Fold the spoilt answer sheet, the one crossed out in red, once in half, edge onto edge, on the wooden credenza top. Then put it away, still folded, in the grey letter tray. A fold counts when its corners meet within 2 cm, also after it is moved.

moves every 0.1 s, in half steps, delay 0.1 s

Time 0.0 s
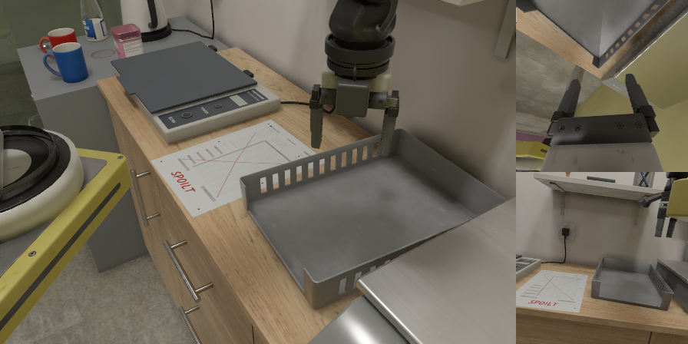C536 R523574361500600500596500472068

hold
R491506519500494500500
R474518550500484500497
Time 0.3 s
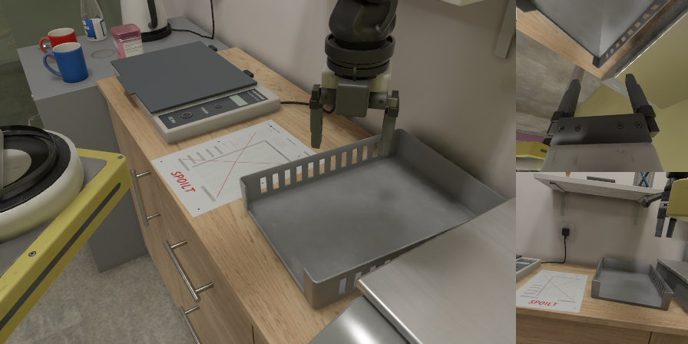C536 R523574361500600500596500473068

R462526577500476500500
R455532589500472500495
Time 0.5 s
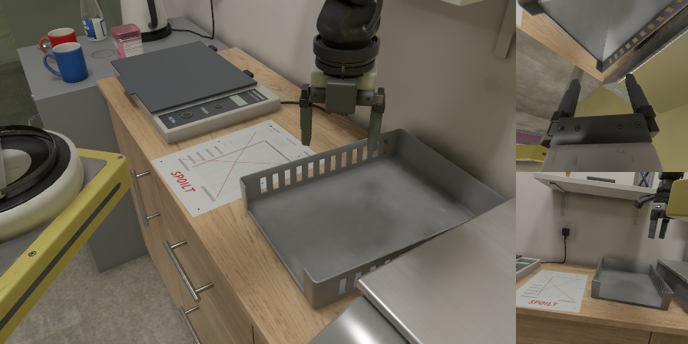C536 R520576368500600500598500480068

R453536593500470500500
R455538591500470500500
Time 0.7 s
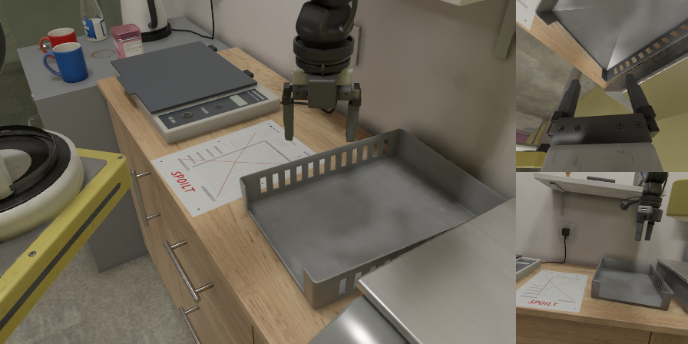C536 R515580377500600499600500490068

R455540591502472500500
R455542591502472500495
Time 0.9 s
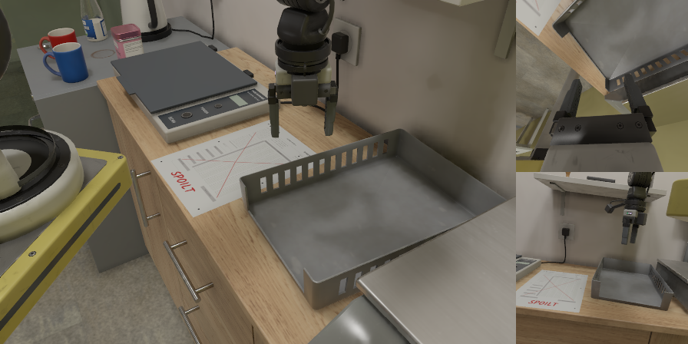C536 R510584387500600499600500501063

R455546589500470502500
R458550587500470502500
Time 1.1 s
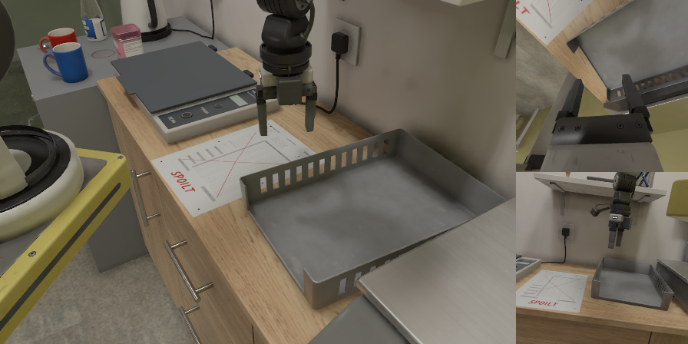C536 R505589397500600500599500512059

R458556583502470500500
R460562579502470500497
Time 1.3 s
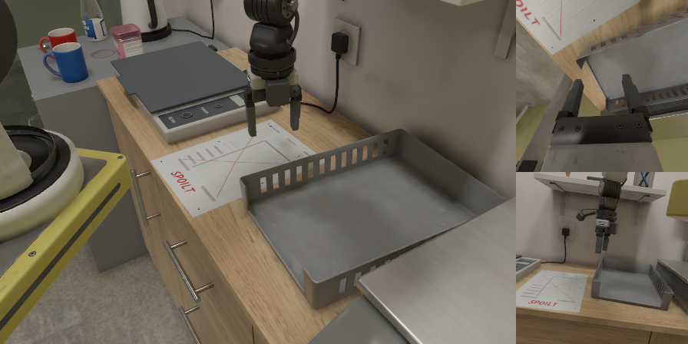C536 R501594406500600500597500523059

R465570572500472500500
R469580564500472500500
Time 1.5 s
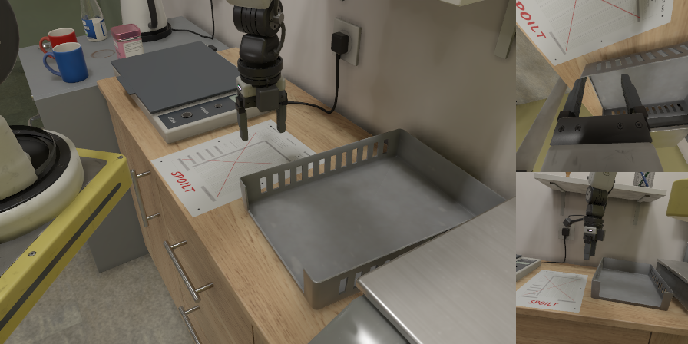C536 R496601414500600500594500534056

R477580546502474500500
R486572527502478500500
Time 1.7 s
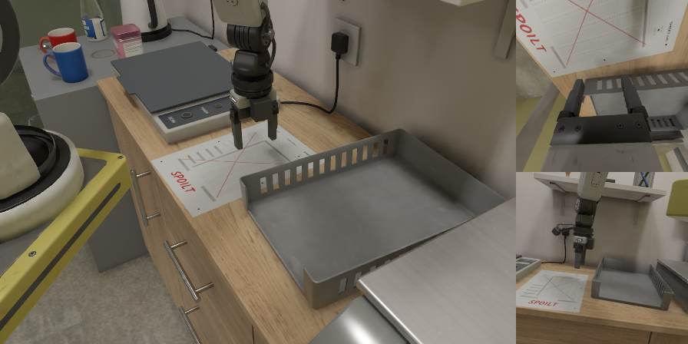C536 R493610421500600500590500543056

R495550512500486500500
R498522504500494500500
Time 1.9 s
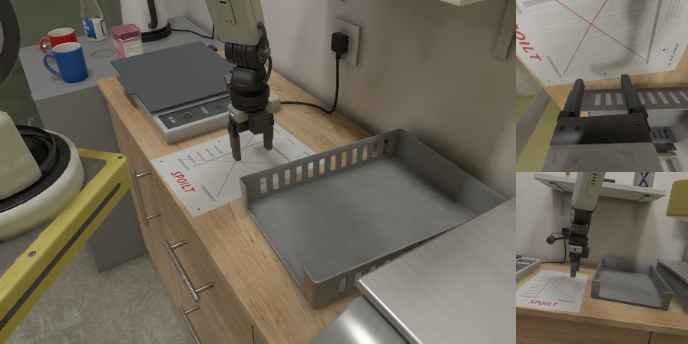C536 R492617423500600500587500550056

hold
hold
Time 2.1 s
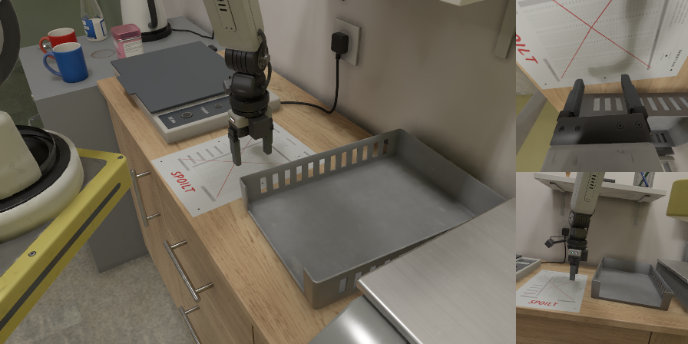C536 R492619423500600500586500551056

R502502500
R500522500
R500542500500498500500
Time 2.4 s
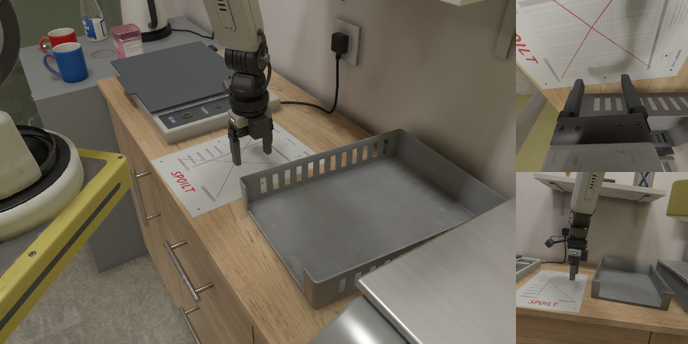C536 R492619423500600500586500551056

R498546502
R500538502
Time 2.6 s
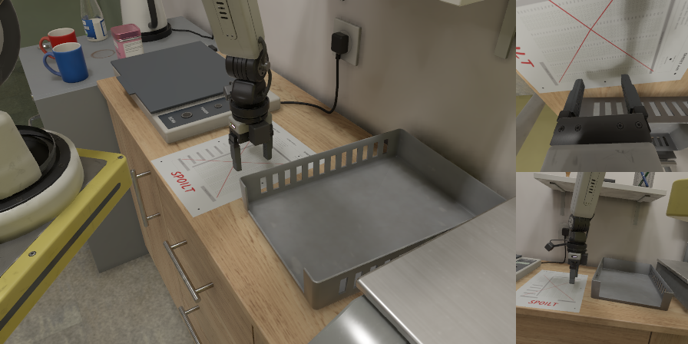C536 R492623423500600500586500551056

R500528500
R500520500
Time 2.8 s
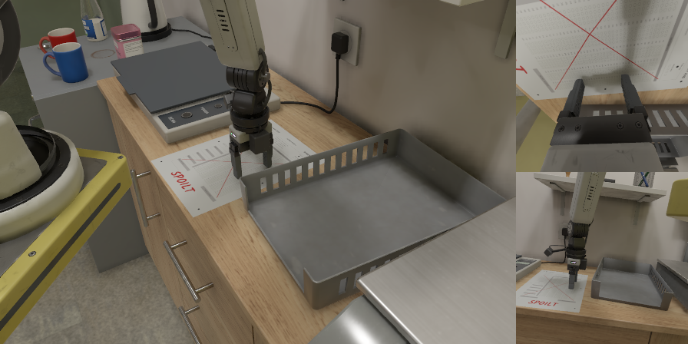C536 R492627423500600500586500552056

R500510500
R498508498500500500497
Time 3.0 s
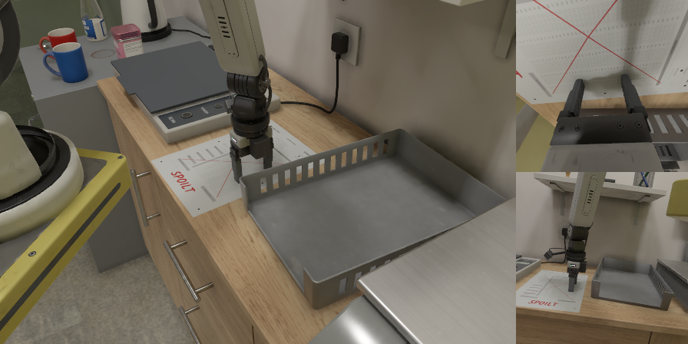C536 R492629423500600500586500552056

hold
hold
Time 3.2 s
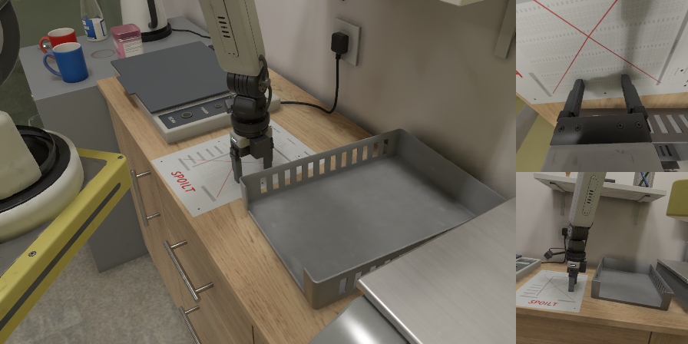C536 R492629423500600500586500552055

hold
hold
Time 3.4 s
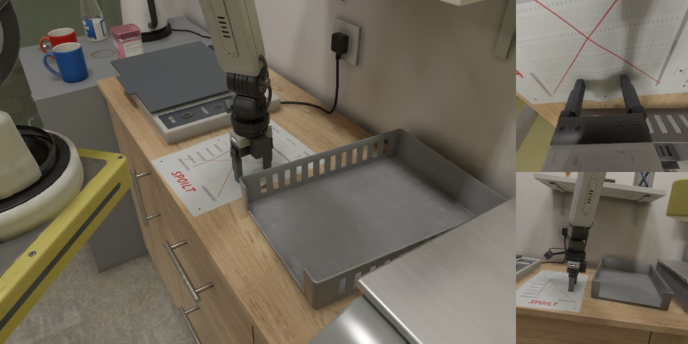C536 R492629423500600500586500552053

R500508498500500500490
R500508498500500500490
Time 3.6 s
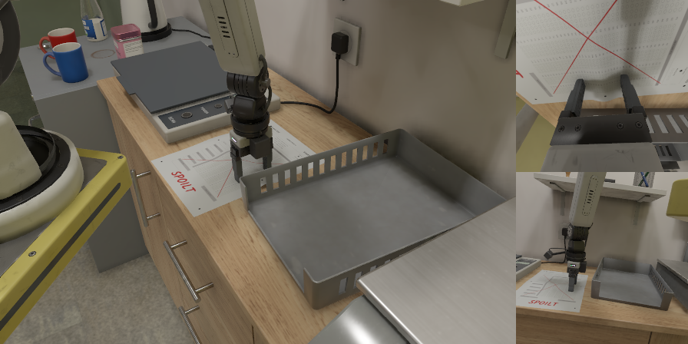C536 R492629423500600500586500552046

R500508498500500500490
R498508498500500500490
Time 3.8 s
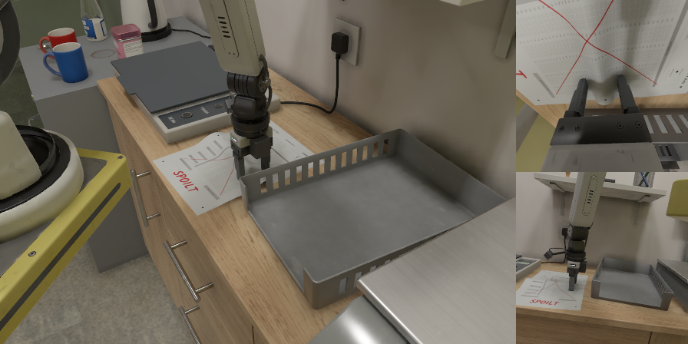C536 R492629423500600500586500552036

hold
hold
R498506498500500500514
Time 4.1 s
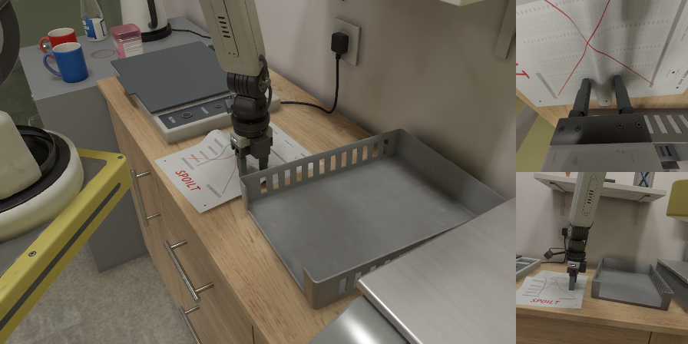C536 R492629423500600500586500552035

R498504498
R498498500
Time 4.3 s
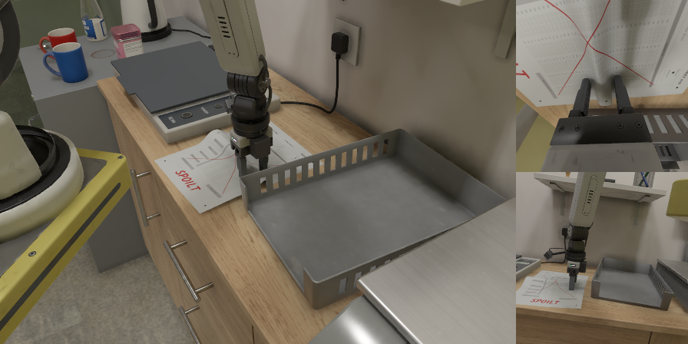C536 R492629423500600500586500552036

R498488500
R491478513500500500505
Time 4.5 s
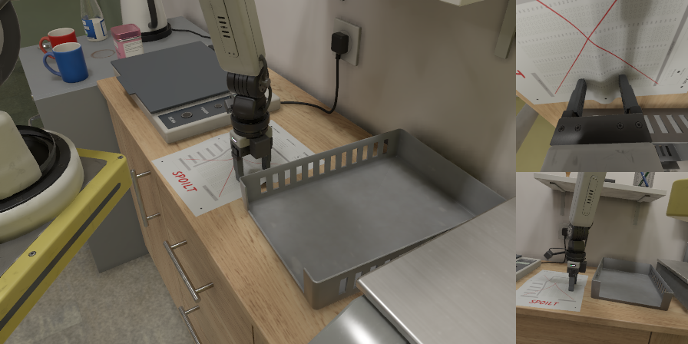C536 R492629423500600500586500552049

R479474535
R468480554
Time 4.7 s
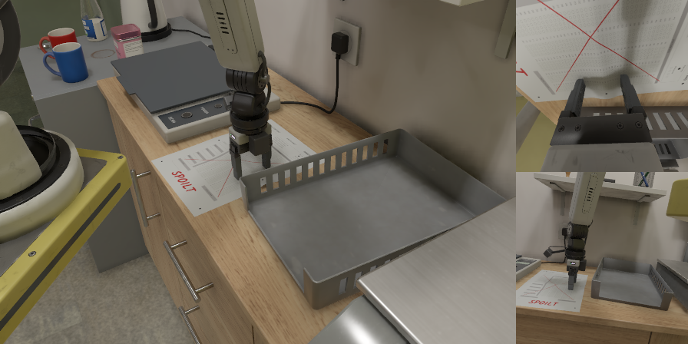C536 R491627424500600500586500552054

R461486567
R457494573
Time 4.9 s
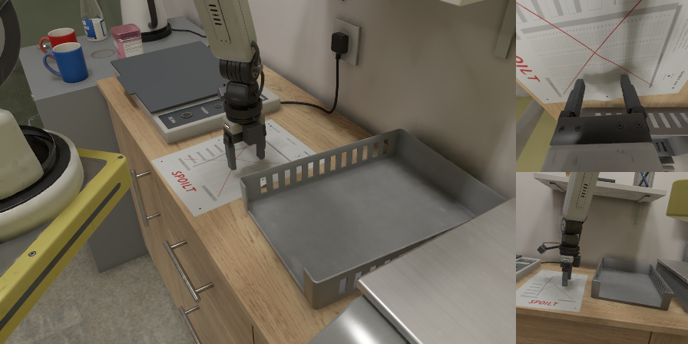C536 R488624430500600500586500552054

R455500573
R459510565
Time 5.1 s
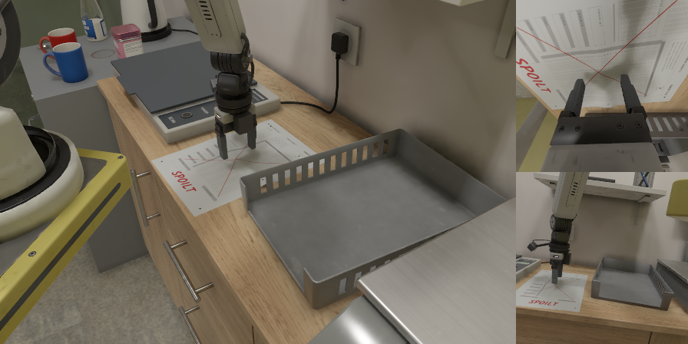C536 R483624438500600500586500552054

R470522550
R482528531
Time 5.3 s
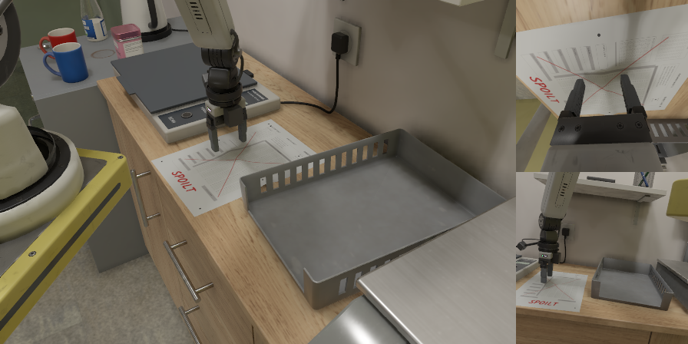C536 R479624445500600500586500552054

R493524514
R498516504
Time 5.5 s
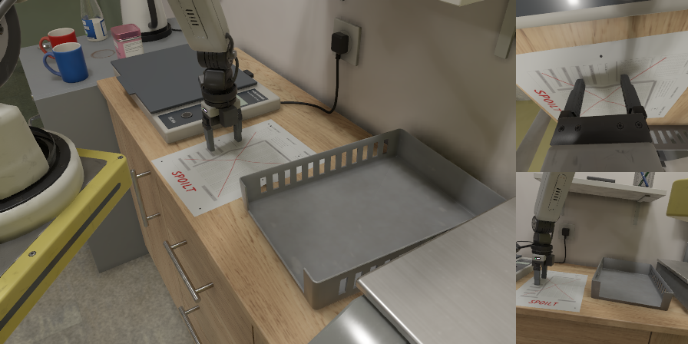C536 R477627448500600500586500552054

R500508500
R500506498
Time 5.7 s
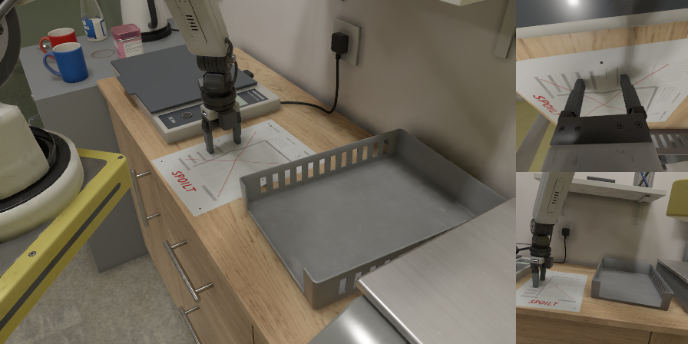C536 R476629449500600500586500552054

R500506498500500500490
R500506498500500500490
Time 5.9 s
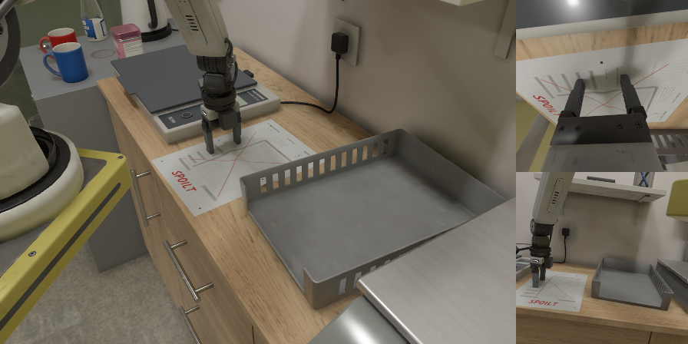C536 R476629449500600500586500552054

R500506498500500500490
R500506498500500500490
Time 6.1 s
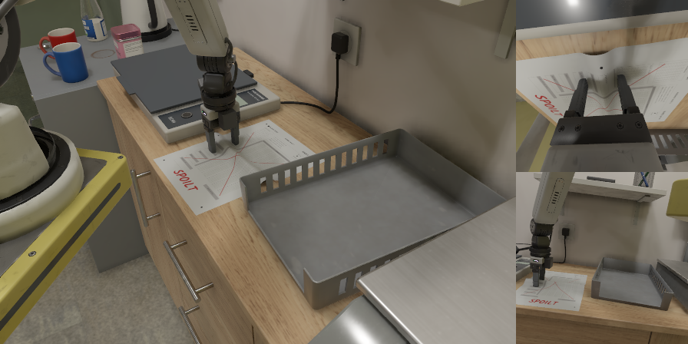C536 R476629449500600500586500552044

R500506498500500500490
hold
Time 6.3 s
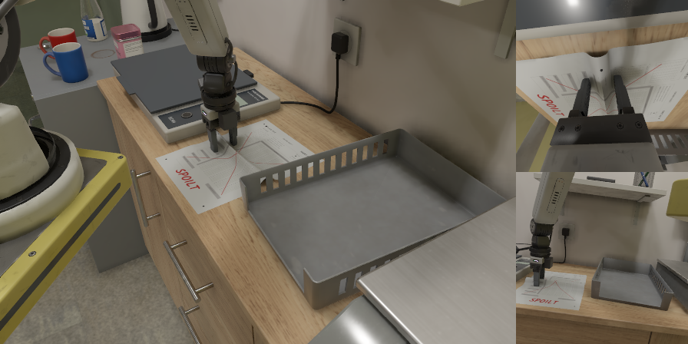C536 R476629449500600500586500552035

R500506496500500500514
R500504496
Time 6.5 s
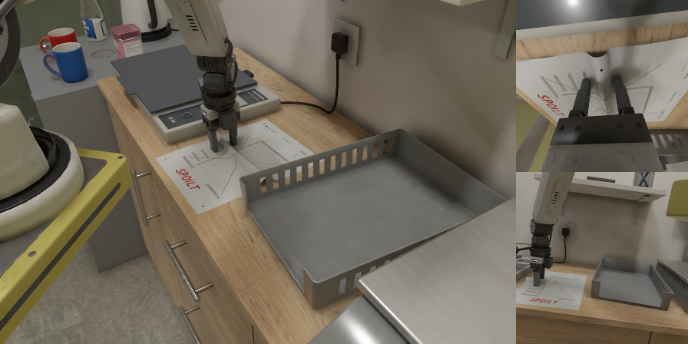C536 R476629449500600500586500552035

R500502498
R500492496
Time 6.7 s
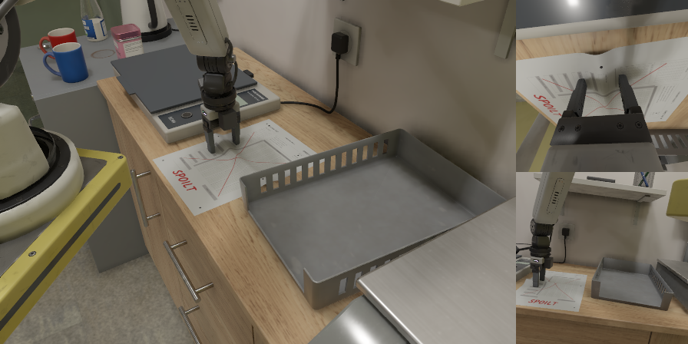C536 R476629449500600500586500552049

R505482492500500500505
R518474475
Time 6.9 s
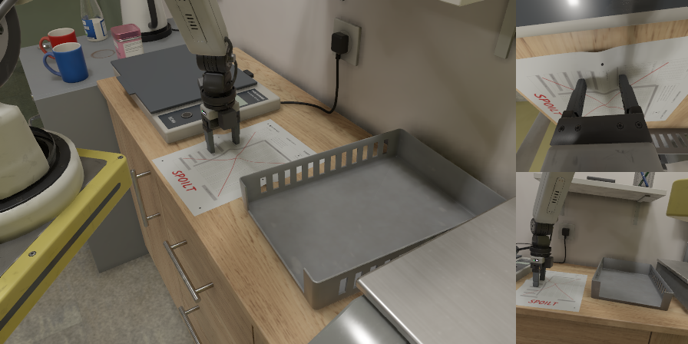C536 R476628449500600500586500552053

R529474454
R534482442
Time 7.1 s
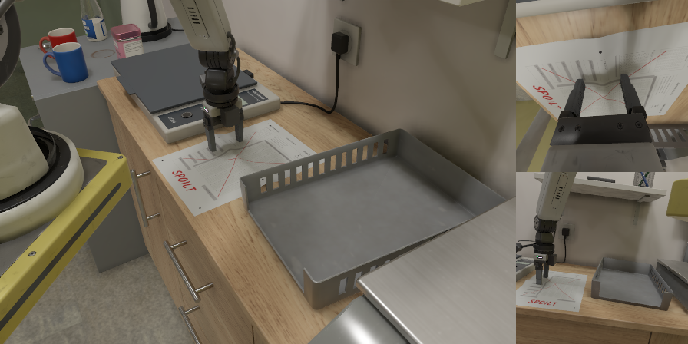C536 R479625445500600500586500552054

R532492444
R521498465
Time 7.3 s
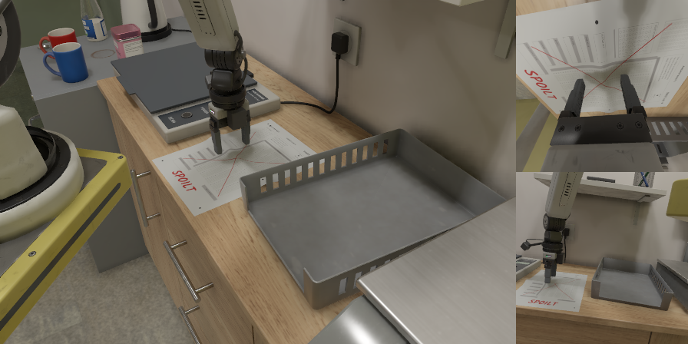C536 R482624439500600500586500552054

R507500486
hold
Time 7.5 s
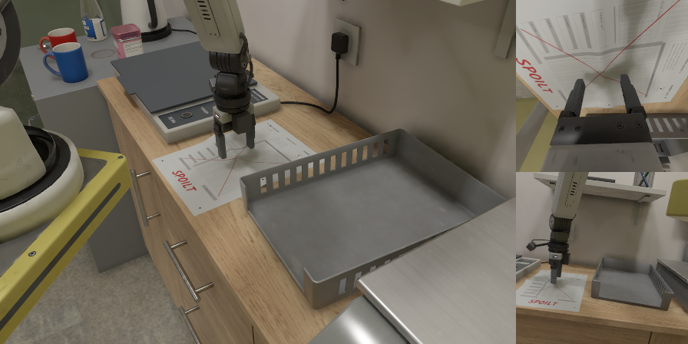C536 R484624436500600500586500552054

hold
R502516502
R504532504
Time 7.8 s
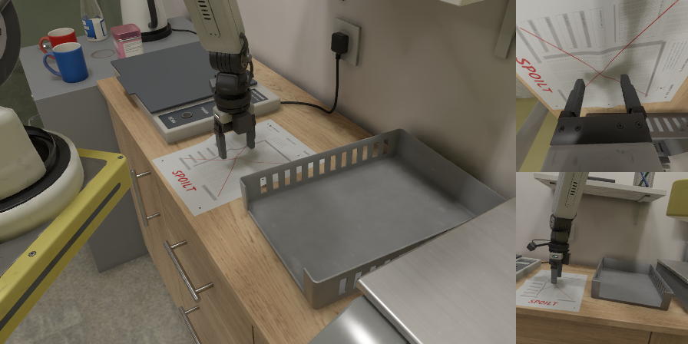C536 R484624436500600500586500552054

R502532504
R500520502
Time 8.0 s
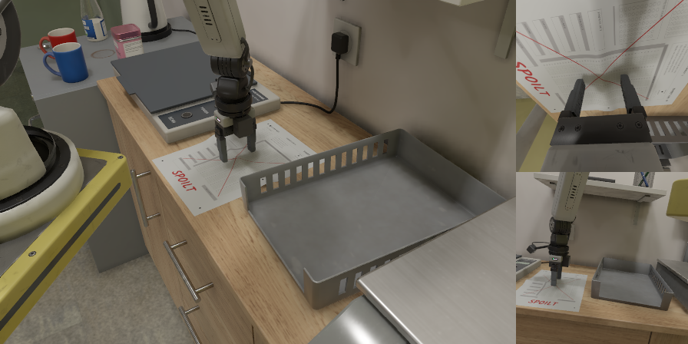C536 R484627436500600500586500552054

R500510500
R500506500
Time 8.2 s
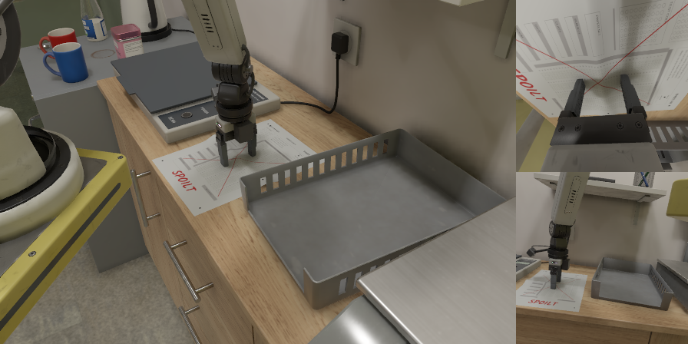C536 R484629437500600500586500552054

R500506500500500500490
hold
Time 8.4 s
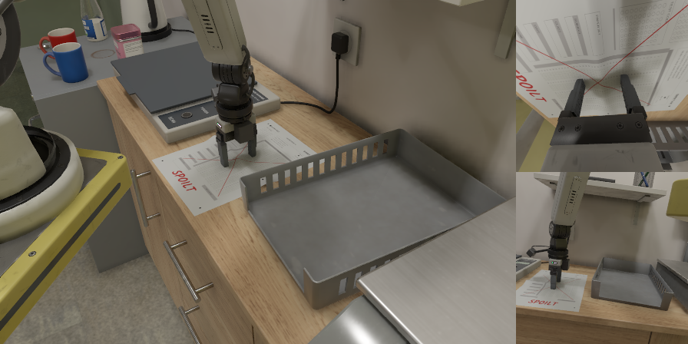C536 R484629437500600500586500552054

hold
hold
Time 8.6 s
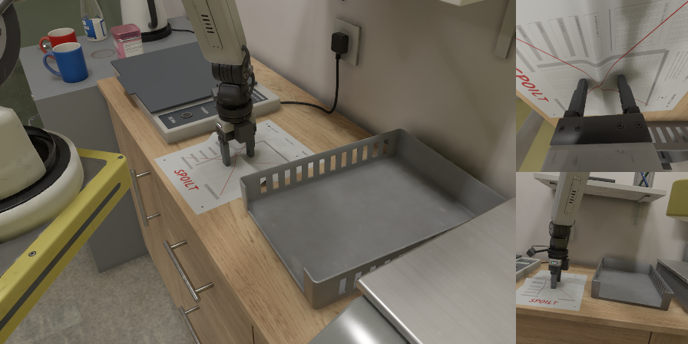C536 R485629437500600500586500552044

R500506498500500500490
hold
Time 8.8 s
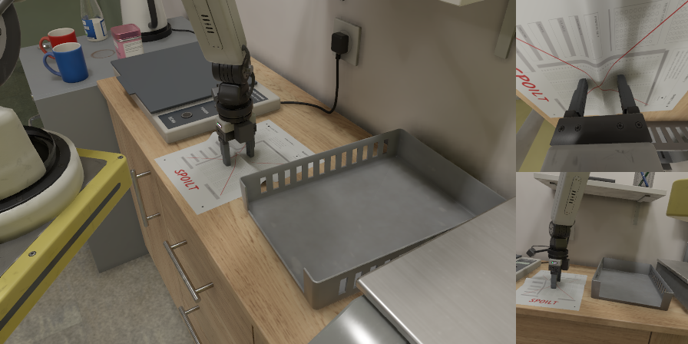C536 R485629437500600500586500552044

R498506498500500500497
hold
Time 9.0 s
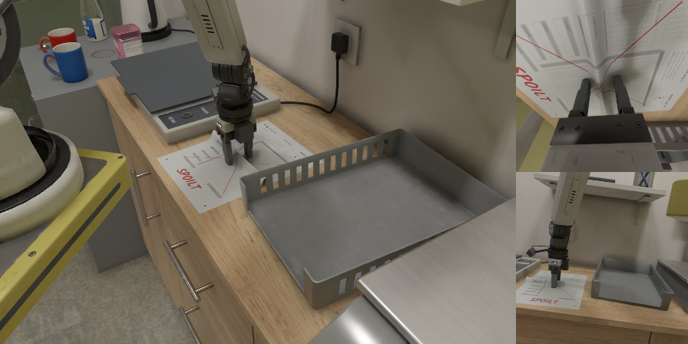C536 R485629437500600500586500552035

R500506498500500500490
hold
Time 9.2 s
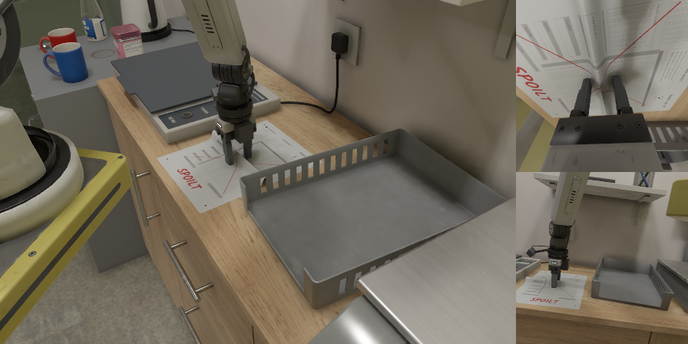C536 R484629437500600500586500552032

R500506498500500500496
hold
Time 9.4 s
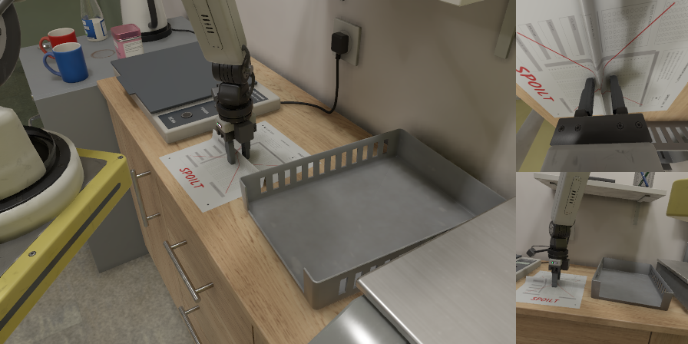C536 R485629437500600500586500552023

R498506498500500500490
R498504498
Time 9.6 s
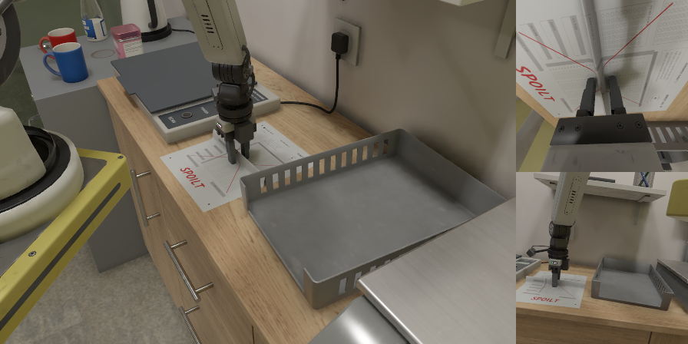C536 R485629437500600500586500552020

R500504498500500500495
R500502498500500500495
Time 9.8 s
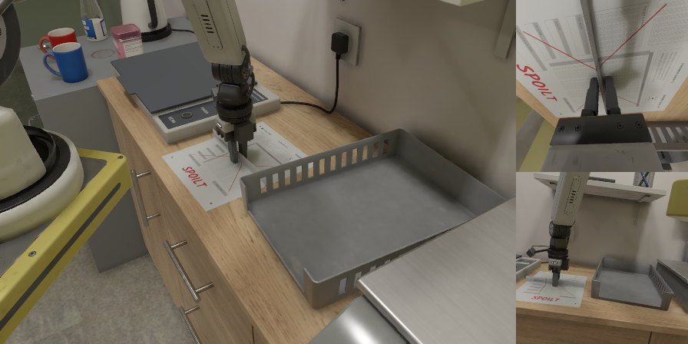C536 R484629437500600500586500552010

hold
hold
hold
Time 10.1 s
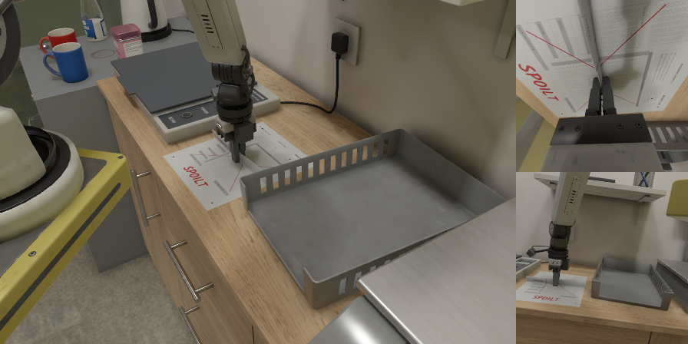C536 R484629437500600500586500552002

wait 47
R502478500505500488500
R504456500512500477500
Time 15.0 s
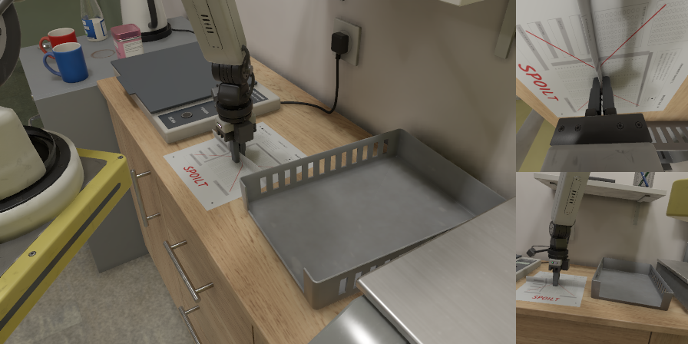C536 R485629437501600501586499552002

R504452504514500477500
R504462502513500481500
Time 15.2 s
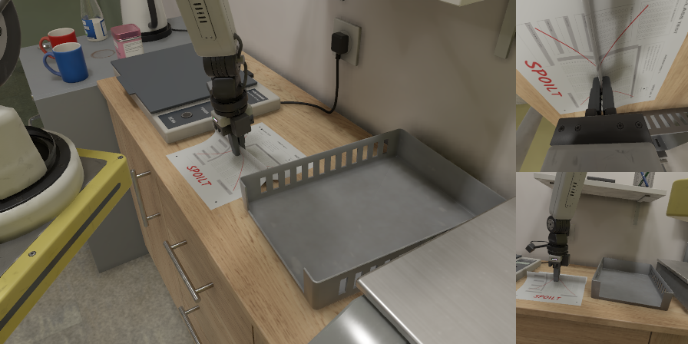C536 R485623437510599506585488551002

R504468502511500481500
R504472502509500483500
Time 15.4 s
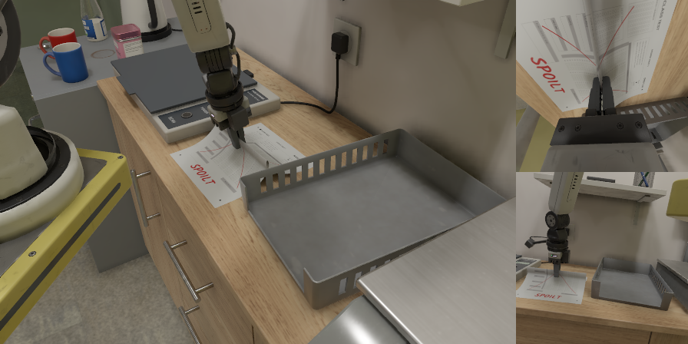C536 R486620437517598510584480551002

R504476504509502485500
R506476504509502485500
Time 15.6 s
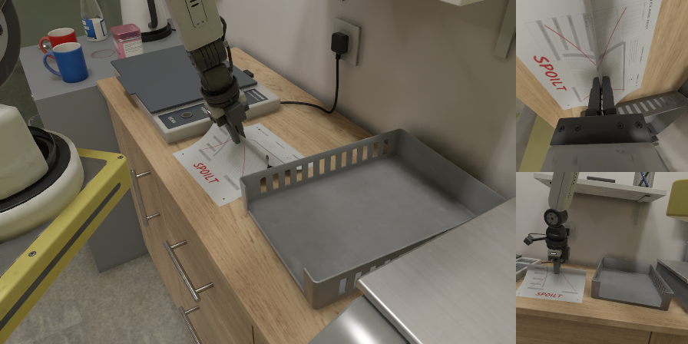C536 R486617437523596513582474550002

R506478502509500483500
R506478502511500483500
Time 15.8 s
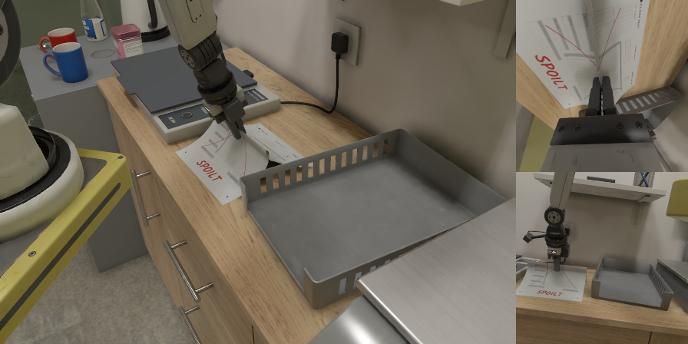C536 R486614438528594516581467549002

R506476504511500483500
R510472507514500477500
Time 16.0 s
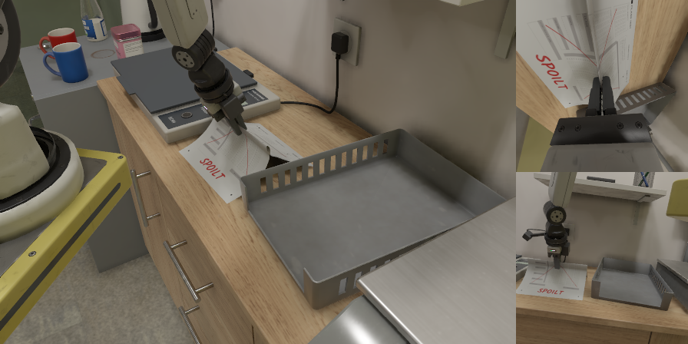C536 R487612438534592520579460547002

R512468507516500473500
R513464509518500469500
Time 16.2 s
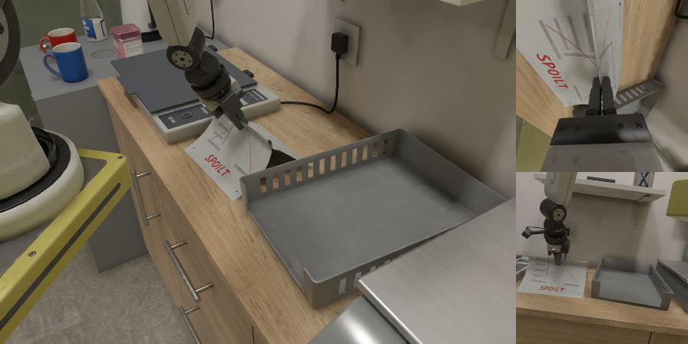C536 R488609438542587525575451545002

R517460511523500464500
R517458511525500460500
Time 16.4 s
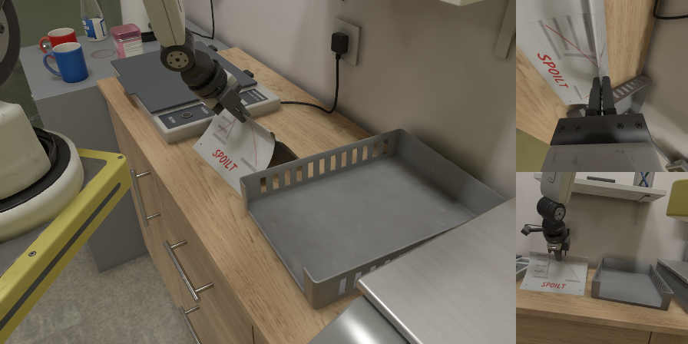C536 R490605439552580531568440541002

R515460509525500460500
R508466507525500460500
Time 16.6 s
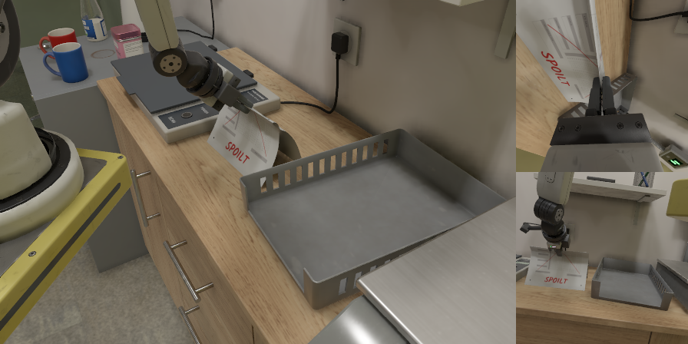C536 R491600441563568538558426535002

R498476500525500460500
R488486493523500462500
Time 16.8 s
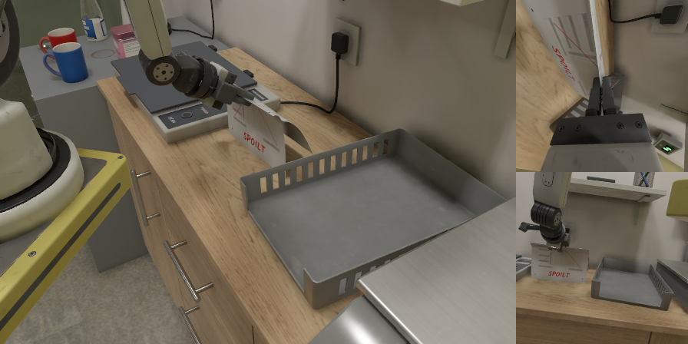C536 R492597441572554544546416528002

R479496486521500465500
R477504486516500475500
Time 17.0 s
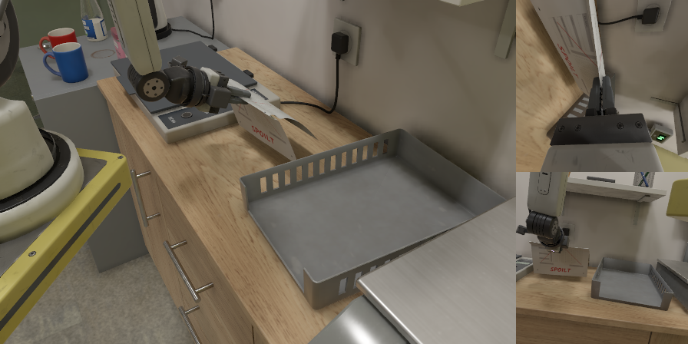C536 R490596440578540547534408521002

R487504491
R496500498502500496500
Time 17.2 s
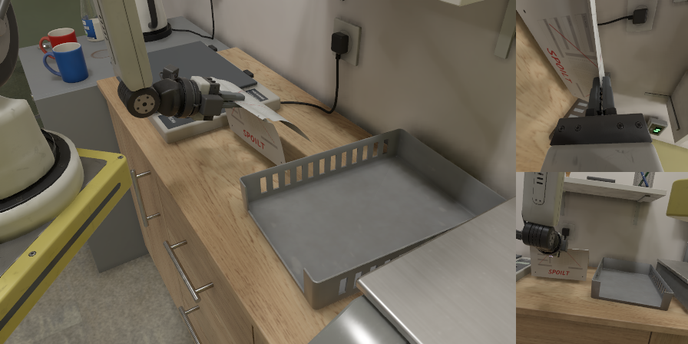C536 R488597439581532549527405516002

hold
hold
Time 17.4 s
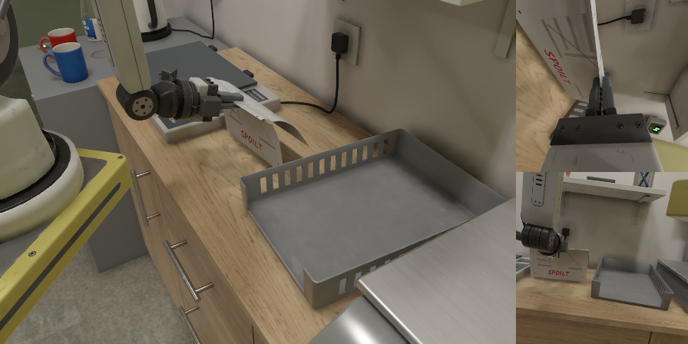C536 R488596438581531550526405516002

hold
R479514486498502504500
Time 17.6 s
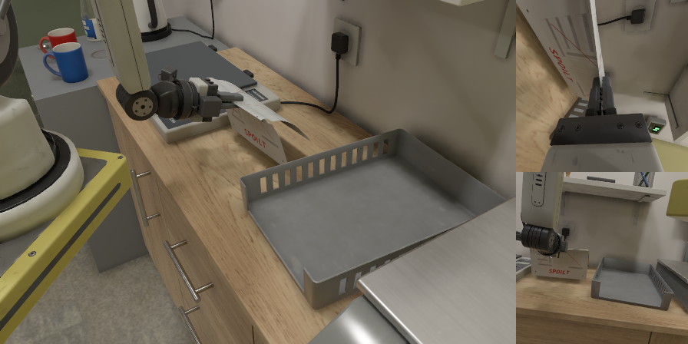C536 R488596439581531550526405516002

R454530473495502508500
R437544461491500515500
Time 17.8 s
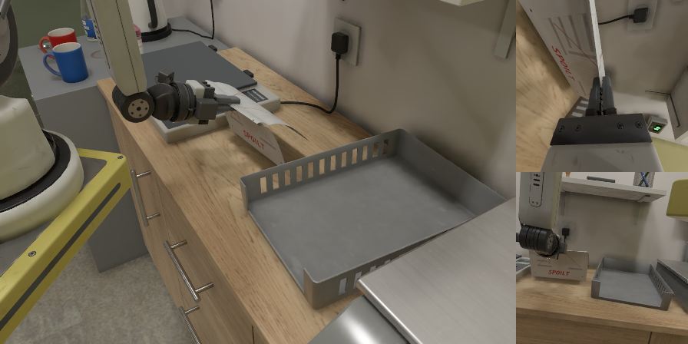C536 R485598437581533549528405516002

R431554459484500523500
R433568459480500531500
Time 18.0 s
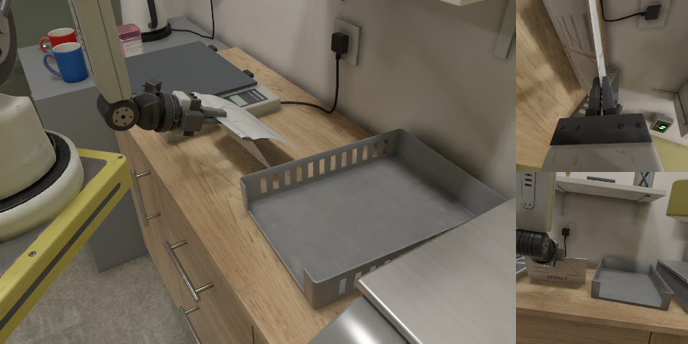C536 R478603432579540547534408520002

R442578464479500537500
R456582473479500537500
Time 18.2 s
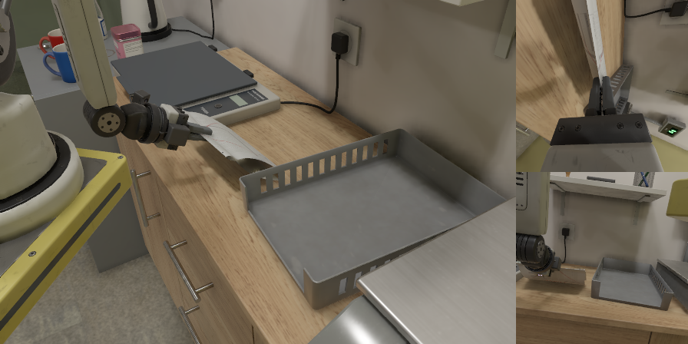C536 R471611428573552544545415527002

R469578484479500535500
R483560491482500529500
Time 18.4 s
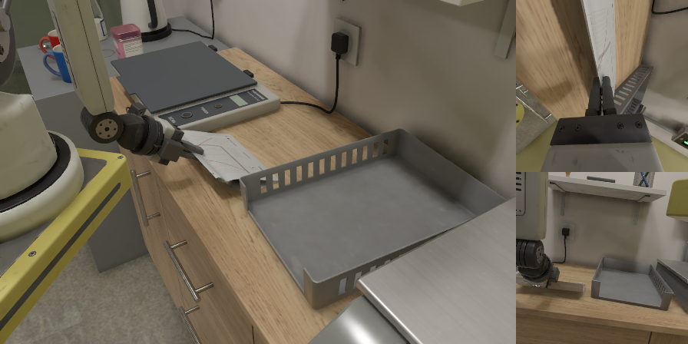C536 R466620426566564539555424533002

R492538495486500525500
R496518498482500529500
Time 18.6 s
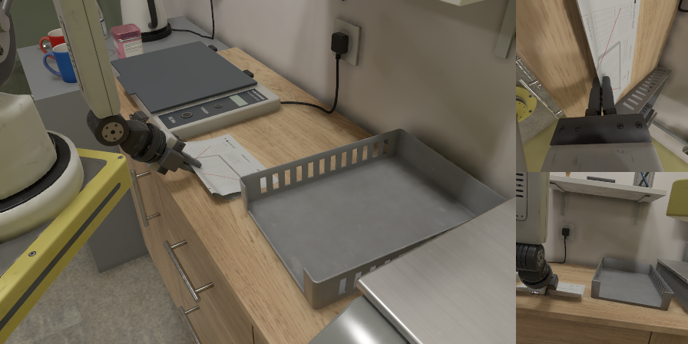C536 R465625425559573535563432537002

R500506500477500538500
R502500500475500542500
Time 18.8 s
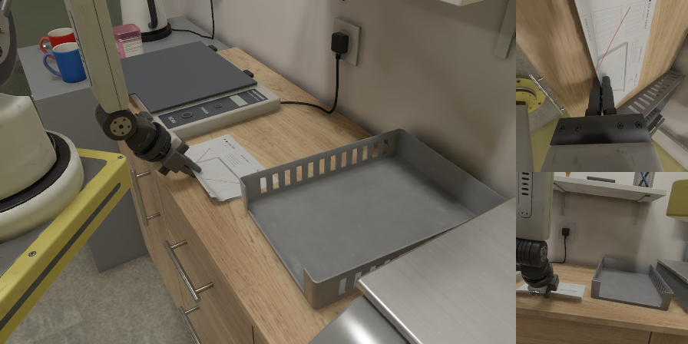C536 R464627425550582529570442542002

R502498500477500538522
R500498502486498525500
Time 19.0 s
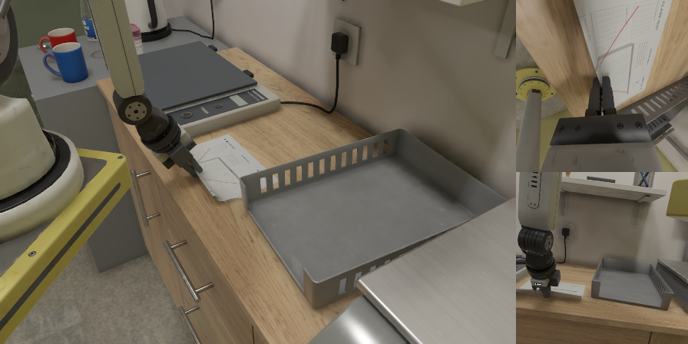C536 R465627425537591521578458546004

R500498502493500510500
R502500500492502497500
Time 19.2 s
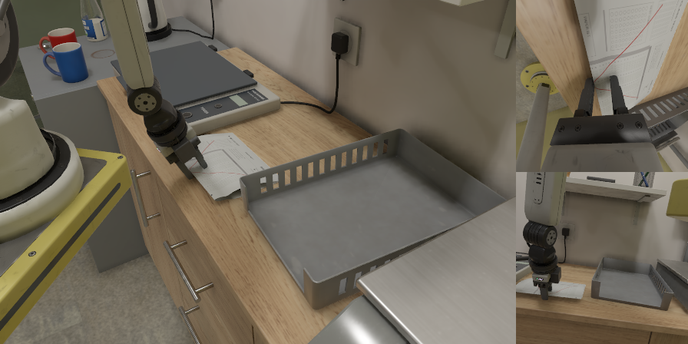C536 R465627425529594518580466548024

R502500500488504493500
R500500500488504493500
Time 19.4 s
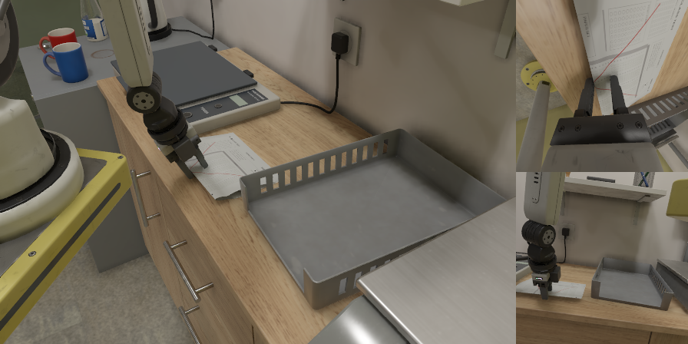C536 R465627425531594515580466548024

hold
hold
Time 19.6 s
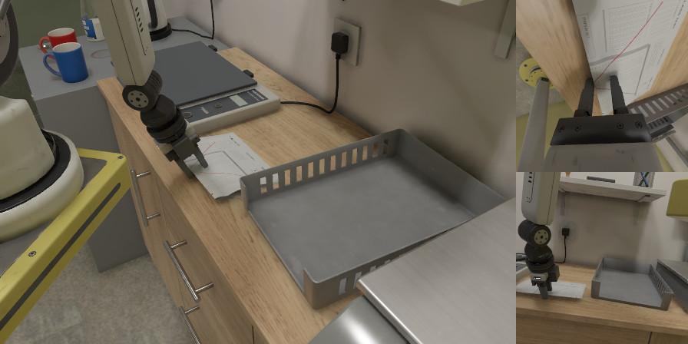C536 R465626425533594511580466549024

hold
hold
R500500498500502500476
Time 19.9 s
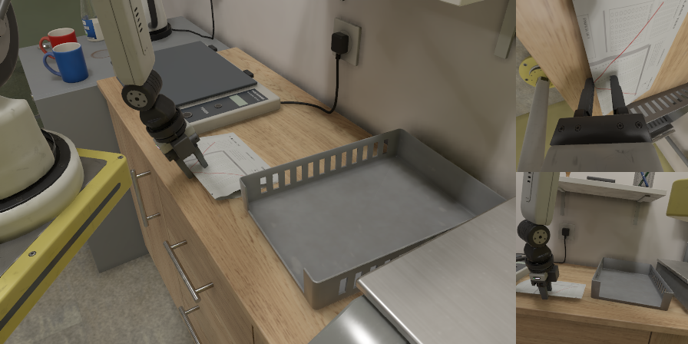C536 R465627425533594510580466549024

hold
R500500500500500500500
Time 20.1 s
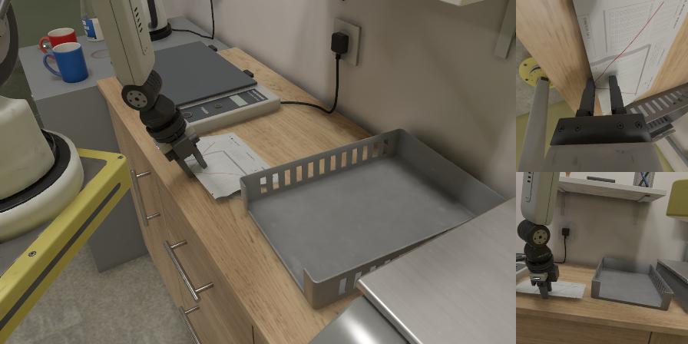C536 R465627425534594510581466548010

hold
R500494500500500498500
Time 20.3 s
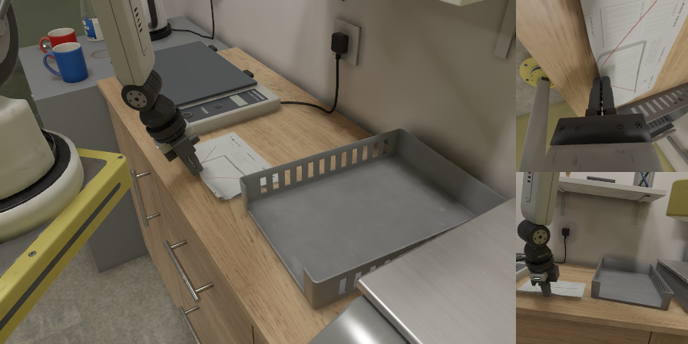C536 R465627425534594510581466548002

R510466505507500486500
R519434509516500475500
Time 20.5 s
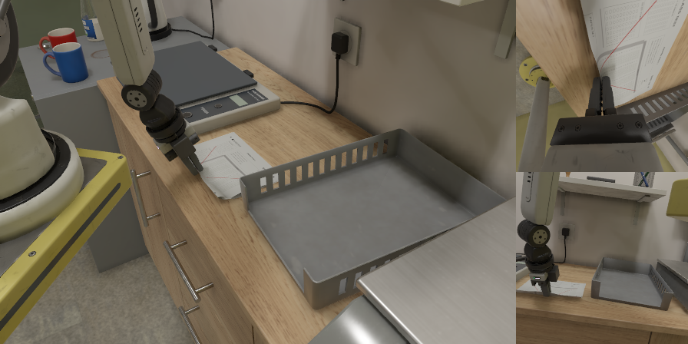C536 R465626425534593510581465548002

R529408514521500465500
R539396517523500462500
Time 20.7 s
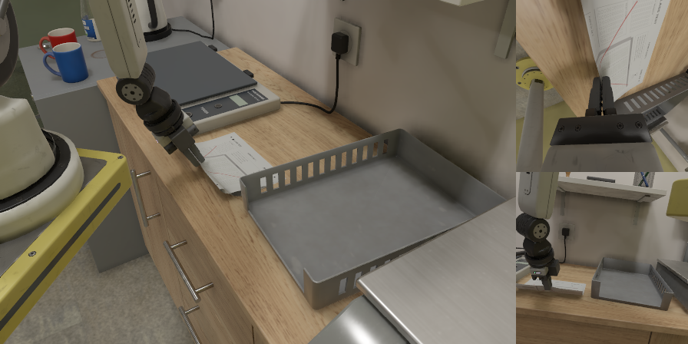C536 R467620426542590515577456546002

R547396521525500460500
R552402526523502462500
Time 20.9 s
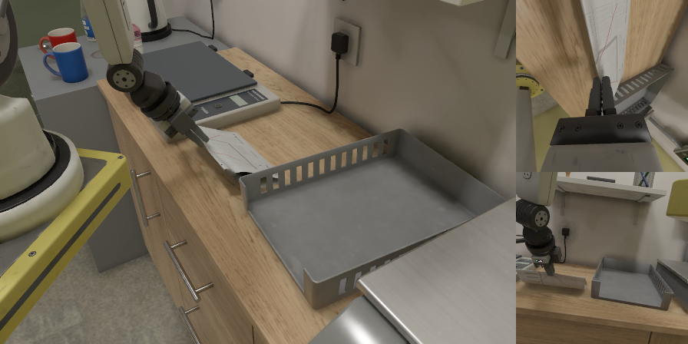C536 R471608427554581522570442542002

R560408524516504471500
R569412517509504483500
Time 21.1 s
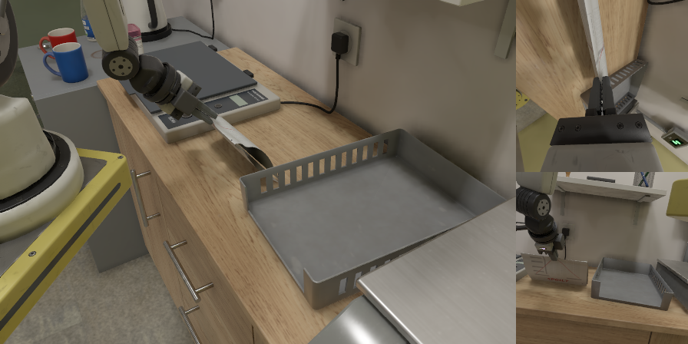C536 R476598430565571529561430536002

R580422506505504492500
R587434492500506498500
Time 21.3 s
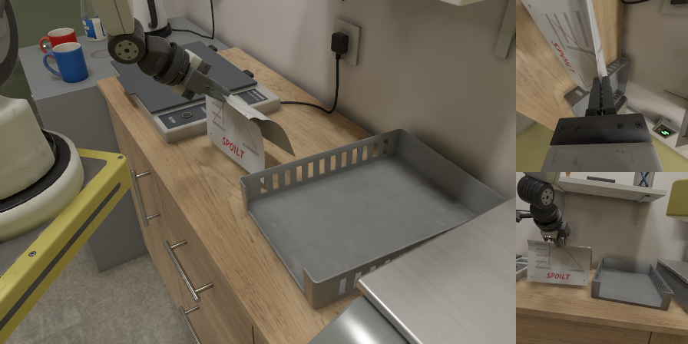C536 R484588432570565530557424532002

R594452475500506500500
R597470459500506500500
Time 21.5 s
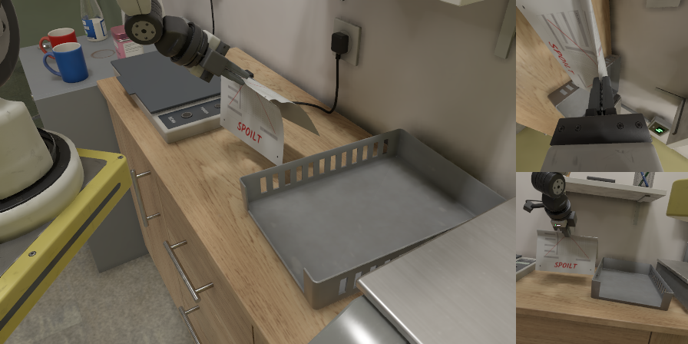C536 R493581432571564529557424531002

R596484447500506498500
R593492441500506498500
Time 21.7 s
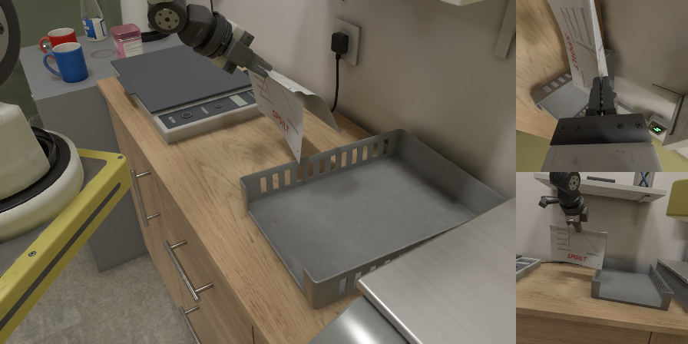C536 R503578428571564528557424530002

R591498434500506500500
R587500430500506500500
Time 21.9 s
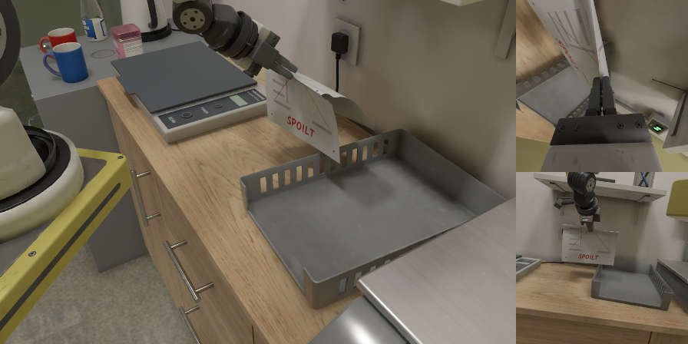C536 R513577421572564526558423529002

R585502428500506500500
R584506426500506500500
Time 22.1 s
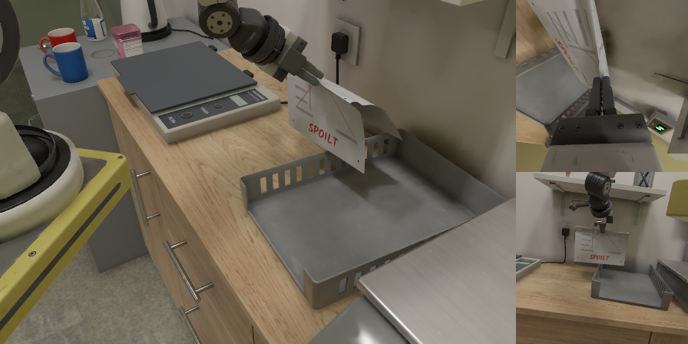C536 R523577414573564525558424527002

R580516426
R575526427
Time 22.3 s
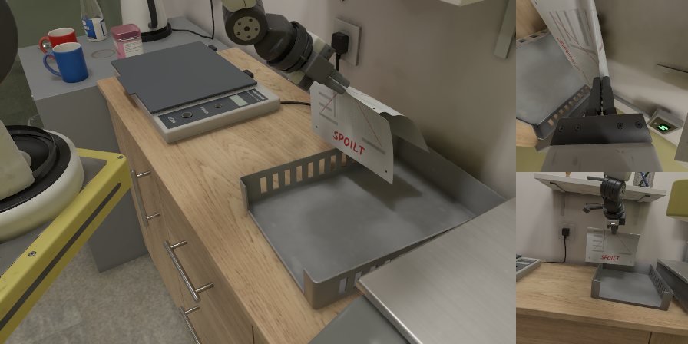C536 R532577406573564523559424526002

R560534440
R541538455
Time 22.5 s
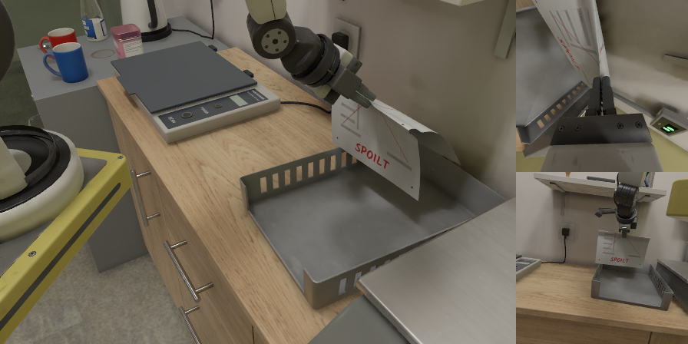C536 R540580398573564523559424526002

R520526475
R507510492
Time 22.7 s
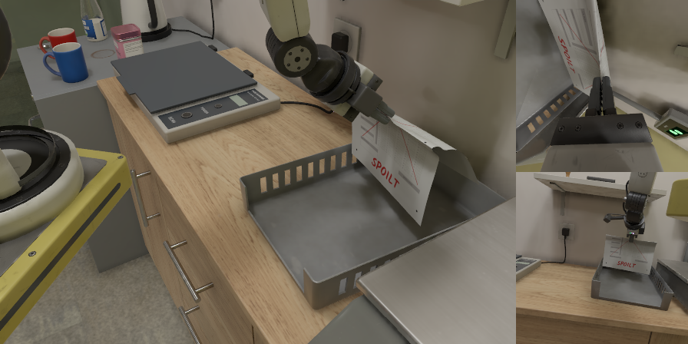C536 R545584393573564523559424526002

hold
hold
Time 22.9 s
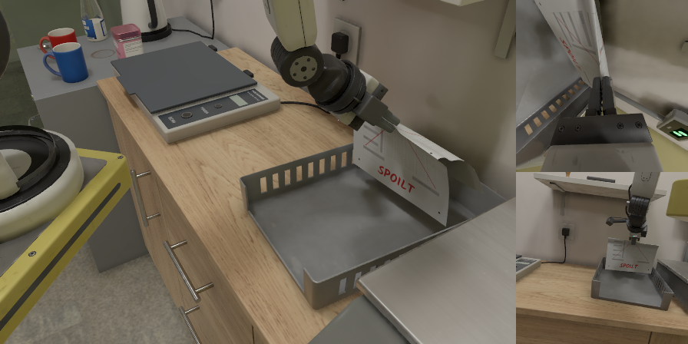C536 R545585392573564523559424526002

hold
hold
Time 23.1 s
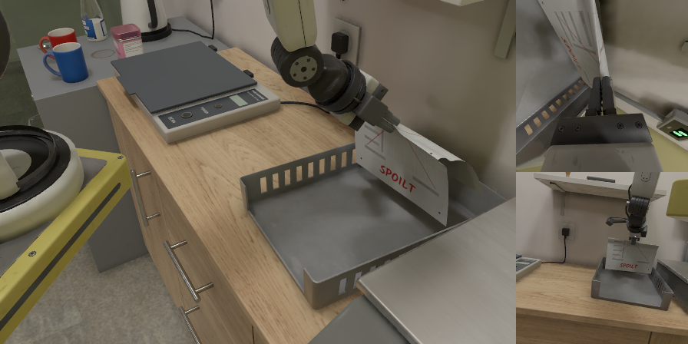C536 R545585392573564523559424526002

hold
hold
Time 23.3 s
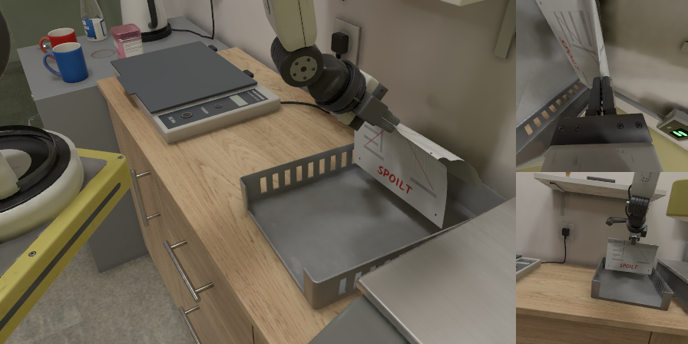C536 R545585392573564523559424526002

hold
hold
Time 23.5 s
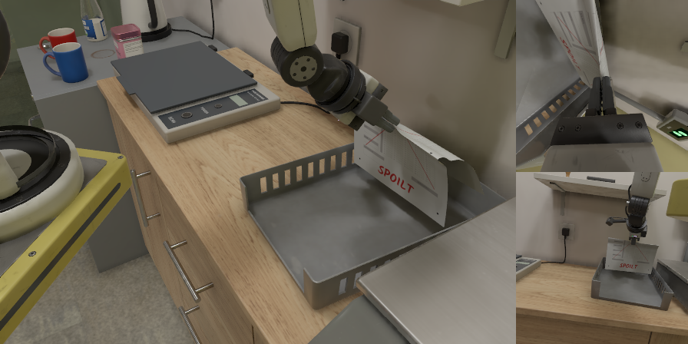C536 R545585392573564523559424526002

hold
hold
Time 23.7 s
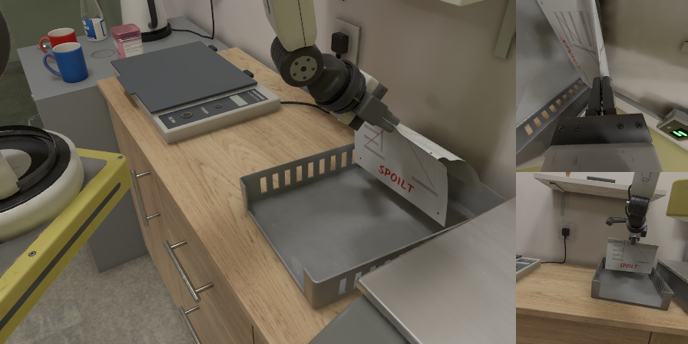C536 R545585392573564523559424526002

hold
R500532500
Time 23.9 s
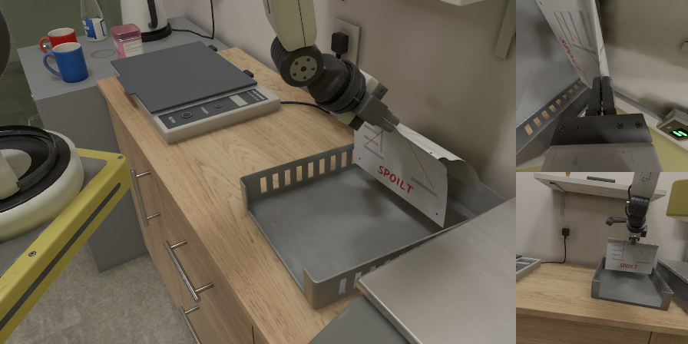C536 R545585392573564523559424526002

R496566498
R479582488498498502500
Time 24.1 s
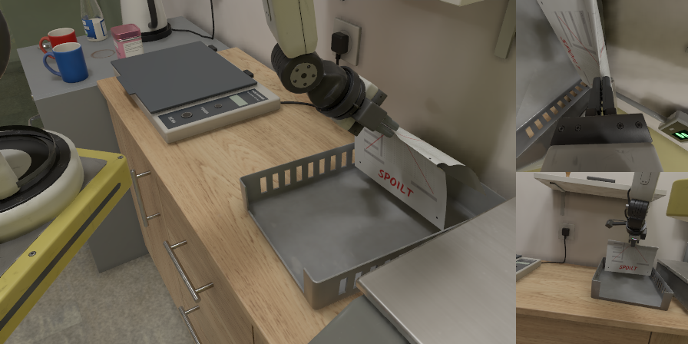C536 R545590392573564523559424526002

R459578481498498506500
R444570474493500518500
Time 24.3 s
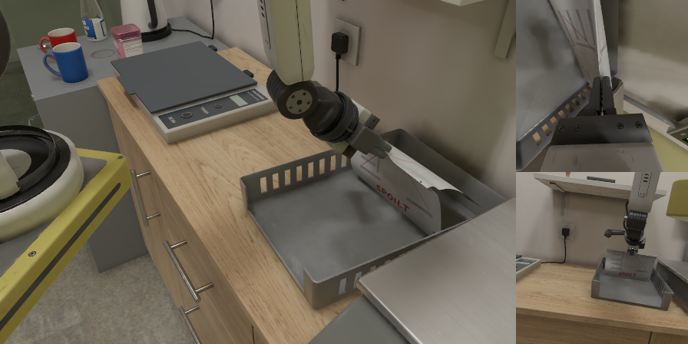C536 R543598391572565523560424527002

R440560472486500531500
R446556476483500539500
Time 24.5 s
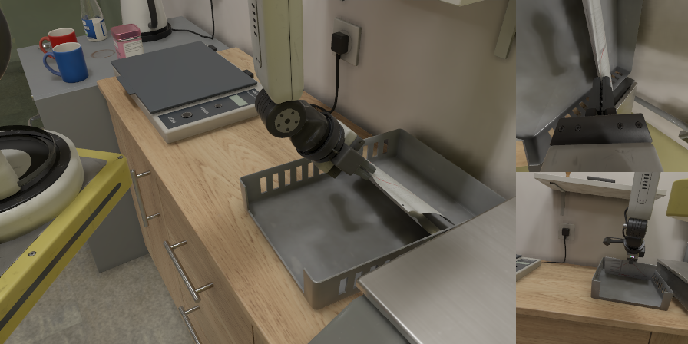C536 R536605388567571520565430529002

R455556481483500541500
R465558485483500541500
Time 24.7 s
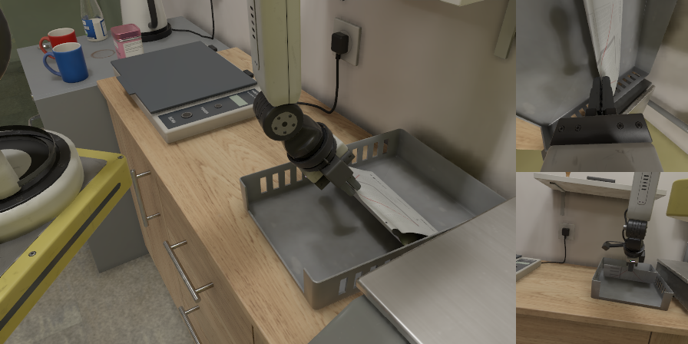C536 R531611385556582516575443533002

R473558488483500537500
R481556491486500529500
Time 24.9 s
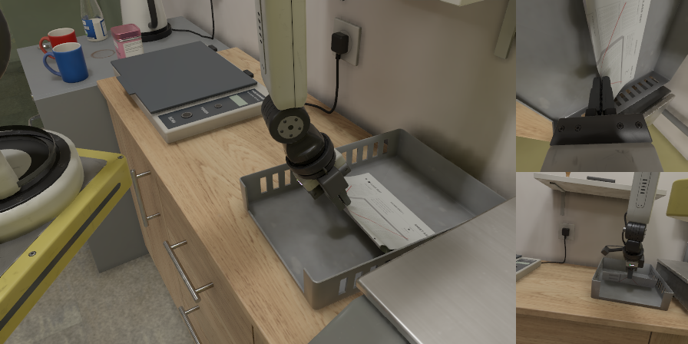C536 R527618384543590510582456537002

R488548495491500519500
R494528498495500512500
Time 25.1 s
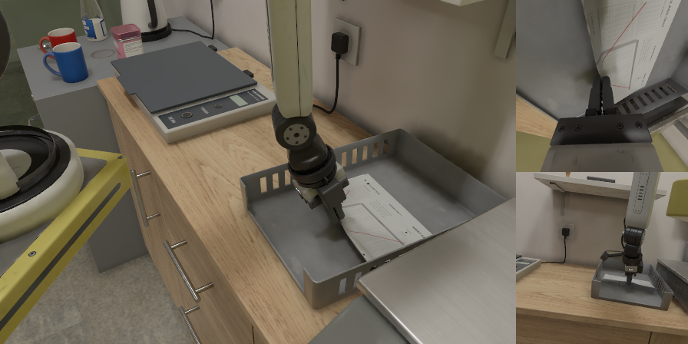C536 R526623383534594506586466538002

hold
hold
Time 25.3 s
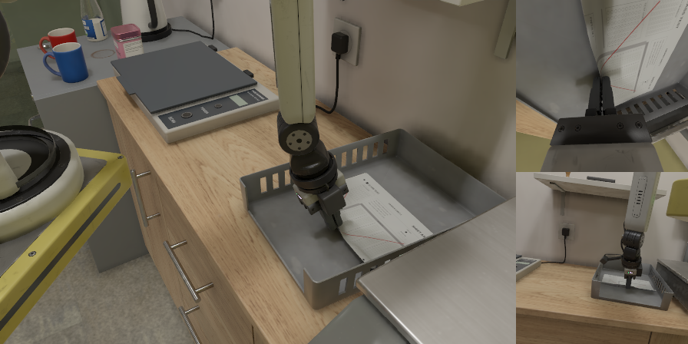C536 R525626383531595505587469539002

hold
R500492500500500500518
R500486500500500500534
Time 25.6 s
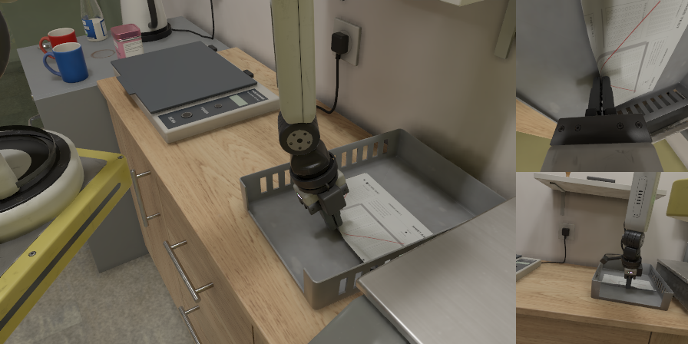C536 R525626383531595505587470539002

R500490500
R500496500
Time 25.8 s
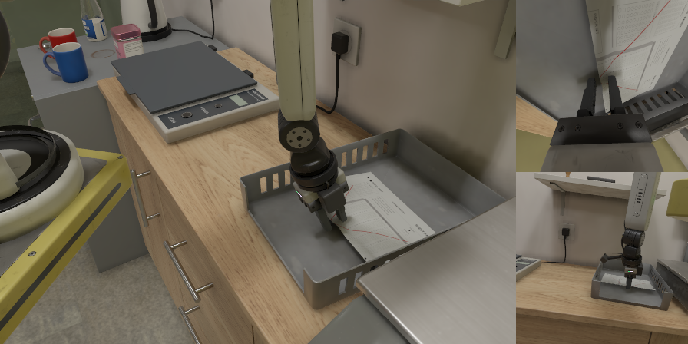C536 R525624383531595505587470539029

hold
R498494500
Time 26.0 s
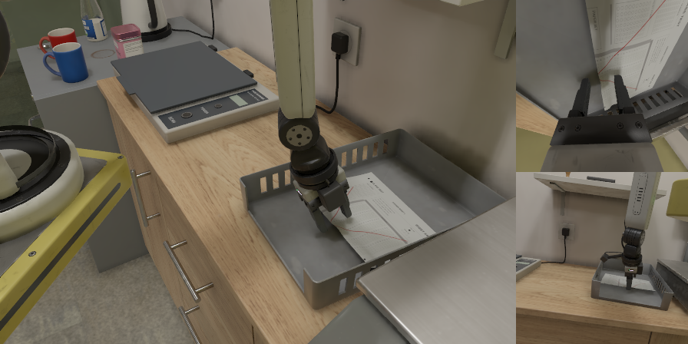C536 R525624383531595505587470539036

R490470497
R482440495500500500519
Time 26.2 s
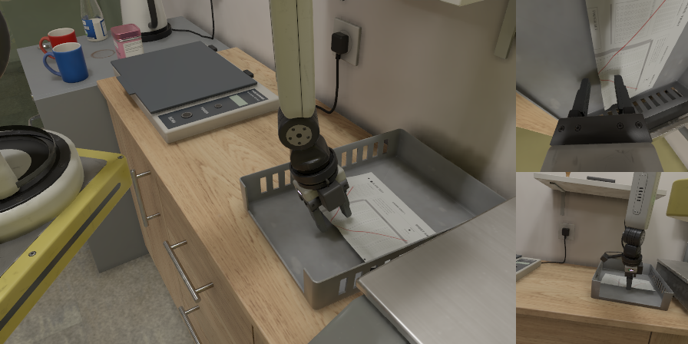C536 R525623383531595505587470539036

R476414492
R475402490500500500527
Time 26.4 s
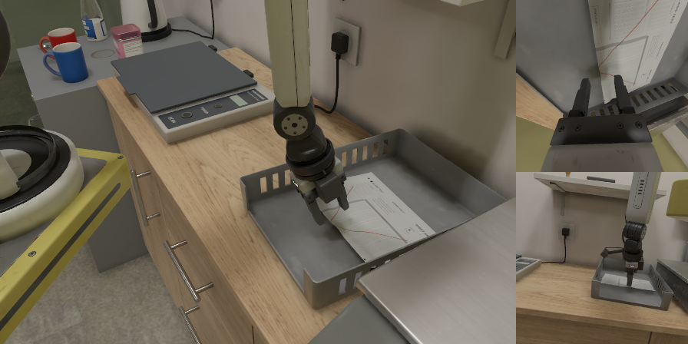C536 R523617382531595505587469539042

R479408488
R485424489
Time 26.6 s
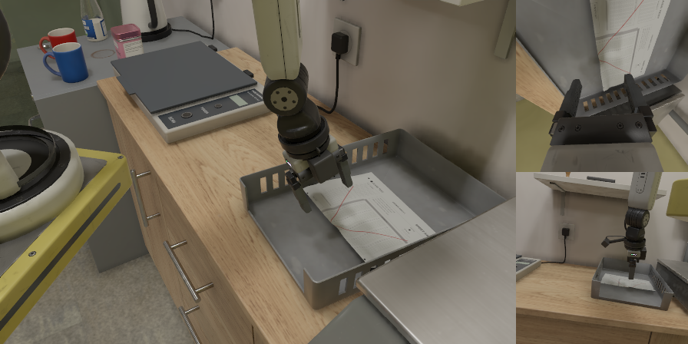C536 R520607381531595505587469539068

R490456493
hold
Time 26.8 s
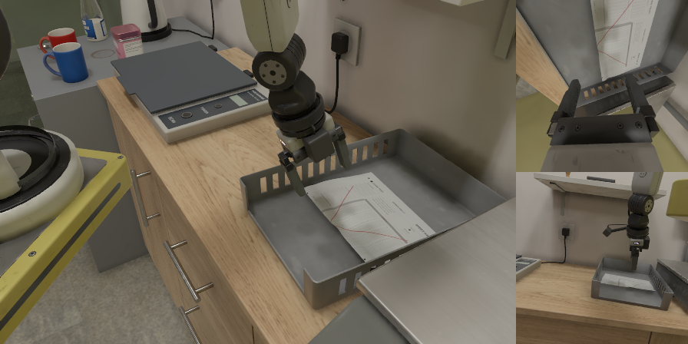C536 R519598380531595505587469539068

hold
R500500500
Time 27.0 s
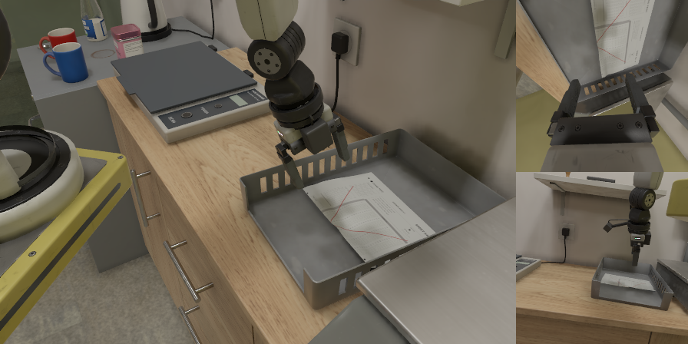C536 R518596380531595505587469539068

hold
hold
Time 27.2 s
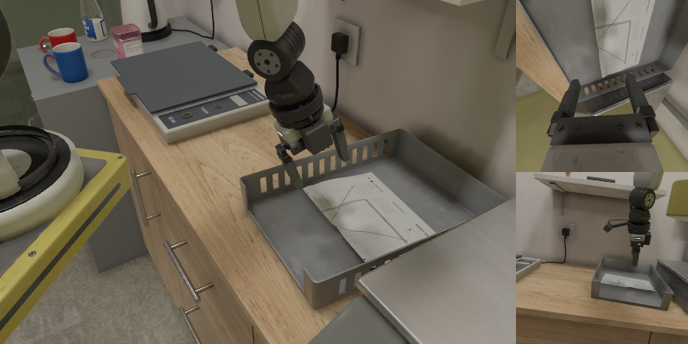C536 R518596380531595505587469539068

hold
hold
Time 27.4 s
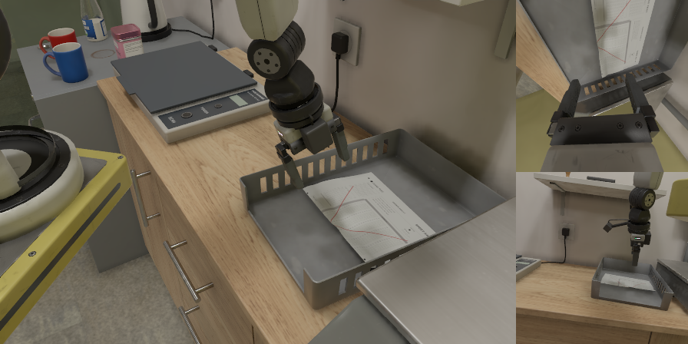C536 R518596380531595505587469539068

hold
hold
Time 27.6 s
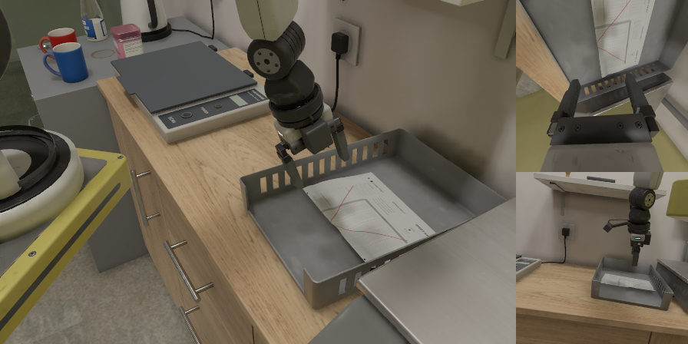C536 R518596380531595505587469539068

hold
hold
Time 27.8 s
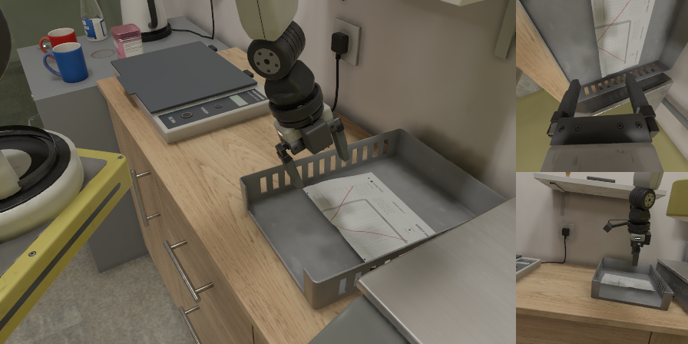C536 R518596380531595505587469539068

hold
hold
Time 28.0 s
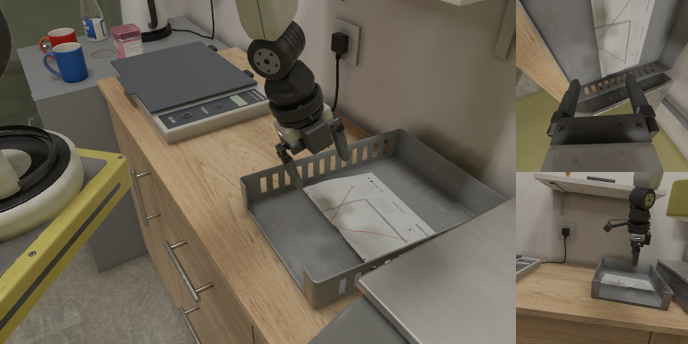C536 R518596380531595505587469539068

done
